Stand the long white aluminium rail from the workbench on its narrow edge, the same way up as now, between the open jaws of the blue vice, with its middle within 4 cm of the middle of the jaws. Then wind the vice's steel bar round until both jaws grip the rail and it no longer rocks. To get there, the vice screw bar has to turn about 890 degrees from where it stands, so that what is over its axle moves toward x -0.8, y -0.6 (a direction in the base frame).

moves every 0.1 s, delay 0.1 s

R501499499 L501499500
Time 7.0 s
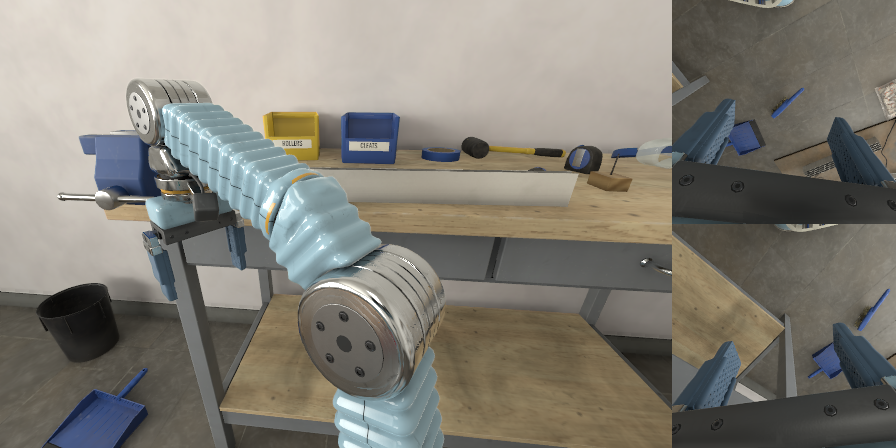C524 R452564342500600500432500427094e508542298 L383564268500600500432500427094e419545208

R505498500501499500500 L501498502501502502500
R511497500502497499494 L502497506502505504500
R519495500503495499500 L504495510502509507500
R524495500503494499496 L505494513503512510500
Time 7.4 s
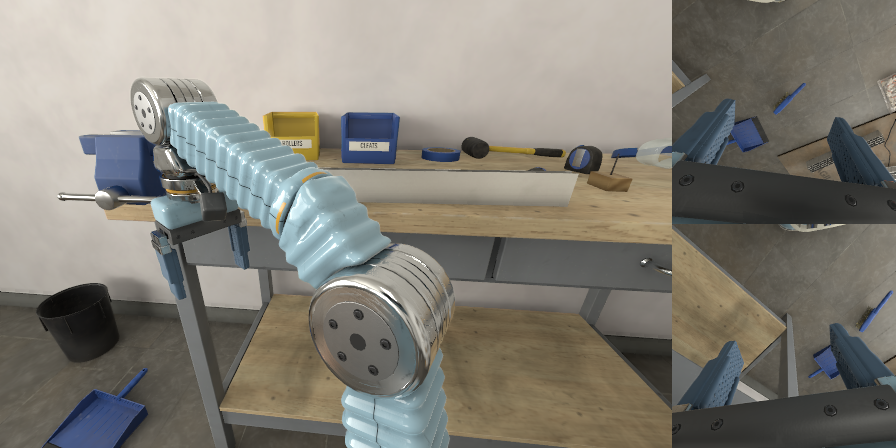C524 R456563342501600502434502425088e513542299 L383564270495600502427498432094e420544208

R528495500503493499500 L506493515504513512500
R529495500504492498496 L505493515504513512500
R528495500504492498500 L505493516504513511500
R528495501504493498496 L505493516504513511500
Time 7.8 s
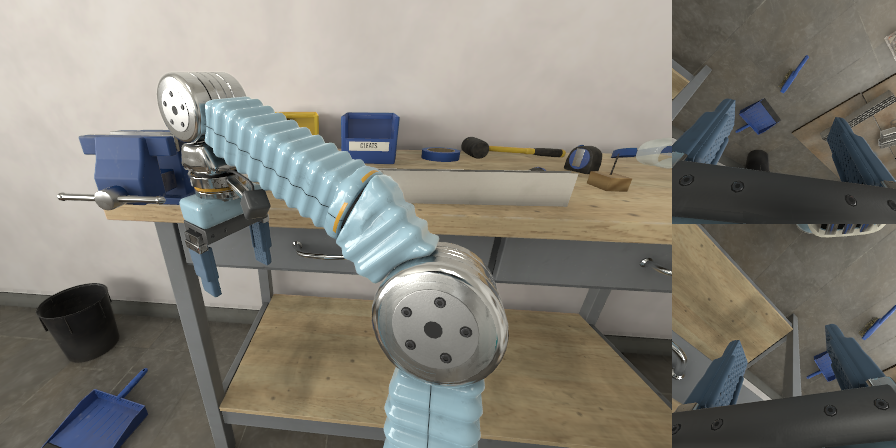C524 R466562342502600507442507419080e522542301 L385562276482598508418489444094e422544207

R524495501503494498500 L505494514504512510500
R519496501503495498500 L504495511503510508500
R515497500502496499500e513503502 L503496508502507506500
R514497499502496499500e511501497 L503496508502506505500
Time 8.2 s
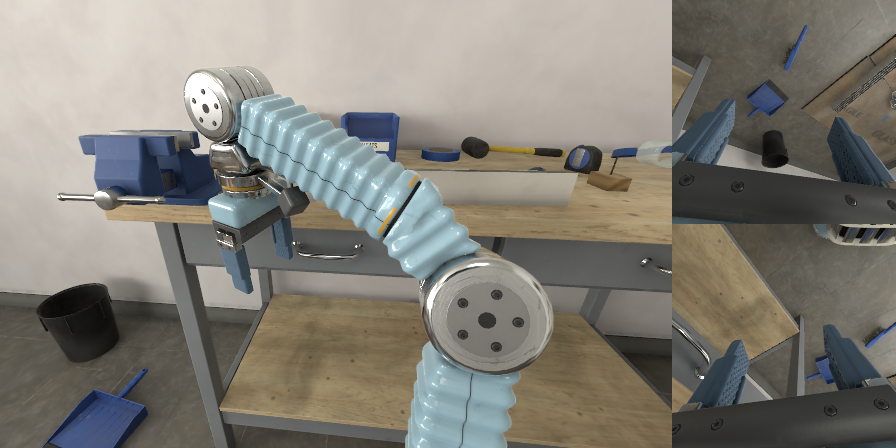C524 R475561343503599512450512414076e534545305 L386560282471594517412480458094e424543205

R518496500502496499496e512500493 L504495509503508507500
R522495500503494498500e516501491 L505494513503511509500
R524495500503494498500e516501490 L505493513503512509500
R519495499503495499500e513501492 L504494511503509508500
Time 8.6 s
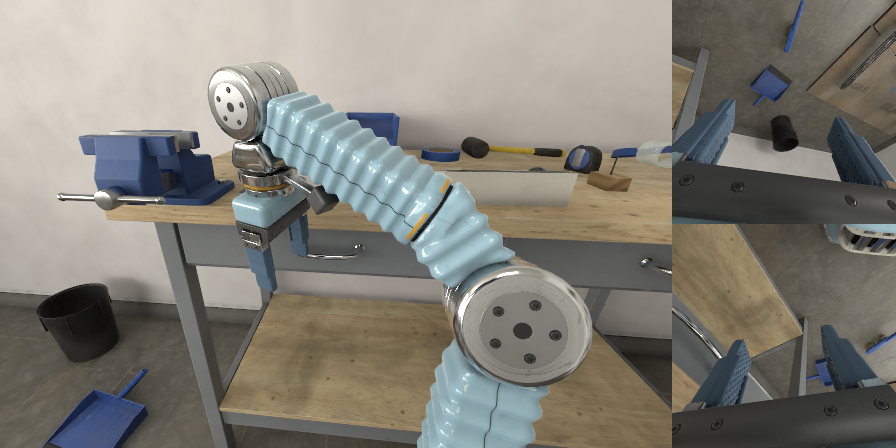C524 R482560343504599516455516412072e538545303 L388558286464590523410472468094e424543204

R512496499502496499500 L503496507503506505500
R506498499
hold
L500498499500500500500
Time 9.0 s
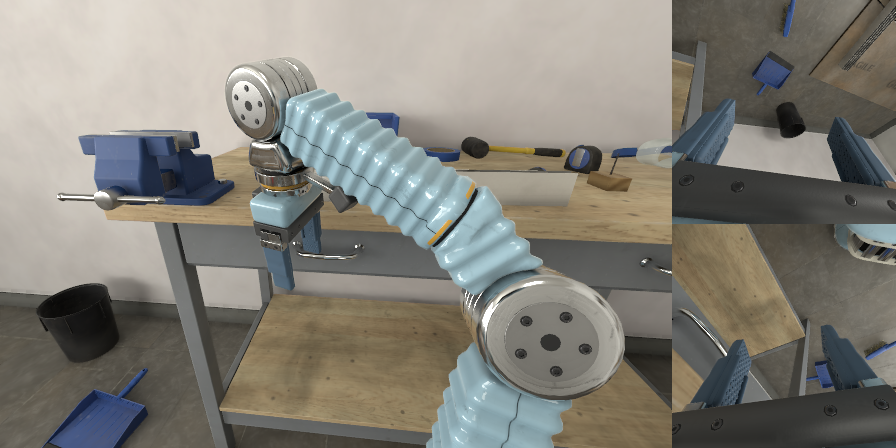C524 R487559343505598518460518410072e542545301 L389557289461587529409468474094e425543202

R500498499
hold
R500494499e500496499 L501495499e500496500
R500487499e500489499 L501488499e500489500
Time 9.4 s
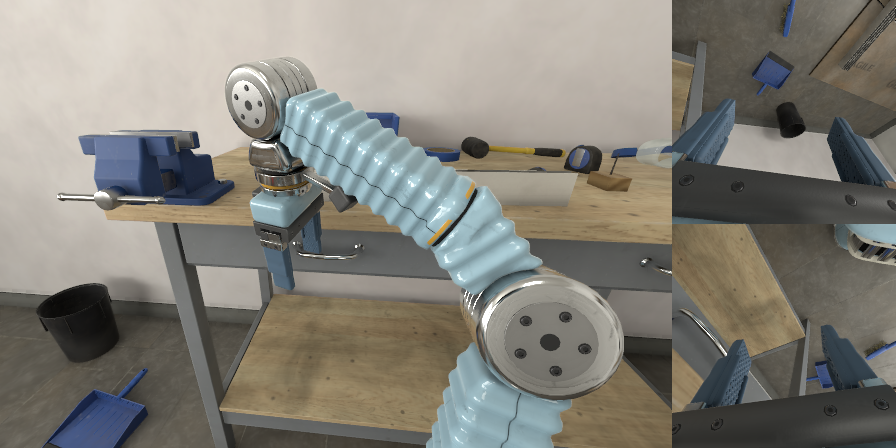C524 R487559343505598518459518410072e542545301 L389557289461587529409468474094e425543202

R500480499e500482500 L500480499e500482500
R500474500e498478501 L500473499e500478502
R500472500e497477501 L500471499e500477503
R501473499e498477500 L500473499e500478502
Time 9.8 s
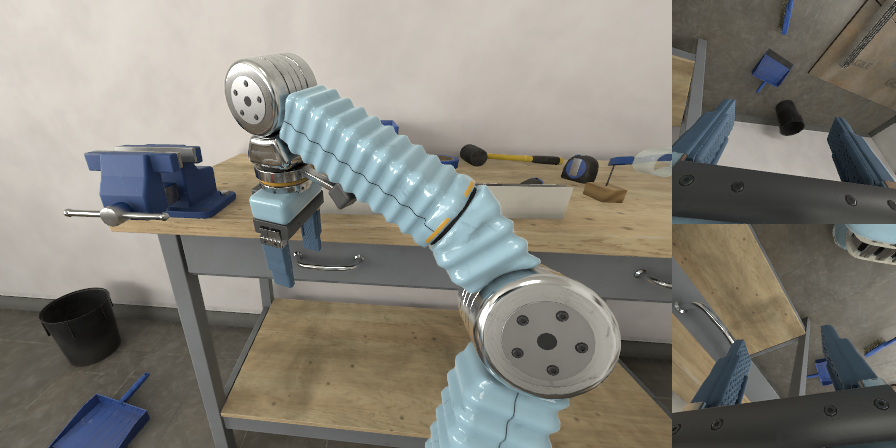C524 R487557343505598518459518410072e541545301 L389556288461587529409468474094e425543203

R501476499e500478500 L500476499e500478500
R501477499e500479500 L501478499e500479500
R500477499e500479500 L501478499e500479500
R500477499e500478500 L500477499e500478500
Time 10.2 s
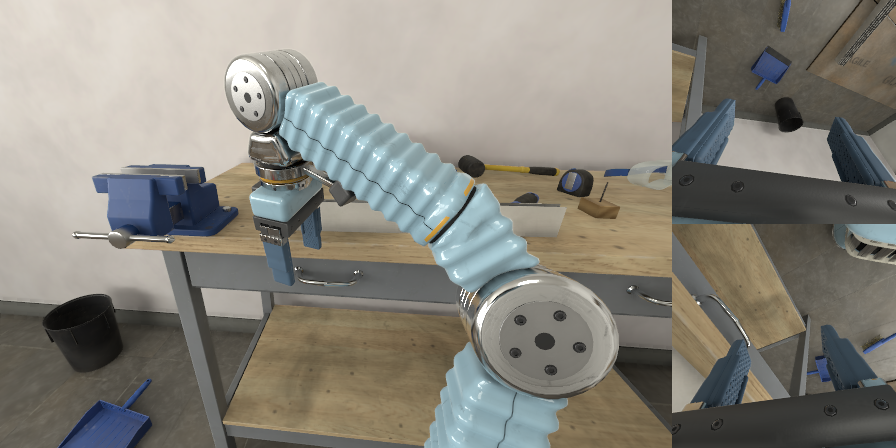C524 R487557343505598518459518410072e541546301 L389556289461587529409468474094e425544203

R500478499e501478501 L500477499e500478500
R500481499e503479500 L500481499e500478498
R501488499e504484499 L501488499e500483497
hold
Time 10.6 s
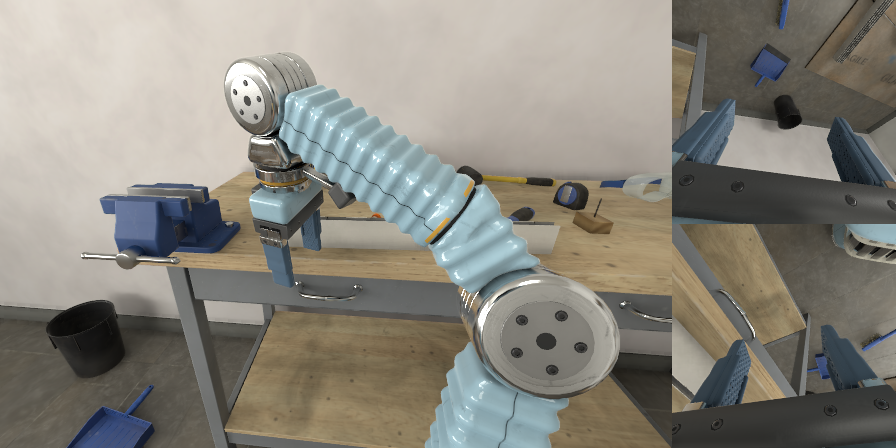C524 R487559343505598518459518410072e542545301 L389557288461587529409468474094e425543202

hold
L500499499
hold
R500498499
R501498500500500500495 L501498500500501501500
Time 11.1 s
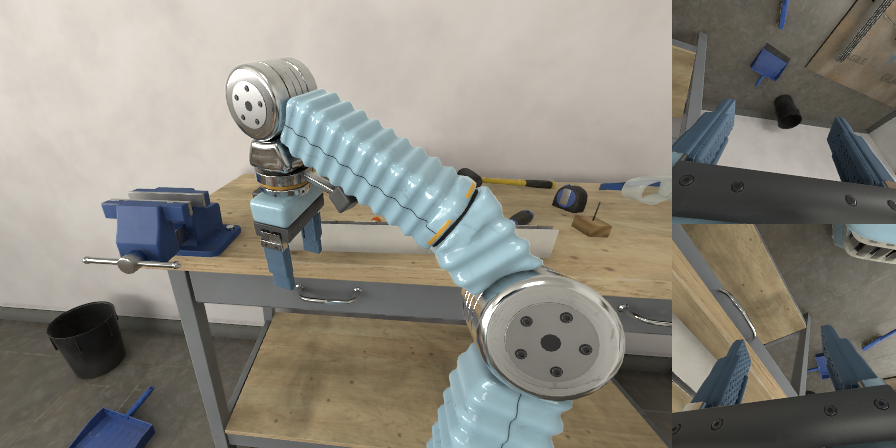C524 R487559343505598518459518410072e542545301 L389557288461587529409468474094e425543202

R506497503501499500500 L502497504501504503500
R513497507502498500496 L504495509502507506500
R520496510502497499500 L505493513503511510500
R524496513502496499496 L506492516504514512500
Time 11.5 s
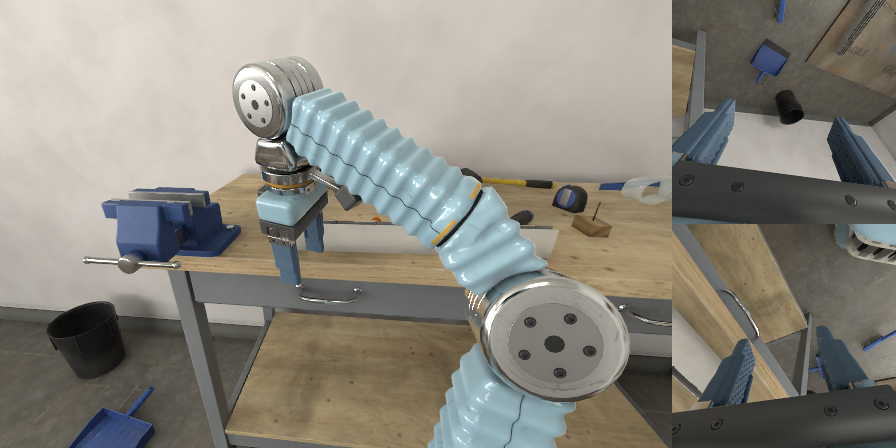C524 R490558345504598520461520410063e545546300 L390557291458585533410463480094e426542201

R525495514503495499500 L507491518505515513500
R526495514503495499496 L508491519505515512500
R526495514503495499500 L509491519505515513500
R526495515503495499496 L508491519504515513500
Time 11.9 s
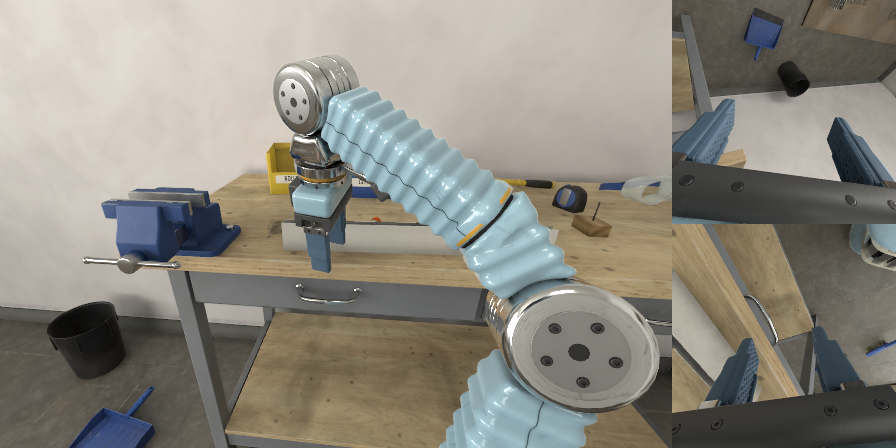C524 R500557351504597523468523408055e549547299 L392554299452574547415448496094e427542198

R525495514503495499500 L509490519504515513500
R525495514503495499500 L509491519505515512500
R525495514503496498500 L509491519505515512500
R526495514503495498500 L509491519505515512500
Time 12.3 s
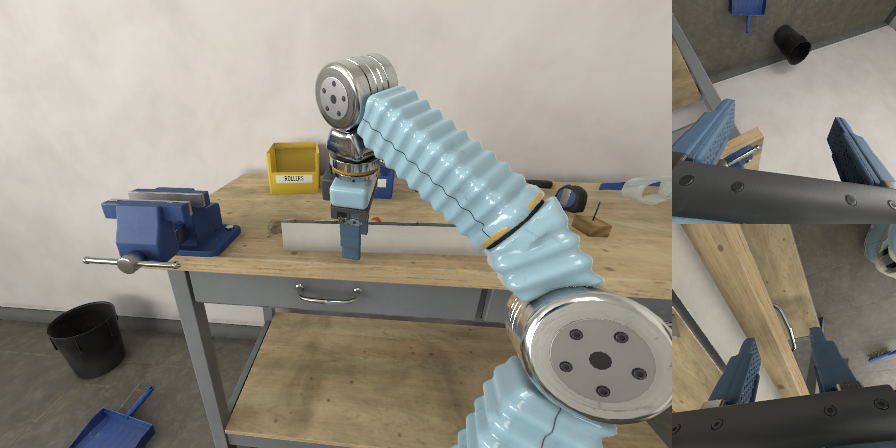C524 R509556357504596526474526407051e552548298 L395551306451563560425435508094e428542197

R526496515503495499500 L509491518505516513500
R526495514503495499500 L509490516505515513500
R525495514503495499500 L509491516504515513500
R525495514503495498500 L510491517504515513500
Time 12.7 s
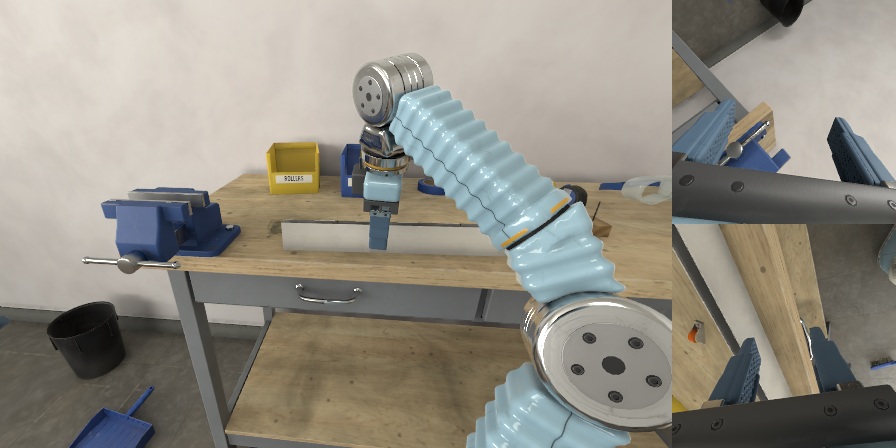C524 R521555364503595531482531407051e556550297 L399547315456549575443420519094e428542195

R525495514503495499500 L510491517505515512500
R525495514503495499500 L510491517505515512500
R526495514503496499500e506504504 L510492517504516513500
R524495513503496498500 L510492516504515512500
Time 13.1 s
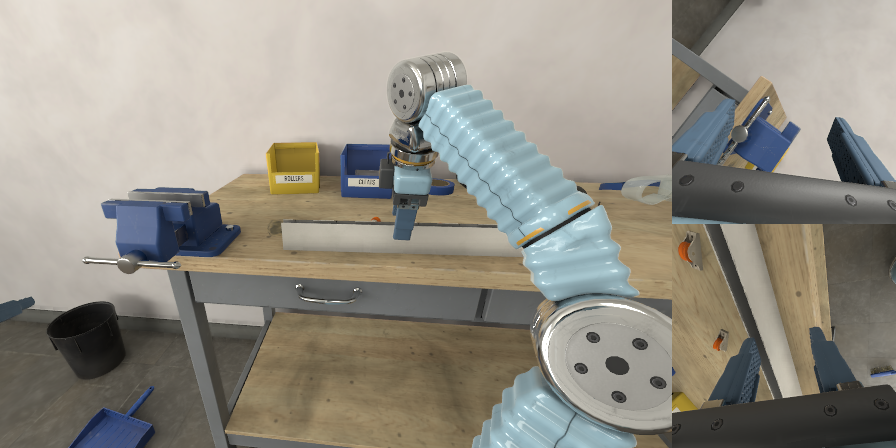C524 R532553371502594534489534407051e558551298 L403544323466537586463410524094e427542195

R520495511503496499500 L508492513504512510500
R515496508502497499500 L506494509503509507500
R508497503 L503496504502505504500
hold
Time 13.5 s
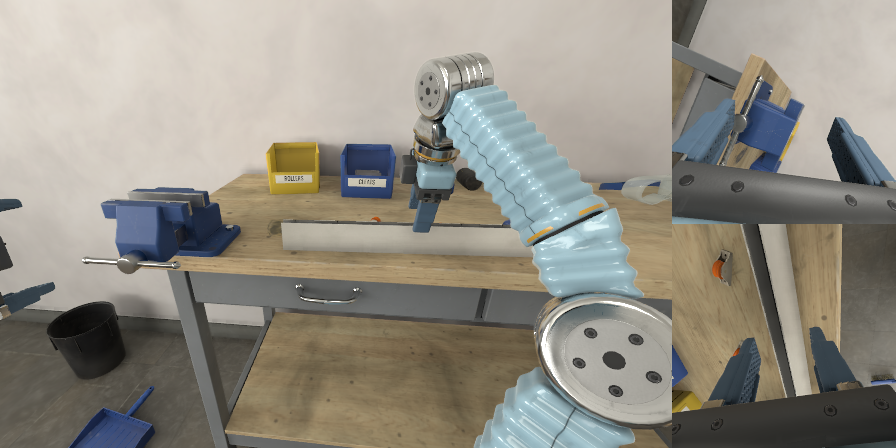C524 R539553375502593537494537407051e559552298 L406542328476530592479405525094e427542196

R500498499
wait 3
L500498498
R499496497 L501497497
hold
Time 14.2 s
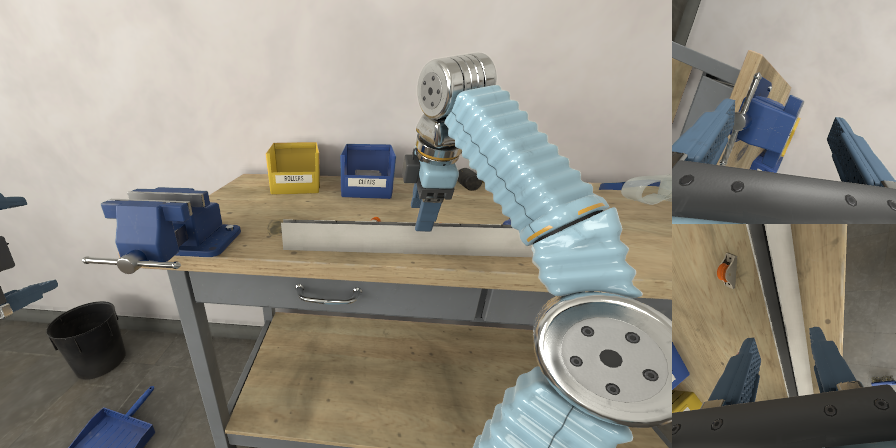C524 R539552375502593537494537407051e559552298 L406542329476529593480405524094e427542196

hold
L500498498
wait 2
R499504501501500500497 L509499500502499501500
R498511503501500500496 L520499501505498501500
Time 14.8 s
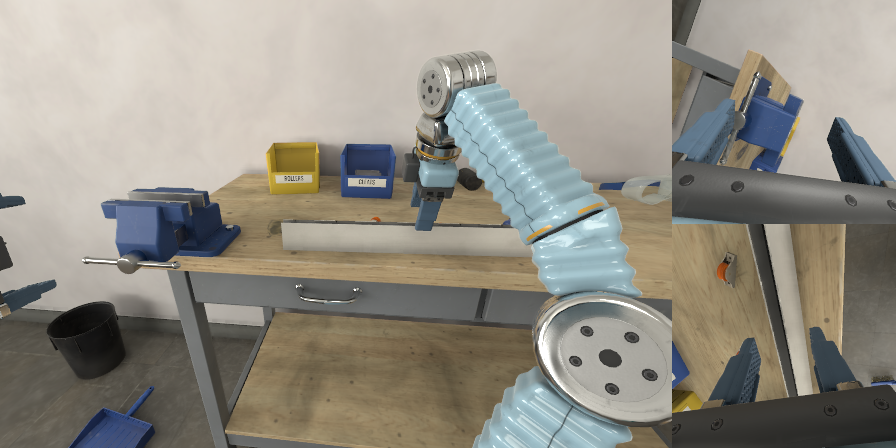C524 R539552375502593537494537407051e559552298 L407542328476529593480405524094e427542196

R498516505 L532499503507497502500
R497516505 L538498503508496503500
R497515505 L542498504509496503500
R498512504500500500492 L542498504510496503500
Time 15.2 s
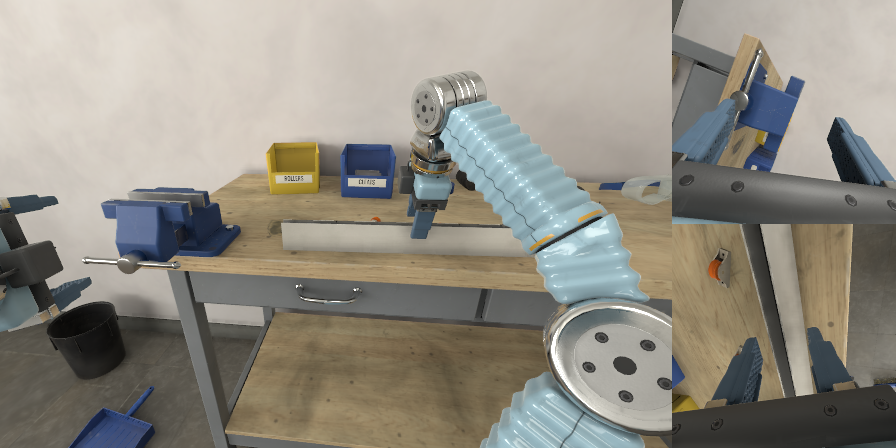C524 R538558377502593538494538408047e561553297 L418542330472520594482403516094e428542196

R498506501 L542498504510495503500
R499500498500500500492 L541498503510495503500
R500497495 L540497503510496503500
R500496493500500500492 L540498503510496503500
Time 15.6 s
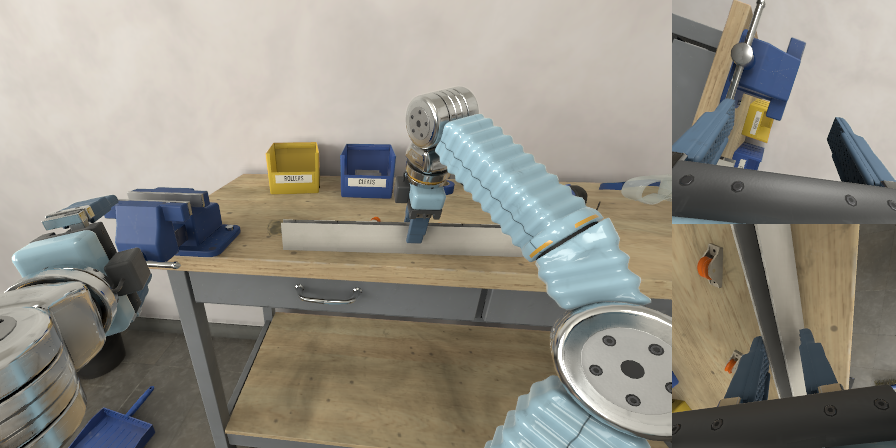C524 R537562378502593538494538407031e562554297 L435542332465506593486401501094e430541201

R500496492 L541498503510496503500
R500497491500500500497 L540499503510496503500
R499497490 L533499502508497502500
R499498491 L523499501506497502500
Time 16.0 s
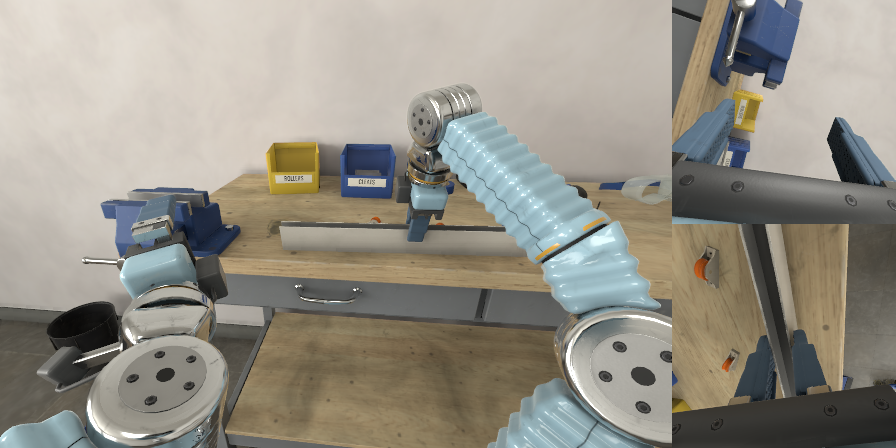C524 R537561375502593538494538408021e564554295 L454542333459490591491402485094e435541214

L512498500
hold
hold
R500498499500500500492
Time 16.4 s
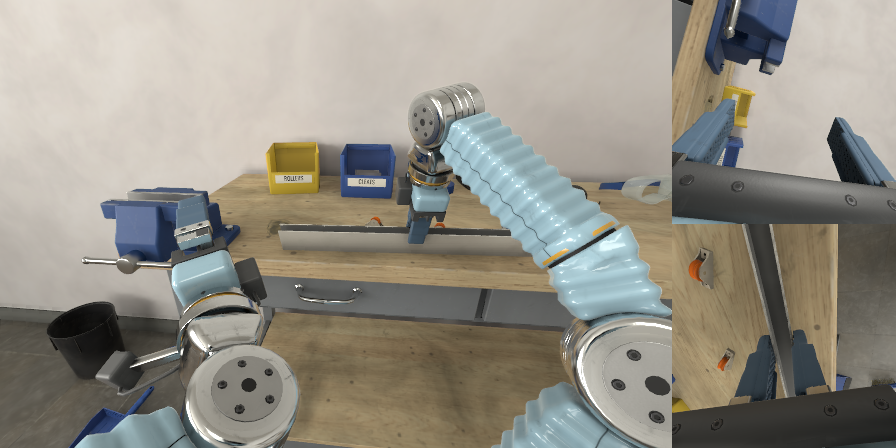C524 R537561374502593537494538407021e564554295 L458542334458486589492402481094e436541217

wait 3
R500498499500500500492
hold
hold
R500488495 L511499499503499500500
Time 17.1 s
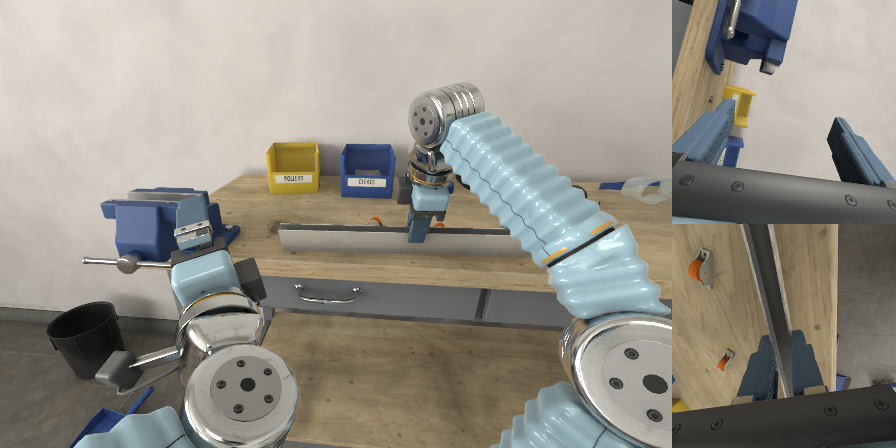C524 R537561374502593537494537407018e564554295 L458542334458486590492402481094e436541217

R500477490 L523499501505498501500
R498469480502498501500e491493493 L535498502508497503500
R494467470503496501500e492492483 L540498502510496503500
R491468463504494500500e494492476 L543498502510495503500
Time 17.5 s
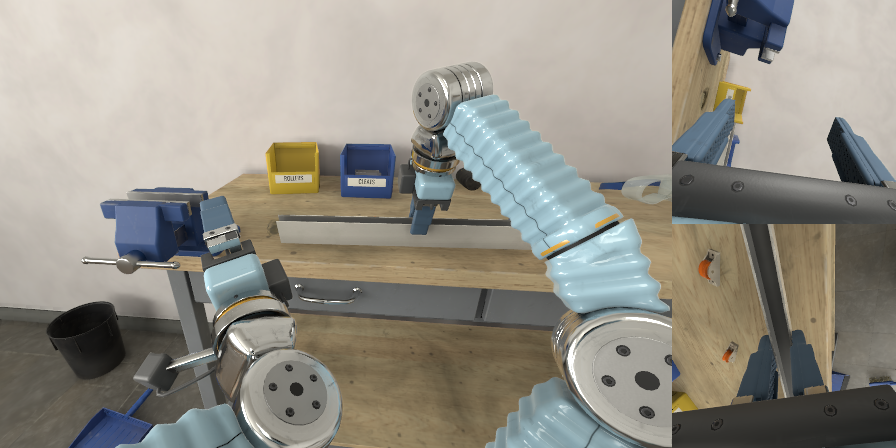C524 R536552368501592539496539408018e561552292 L468542335455478587495404473094e443542227

R489471461505493500500e494493473 L544499502510495503500
R488473461505493500500e493494472 L544499502510495504500
R489473461504493500500e491494473 L543499502511496504500
R490477468503494500500e491495478 L535499502509497503500
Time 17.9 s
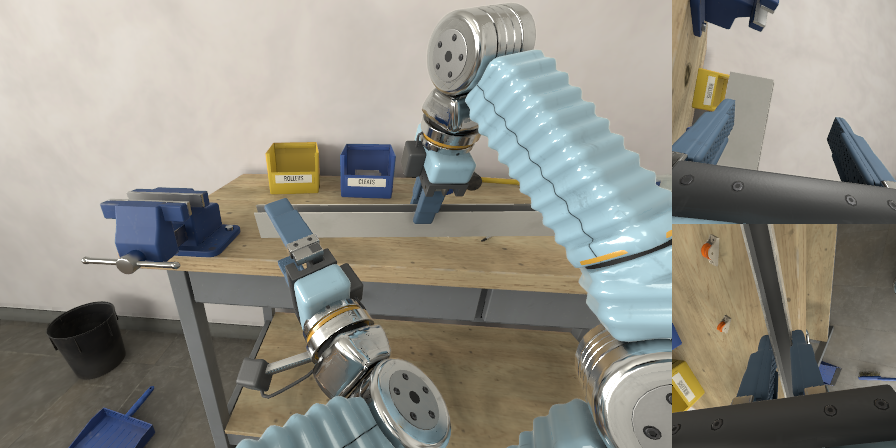C524 R532541353497590544504544411018e558549281 L486542336451465579502408460094e457547240

R493483476502495500500e493497483 L526500501506498502500
R495490486e495500490 L514499500503499501500
R498495494501499500500
L499498499501500500500
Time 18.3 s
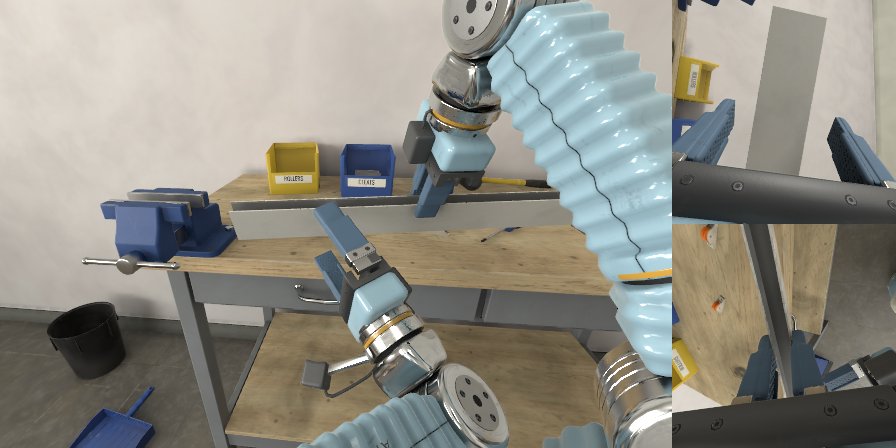C524 R530536345495589546510547412018e556548277 L496542337449458575505411454094e464550245

hold
hold
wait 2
L499499500
hold
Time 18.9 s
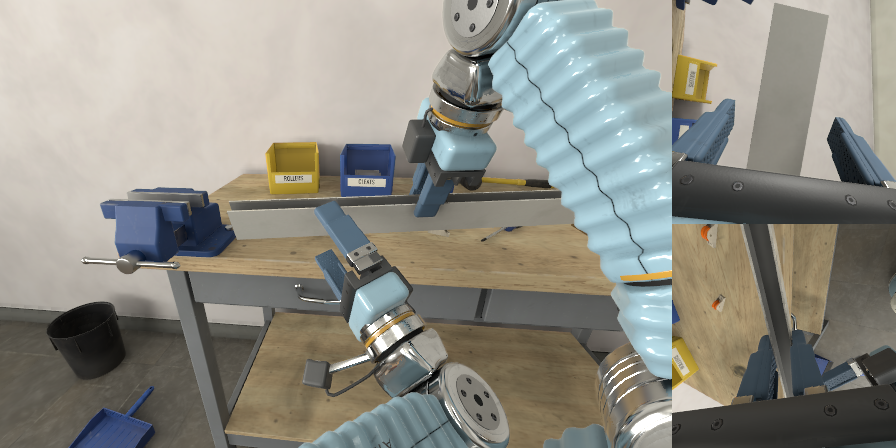C524 R530536345495588547510547412018e556548277 L495542337449457575505412453094e464550245

hold
hold
L494493506500500500496
L488488515500500500492
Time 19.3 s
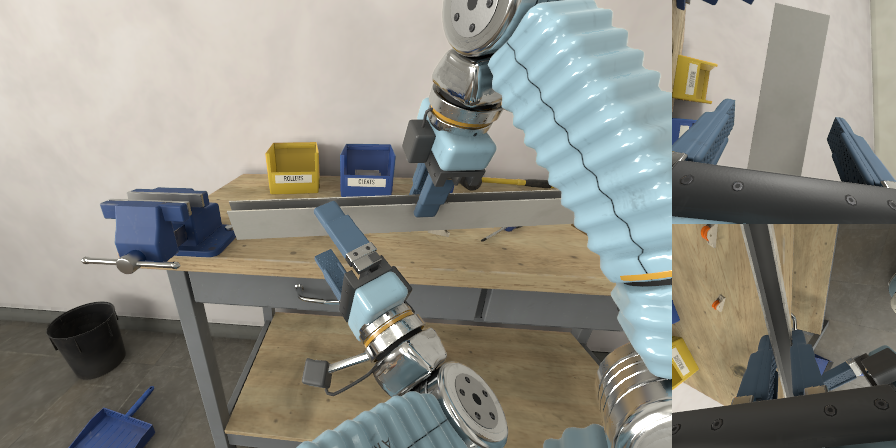C524 R529536345495588547510547412018e556548277 L495542338450457575505412453093e464550245

L484485521
L484485521500500500497
L485486519
L488489515
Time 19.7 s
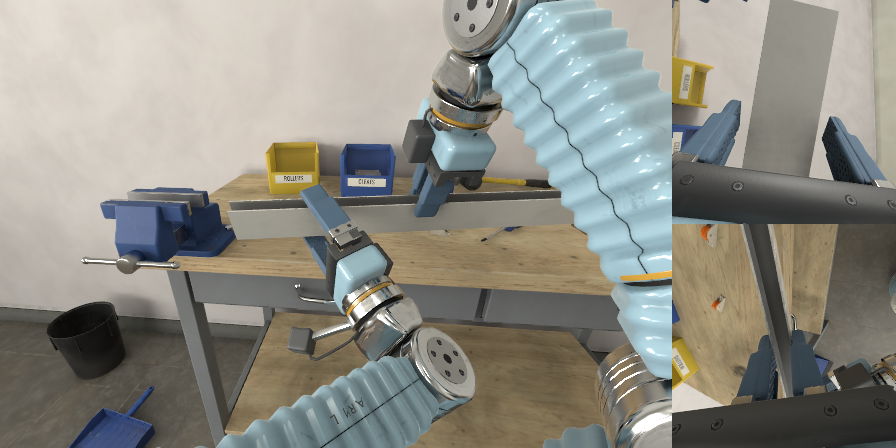C524 R529536345495588547510547412018e556548277 L489536346449457575505412453083e461551248

L494494508500500501500
L498497501
hold
L500498498500500500460
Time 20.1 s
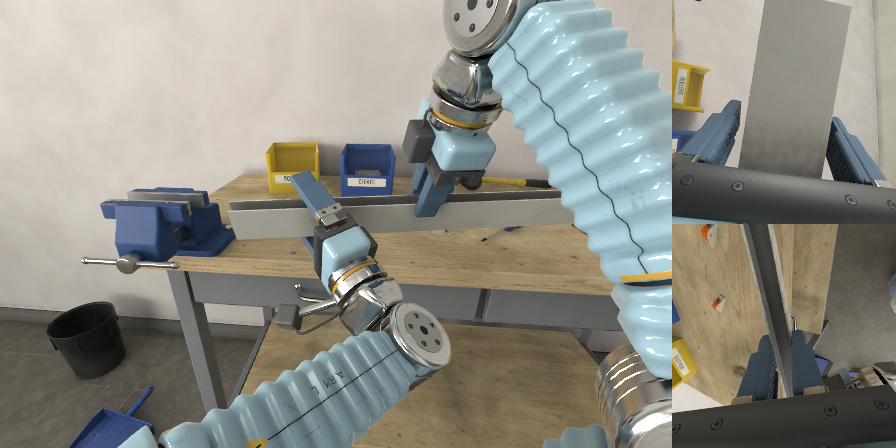C524 R529536345495588547510547412018e556548277 L487535349449457575506412453083e461552248

L500499499500500500460
L500499499500500500460
L500498499500500500460
L500498499500500500490
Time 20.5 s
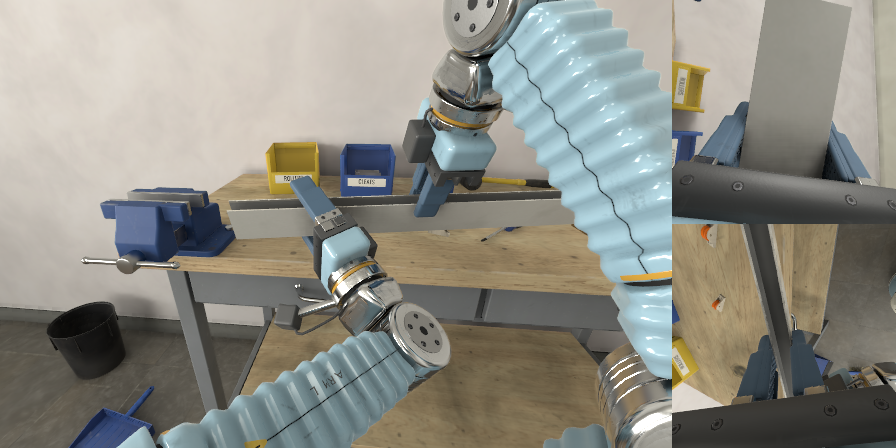C524 R530536345495588546510547412018e556548277 L487535350449457575506412454064e461552248

L500498498500500500490
L500498498500500500490
hold
L500499499
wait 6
L501498498
hold
hold
R499499499500500500529
hold
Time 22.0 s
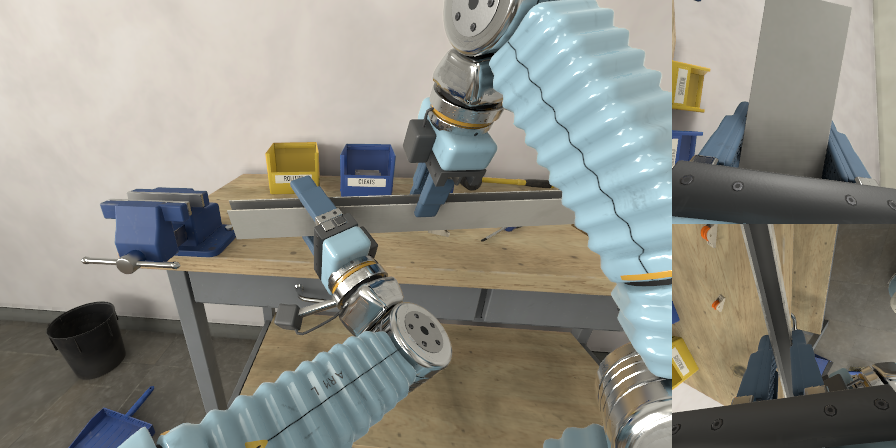C524 R530536345495588546510547412020e556548277 L487535349449457575506412454064e461552248

hold
hold
hold
hold
R501491496503501500505 L499498499
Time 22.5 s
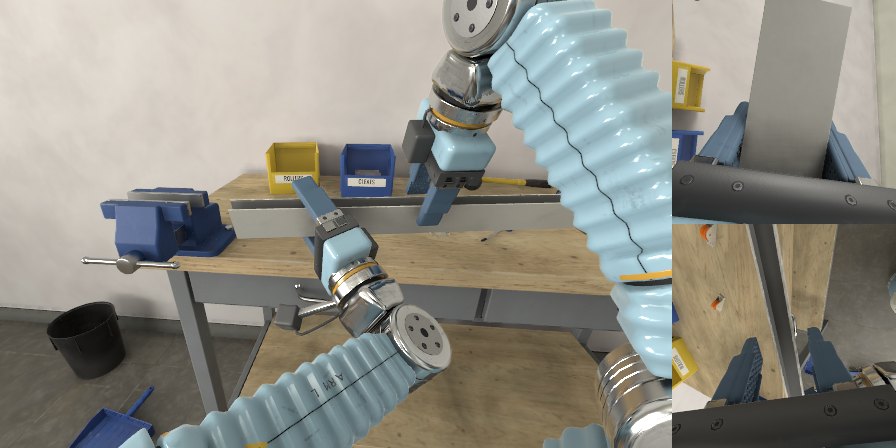C524 R529536345495588546510547412047e556548277 L487535349450457575507412454064e461552248

R501479490506501500500e490496490
R500476482507500499500e487495480 L492496500499500498500
R498486474506500499500e490498470 L480493502498501498500
R494495467504500500500e496504465 L466490506497502498500
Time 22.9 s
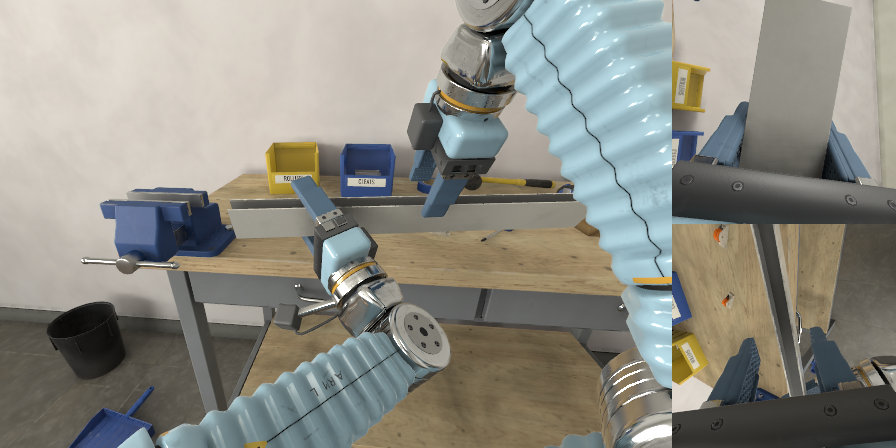C524 R530530342495585552509552415052e552547273 L486535350450457575507411454064e460551248

R490500462504500500500e501507467 L456487509495502498500
R482502468505499500494e505509471 L449485511494502498500
R473505478508499501500 L447484511494502498500
R465508489510499502492 L446485511494503497500
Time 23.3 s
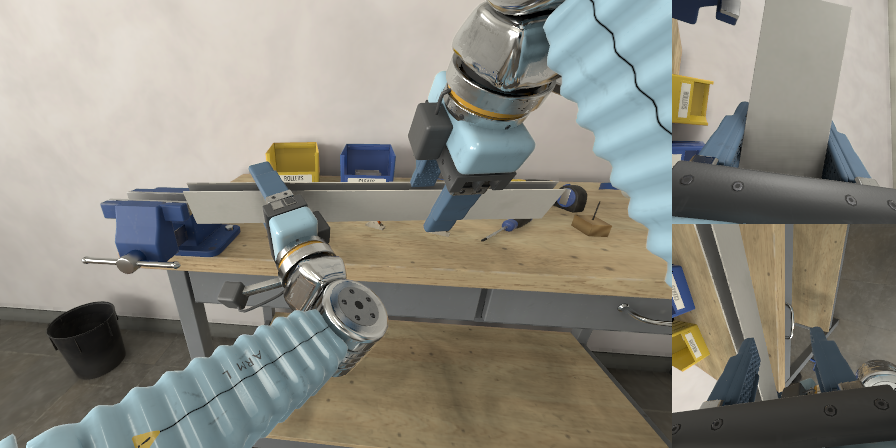C524 R526530329496582558510558419052e552549259 L470530354452462579505408460064e450548243

R462509498511499503495 L448486511494503497500
R461509503511499503492 L448486511494502498500
R460509504511499503494 L447488511494502498500
R459508503511499503494 L447492511494503498500
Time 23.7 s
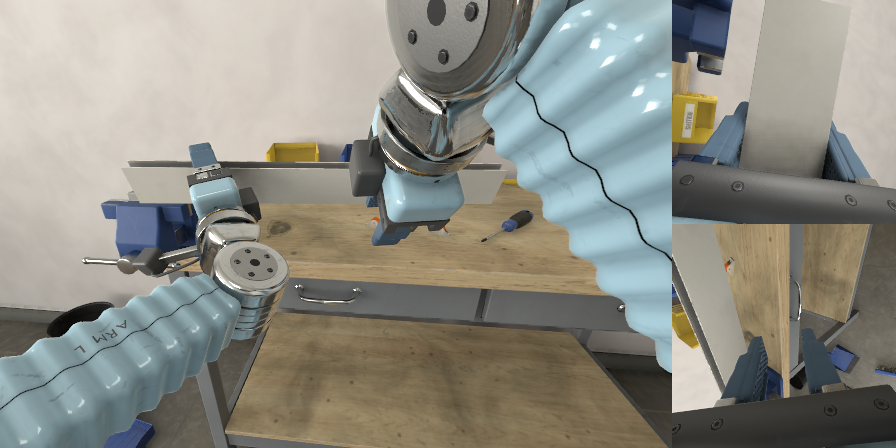C524 R509535327493570571509571430035e553552250 L446524360455471585503405469064e437546237

R460508503511499504500 L447495512493503498500
R460508503511499504494 L446498513492502499500
R460508504511499503500 L446499513493502499500
R459508504511499503495 L447500513493503498500
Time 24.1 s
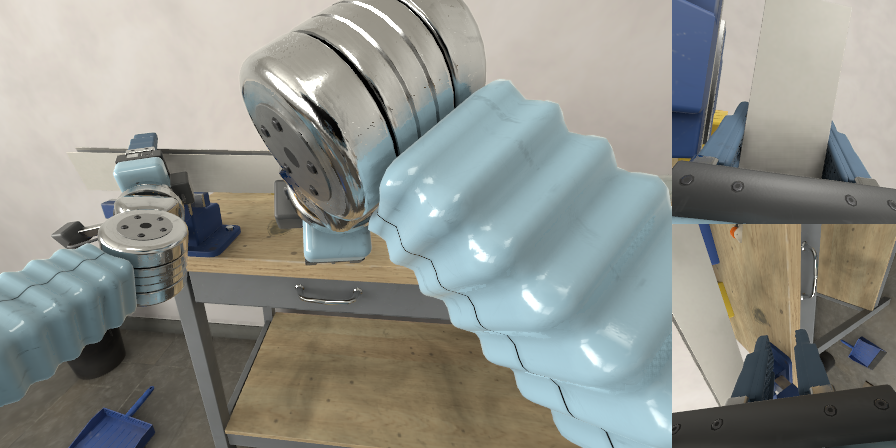C524 R494538329490560579506580440024e552553247 L427523365459479589502402478064e431547236

R459508503511499503500 L446501513492503498500
R460508503511499503494e481499487 L448502514492503499500
R460508503511499503500e478499486 L449503516493503499500
R461507503511499503496 L451505520494502499500
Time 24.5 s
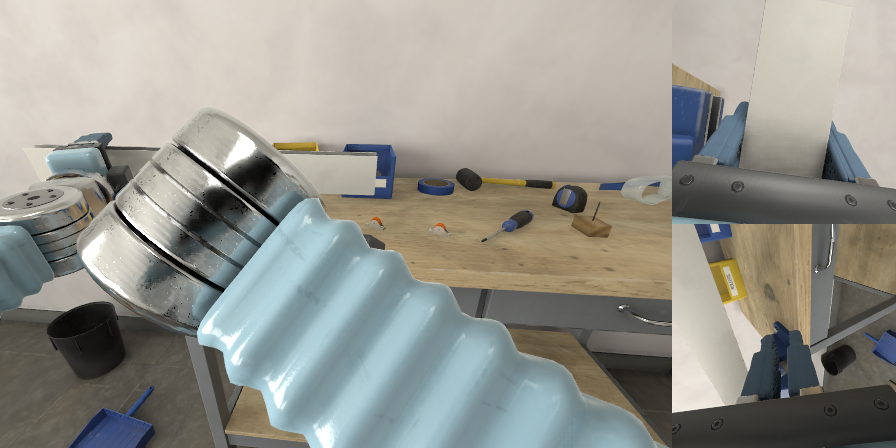C524 R478542331487547587503588453013e546552243 L405525371463489592501401489064e424550239

R461507503511499503500 L453508524494502499500
R461507503512499503500 L460509524495502499500
R461507503511499503500 L469507518496501499500
R465506502510499503497 L480504511
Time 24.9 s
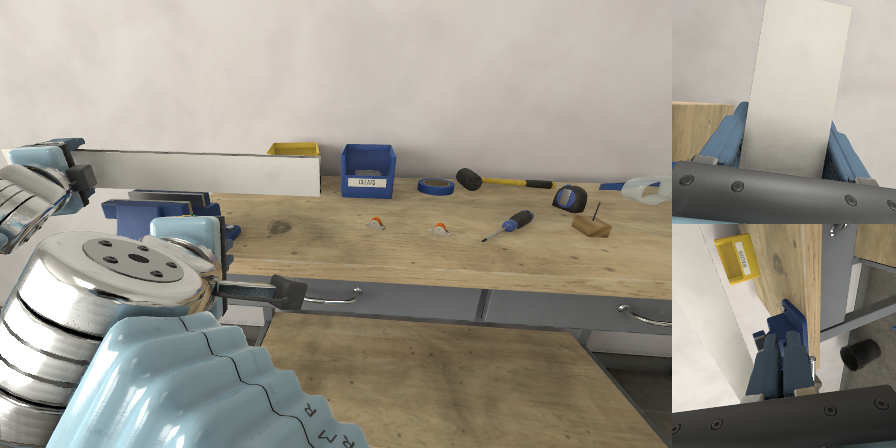C524 R462546332486532594501595468008e535552237 L386528380467497594501400497064e416561252

R472505502508499502500e479499497 L492501504499500499500
R483503501505499502500e490498503 L499499500
R493500500e497498504
Re499499501
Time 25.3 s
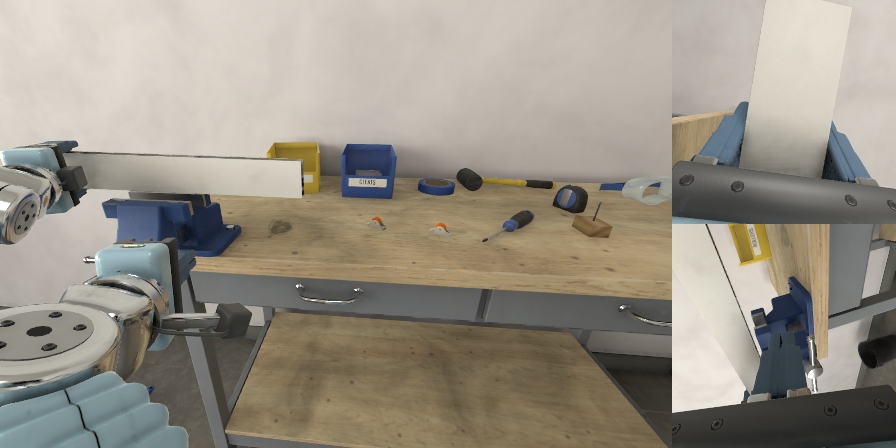C524 R449549333484521597498598479000e525552235 L380530384467499594501400500064e415567259

hold
hold
hold
hold
hold
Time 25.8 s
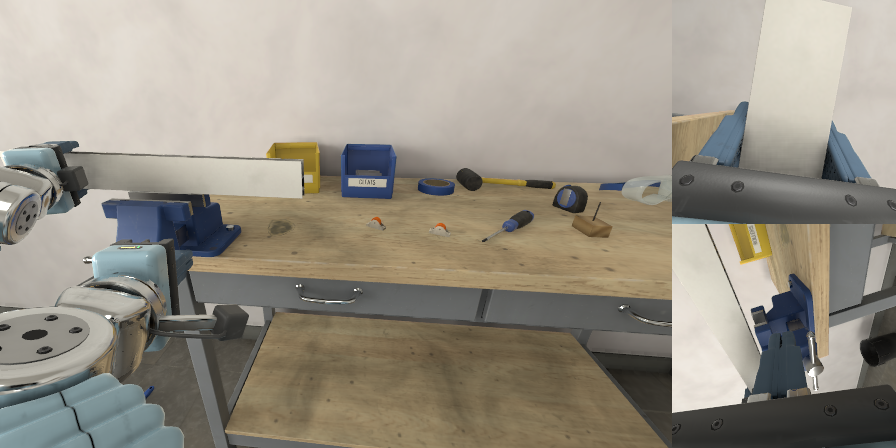C524 R449549333484521596497598479000e526552235 L380530384467499594501400500064e415567259

R502498500501500500500 L502499498
hold
hold
hold
L501505499
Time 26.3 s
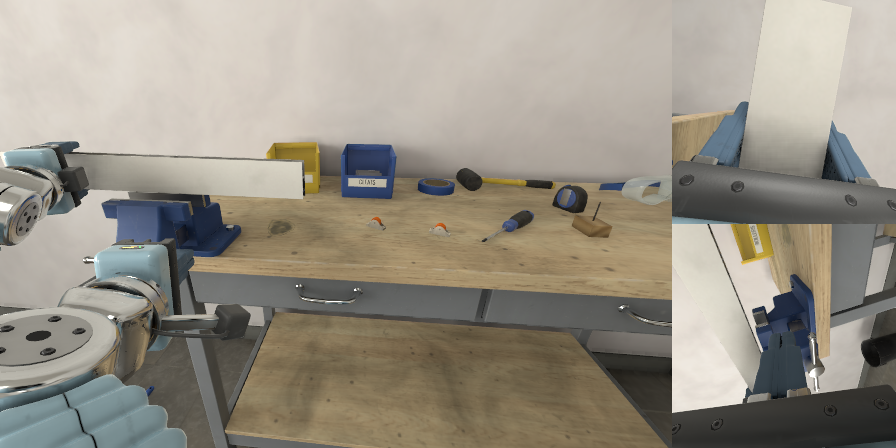C524 R450549334484520597497598480000e526552234 L381530384467499594501400500064e415567259

L502513499
L502520499
L503523499
L502524499e499492489
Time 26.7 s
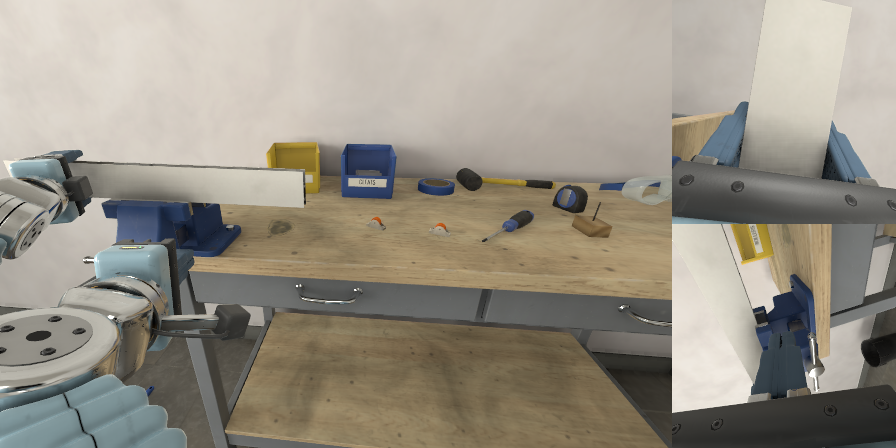C524 R450549334484520597497598480000e526552234 L381536384467499594501400499064e414563254

L501525499
L501523498
L502519498
L502512498
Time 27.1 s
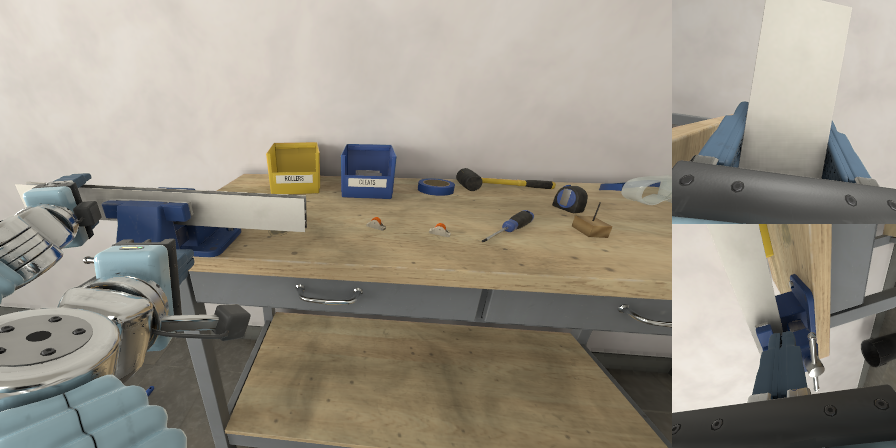C524 R450549334484520597497598480000e526552234 L381545384467499595502400499064e415561251

L501508499
L501503498
hold
hold
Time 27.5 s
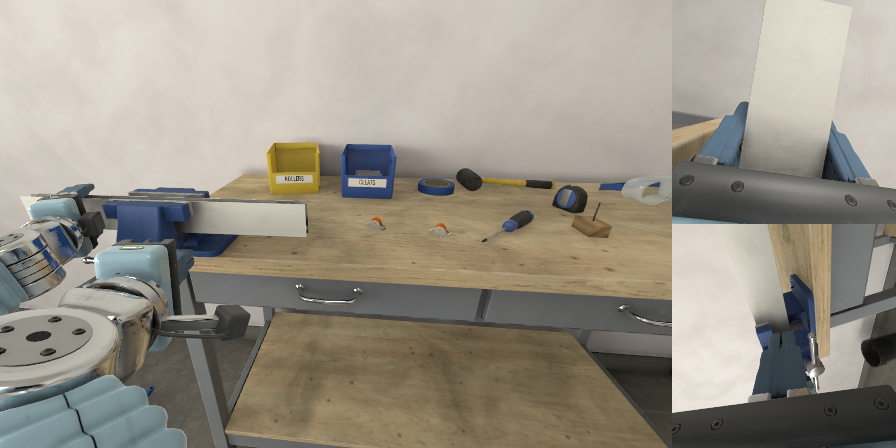C524 R450549334484520597497598480000e525552234 L381549384467500594499400500064e415560250

hold
L501498499500500500500
hold
hold
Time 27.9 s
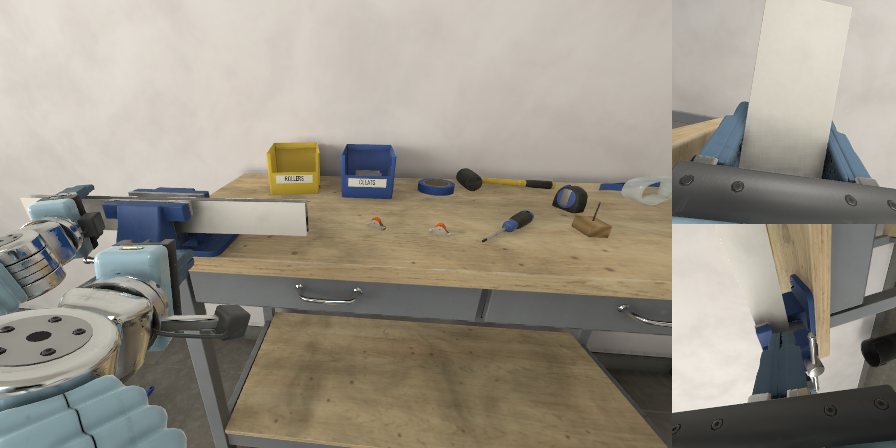C524 R450549334484520597497598480000e525552234 L381549383467500594499400500064e415560250

hold
hold
L500499500500500500522
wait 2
L501498499
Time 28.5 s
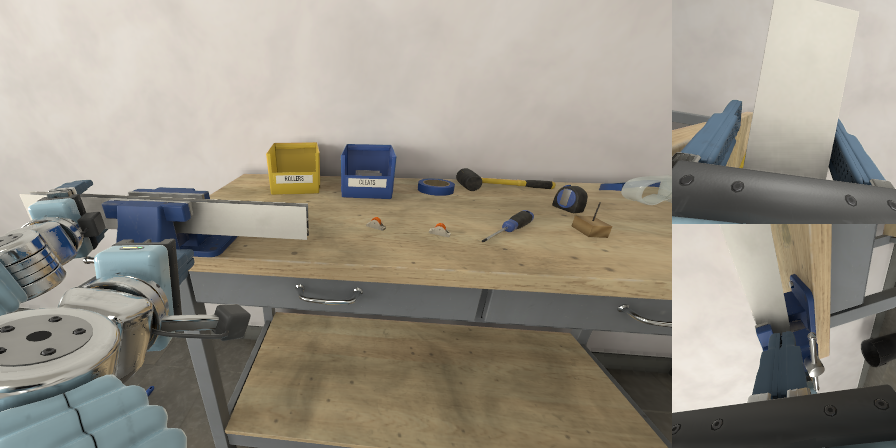C524 R450549334484520597497598480000e525552234 L381550384467500594499400500086e415560250

R498499500 L501498497500500500504
R487500504e489494508 L499498488500500501500
R473500508e481487521 L496499479500501501504
R460501513e473482533 L489499471
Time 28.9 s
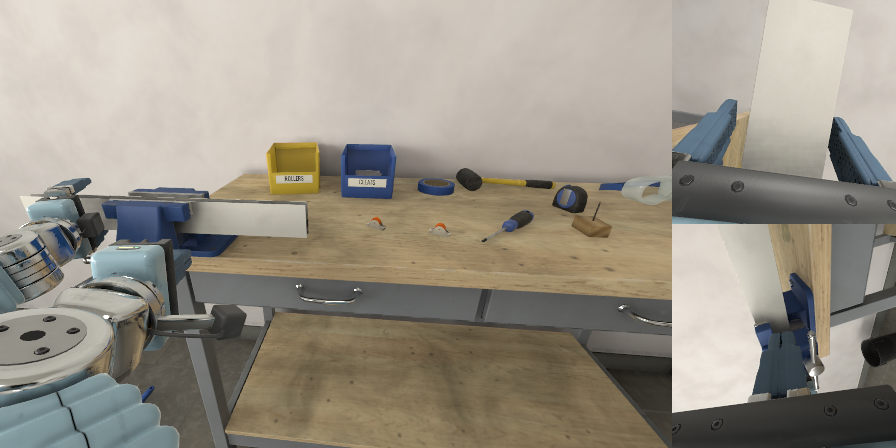C524 R446550335484520597497598480000e521550238 L381549381467500594500400500094e413558246

R455501518e466484534 L483499468
R465501525 L473499473
R480501529 L467499481
R497506527 L471499488
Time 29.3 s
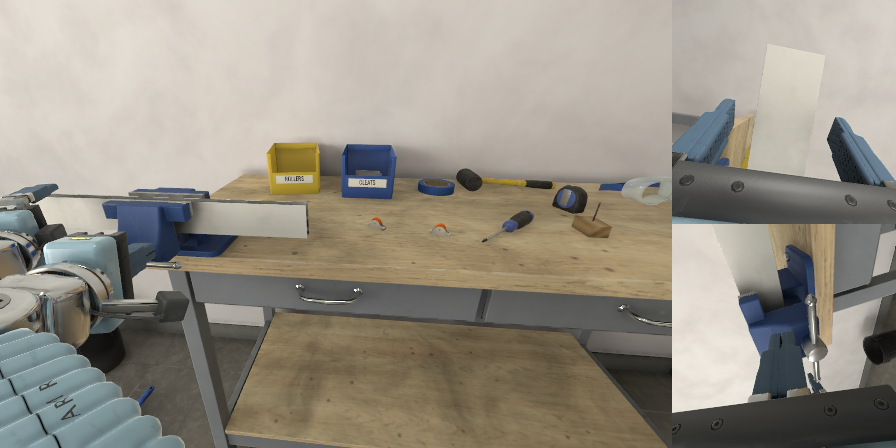C524 R430551344484520597498598479000e509545249 L372550370468500595500400500094e408556236

R507511521 L479498491
R511518510 L490498495
R510521503e505501498
R508519499e506499501
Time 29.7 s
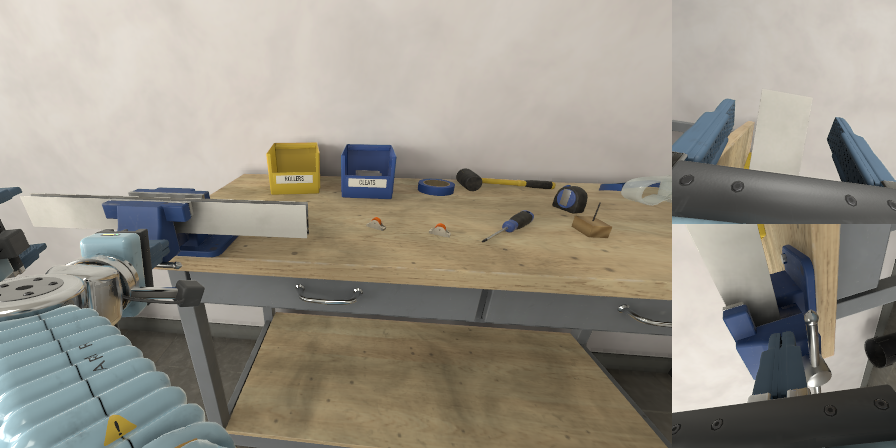C524 R432557351484520597498598480000e509545249 L364550367468500595500400500094e406557235

R505515499e504498503
R505510499e502499501
Re500500501
hold
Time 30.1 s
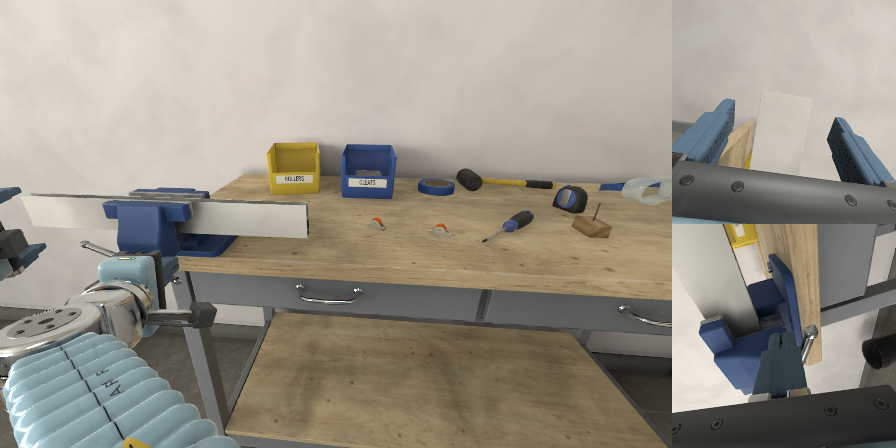C524 R434562351484519597497598480000e510545249 L364550367468500595500400500094e406557235

hold
hold
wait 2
L500498500
hold
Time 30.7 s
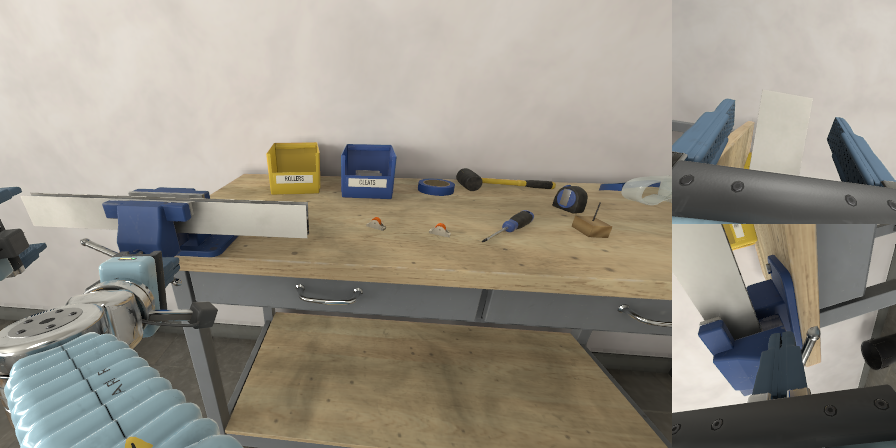C524 R434562351484520597498598480000e510545249 L364550367468500595500400500094e406557235

hold
hold
R498512500e495501500
R494525501e489500503
R481536503e476501507
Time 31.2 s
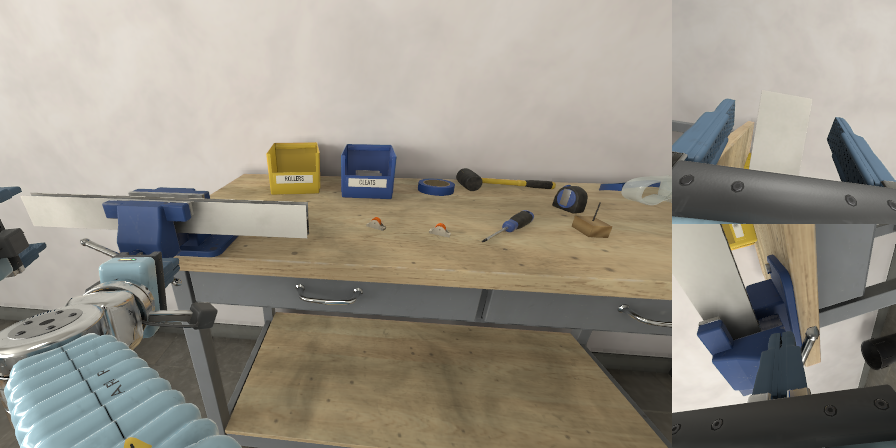C524 R433563351484519597497598480000e509545249 L364549367468500595500400500094e406557235

R467536504e462504509
R454524505e452509508
R447505505
R449484504
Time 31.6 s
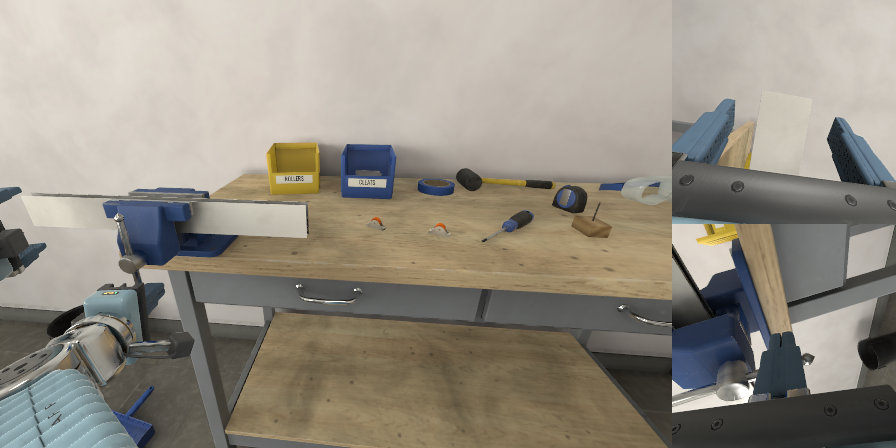C524 R421576353484519597497598480001e495547252 L364550367468500595500400500094e406557235

R455467504
R473452503
R491444501
R510444499e519488517
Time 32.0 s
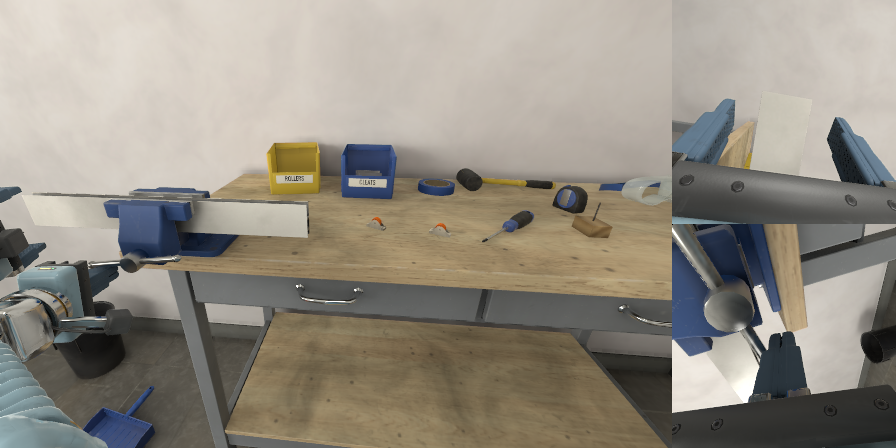C524 R404563354485521597497598479000e485548261 L364550367468500595500400500094e406557235

R528448498
R546464497 L502498500
R556481496
R556504496
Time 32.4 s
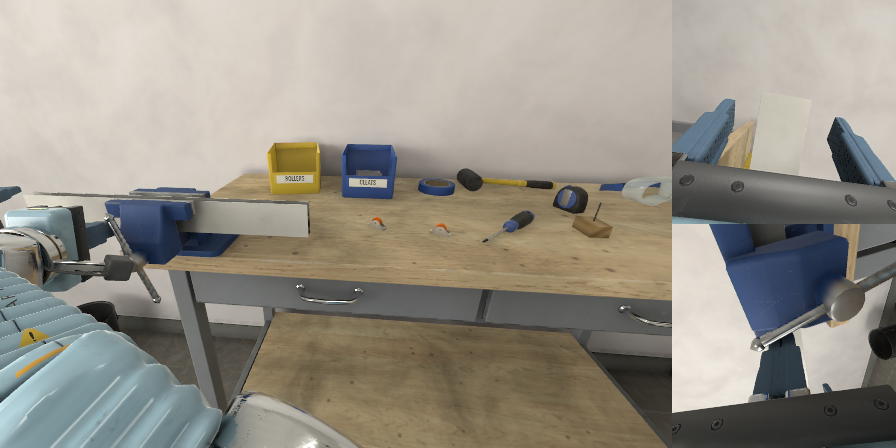C524 R416546353483520596498598479000e502542263 L364550367468500595500400500094e407557235

R552523497e549494499
R537540498
R521551500
R501553501
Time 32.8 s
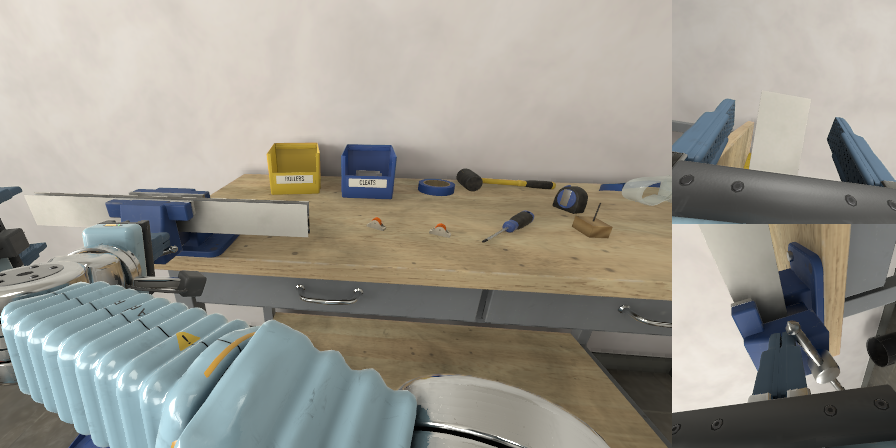C524 R433557352483519597497598480000e516541260 L364550367468500595500400500094e406557235

R484551502
R465541503
R452526505
R446505505
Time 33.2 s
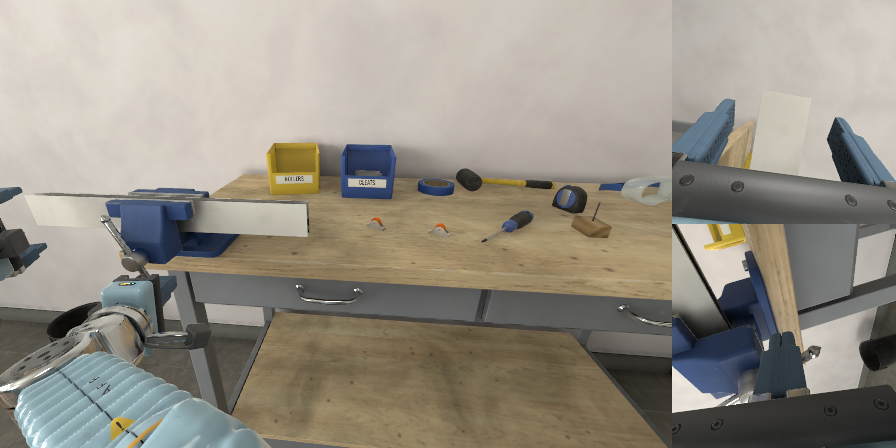C524 R424575354484519597497598480000e497545256 L364550367468500595500400500094e406557235

R447486505
R455467504e473505522
R470453503
R491444501
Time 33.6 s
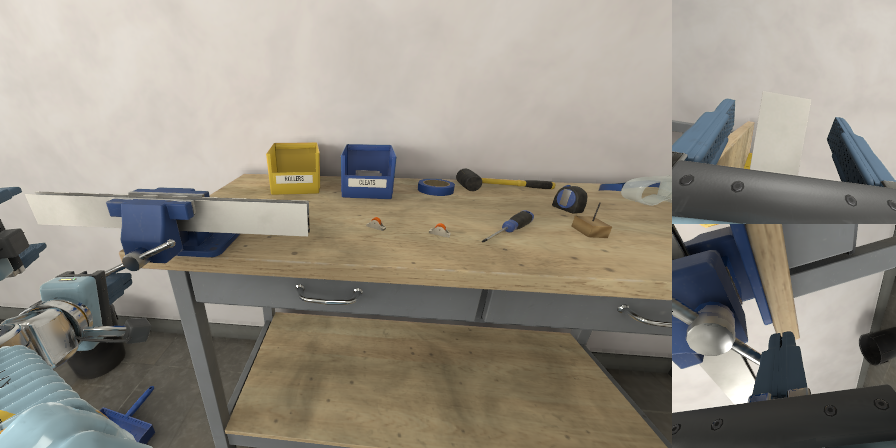C524 R407571356484520597498598479000e486548261 L364550367468500595500400500094e406557235

R509444499
R529449498e532486512
R544461497
R554482496
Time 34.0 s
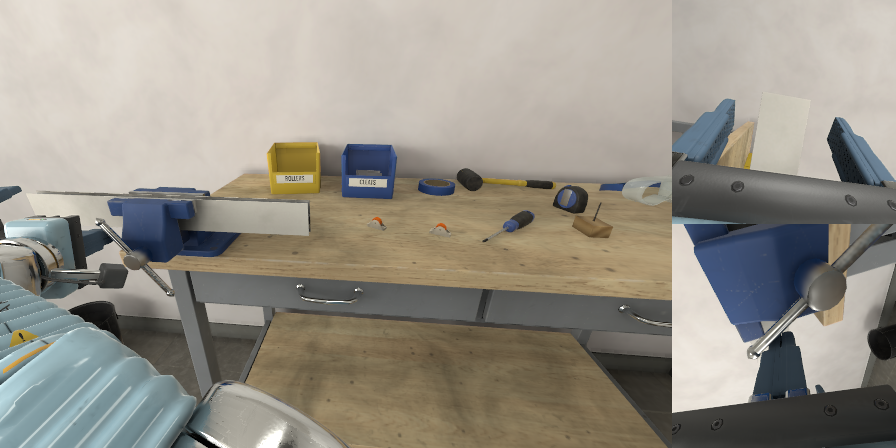C524 R411548355483520597498598479000e498543267 L364550367468500595500400500094e407557235

R556503496
R550524497e551494507
R539539498e537498505
R521551499e513500497
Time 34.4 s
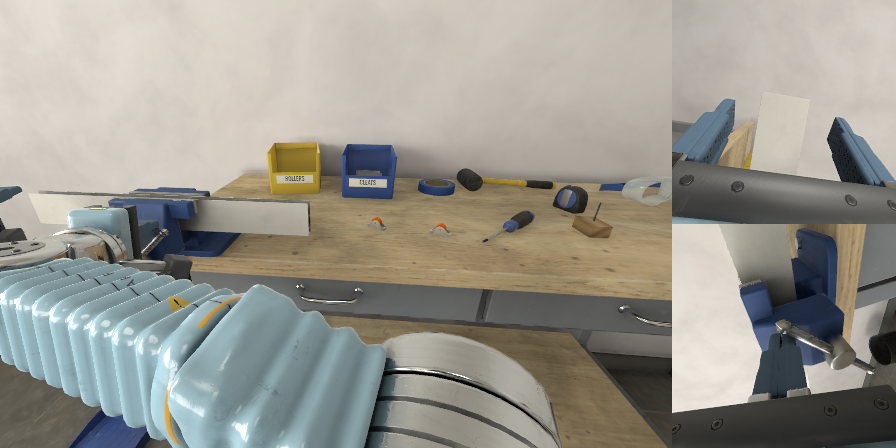C524 R431552353483519597497598480000e518540270 L365549367468500595500400500094e407557235

R503554500
R483551502
R467543503
R452525505
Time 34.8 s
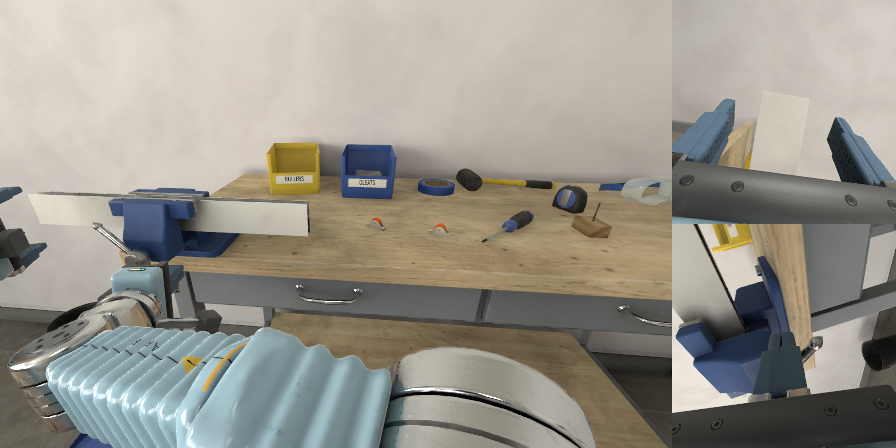C524 R429572354484519597497598481000e506542264 L364550367468500595500400500094e406557235

R446507505
R446485504
R453468504
R470453503e485502518
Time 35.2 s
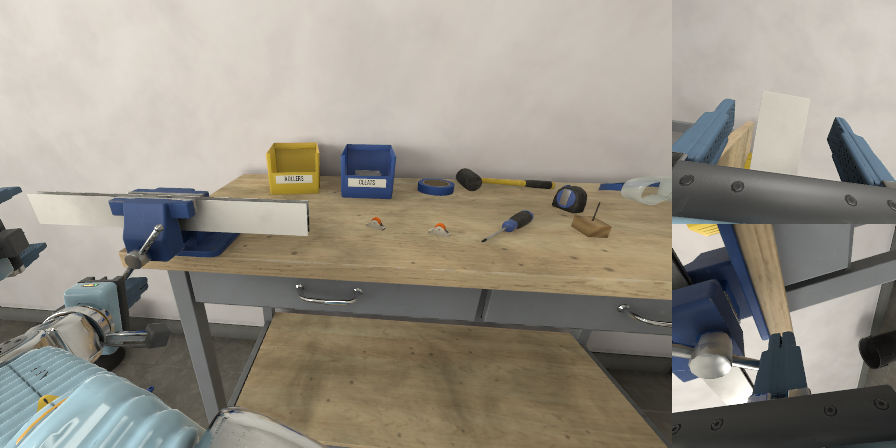C524 R412574357485520597497598480000e490546263 L364550367468500595500400500094e406557235

R488445501e500497519
R510446499
R525450498
R533467498
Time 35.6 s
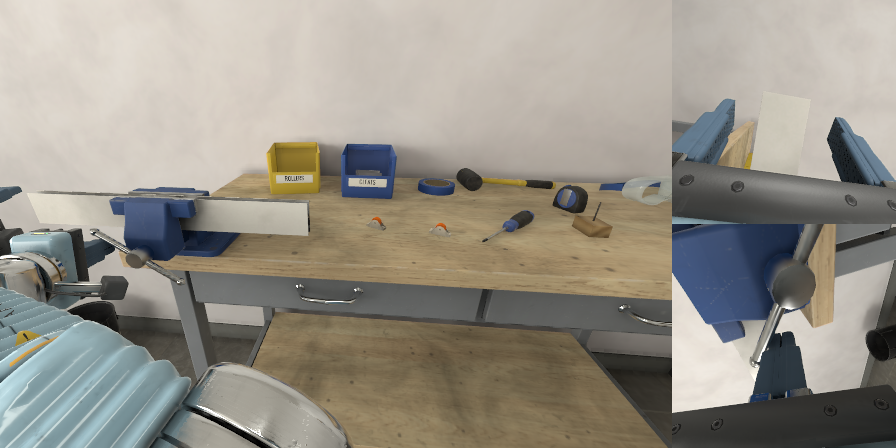C524 R406555357484521597498598479000e490545269 L364550367468500595500400500094e407557235

R530483498
R518494499
hold
hold
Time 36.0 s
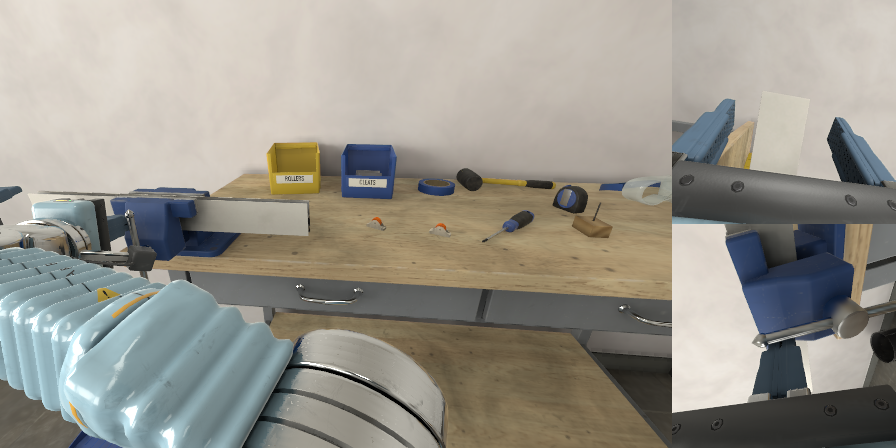C524 R417546356483520597497598479000e501541271 L364549367468500595500400500094e406557235

hold
hold
R502499499
R504498499
R506498499
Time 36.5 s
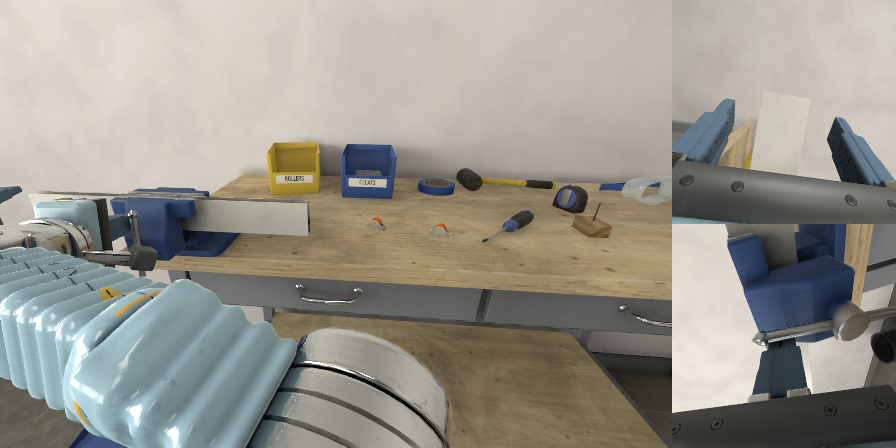C524 R417546356484520597498598480000e501541271 L364550367468500595500400500094e406557235

R508498499
R508498499e508498505
R508498499
R508498500
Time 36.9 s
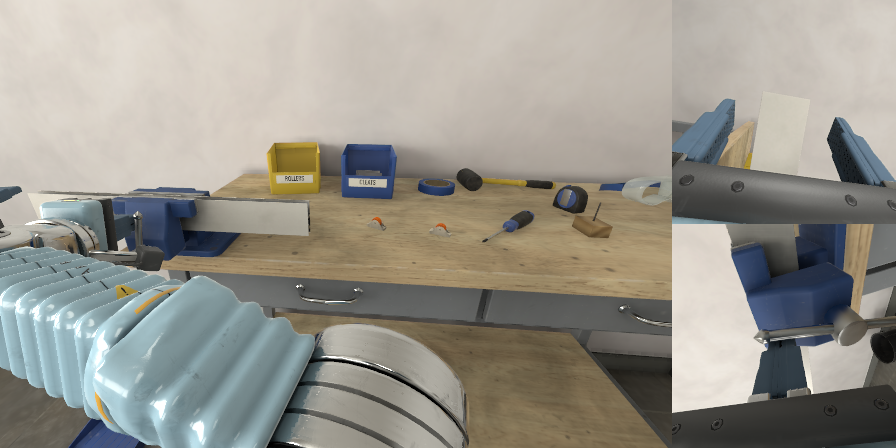C524 R419546356483520597497598479001e505541272 L364550367468500595500400500094e407557235

R508498499
R509499499
R509499499
R510499499
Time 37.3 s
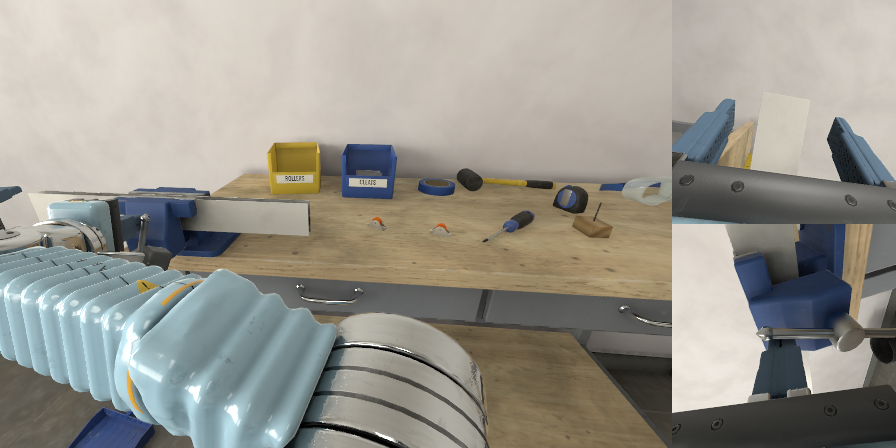C524 R421546356483520597497598480000e507540272 L365550367468500595500400500094e407557235

R510500500
R511500500
R512501500
R502498500500500500500
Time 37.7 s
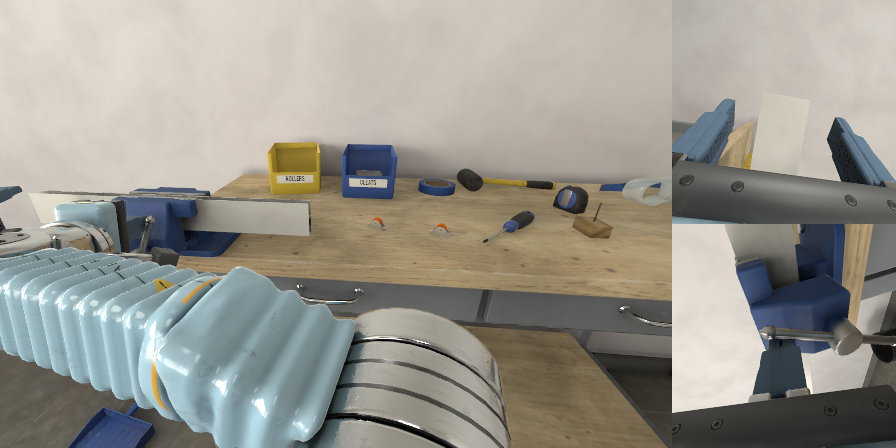C524 R423546355482519596497598480000e510540273 L365550367468500595500400500094e407557235

R502498501499501500500
hold
hold
hold
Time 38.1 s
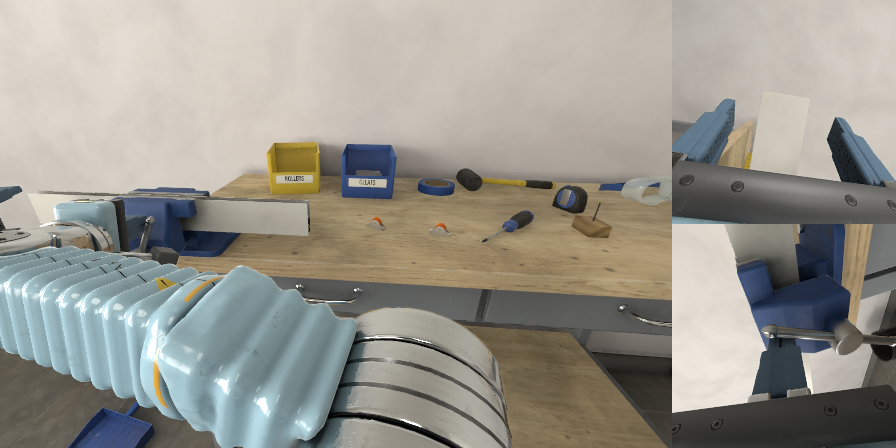C524 R422546355482520596497598479000e509540273 L365550367468500595500400500094e407557235

R503499501
hold
R500499501500502499500
R496499500500503498500
R493499490500503498500
R493499473500501499540
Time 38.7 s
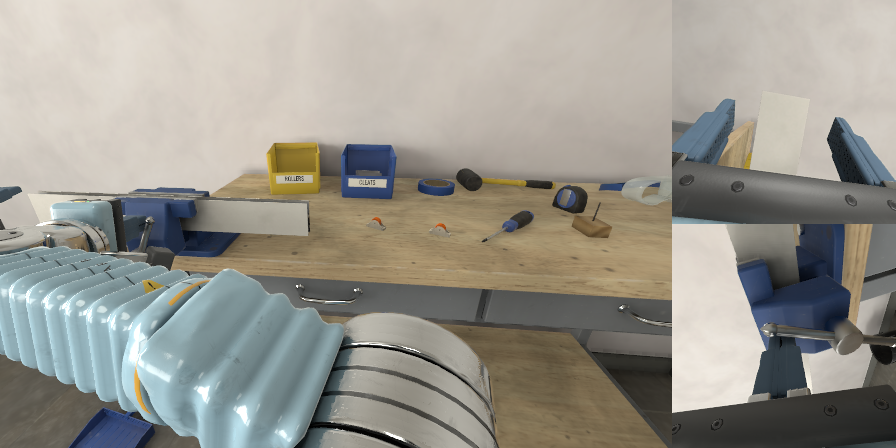C524 R421546355485520597498598479000e505541271 L364550367468500595500400500094e406557235

R500494463500501500540
R509489462500500500540e512499490
R513487468500500500540e516498495
R512488475500500500540e513499498
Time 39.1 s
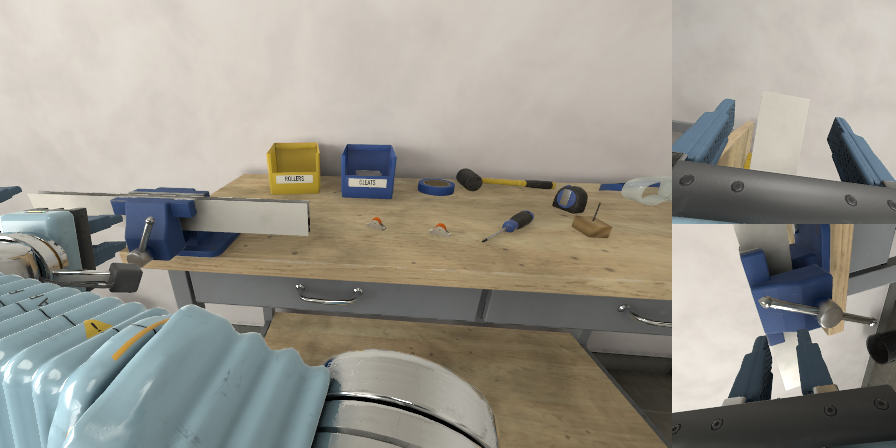C524 R422544341485520597499598479042e509541266 L364550367468500595500400500094e406557235

R507492485500501500540
R504496494500501500530
hold
hold
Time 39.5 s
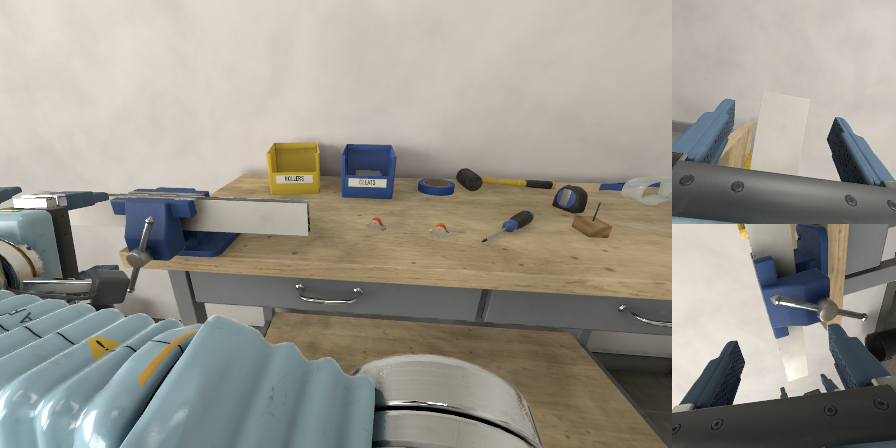C524 R424542336486520597499598479094e511541266 L364550367468500595500400500094e406557235

R501498500
hold
hold
hold
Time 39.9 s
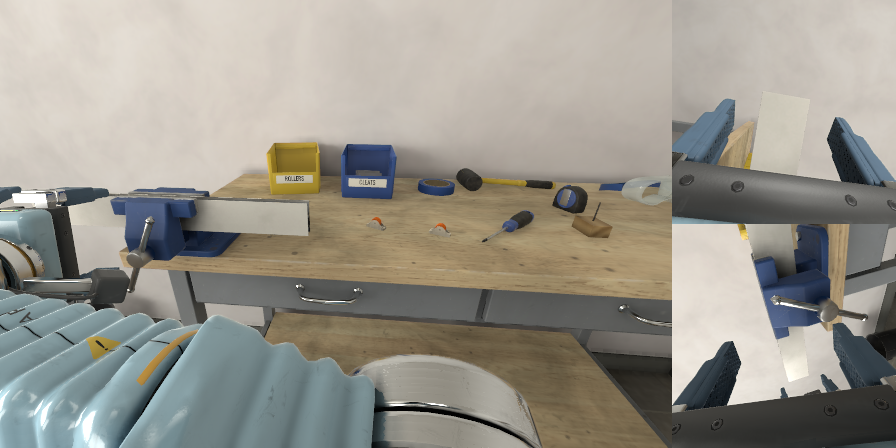C524 R424542336486520597499598479094e511541266 L364550367468500595500400500094e406557235

hold
hold
hold
hold
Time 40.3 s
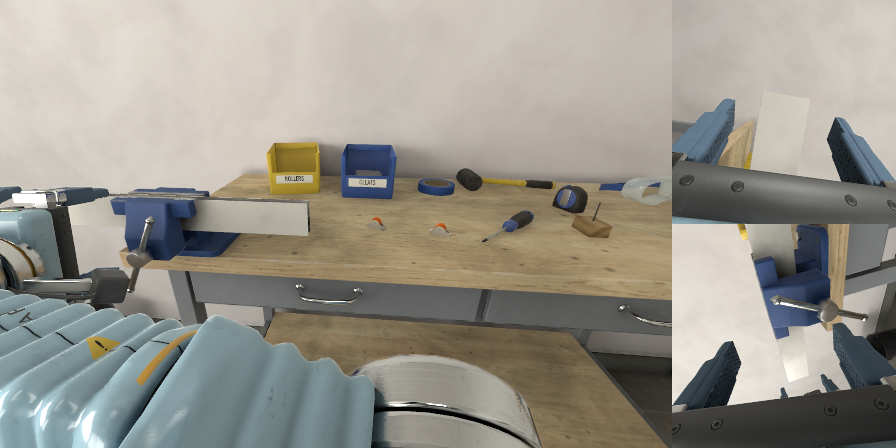C524 R424542336486520597499598479094e510541266 L364550367468500595500400500094e406557235

done
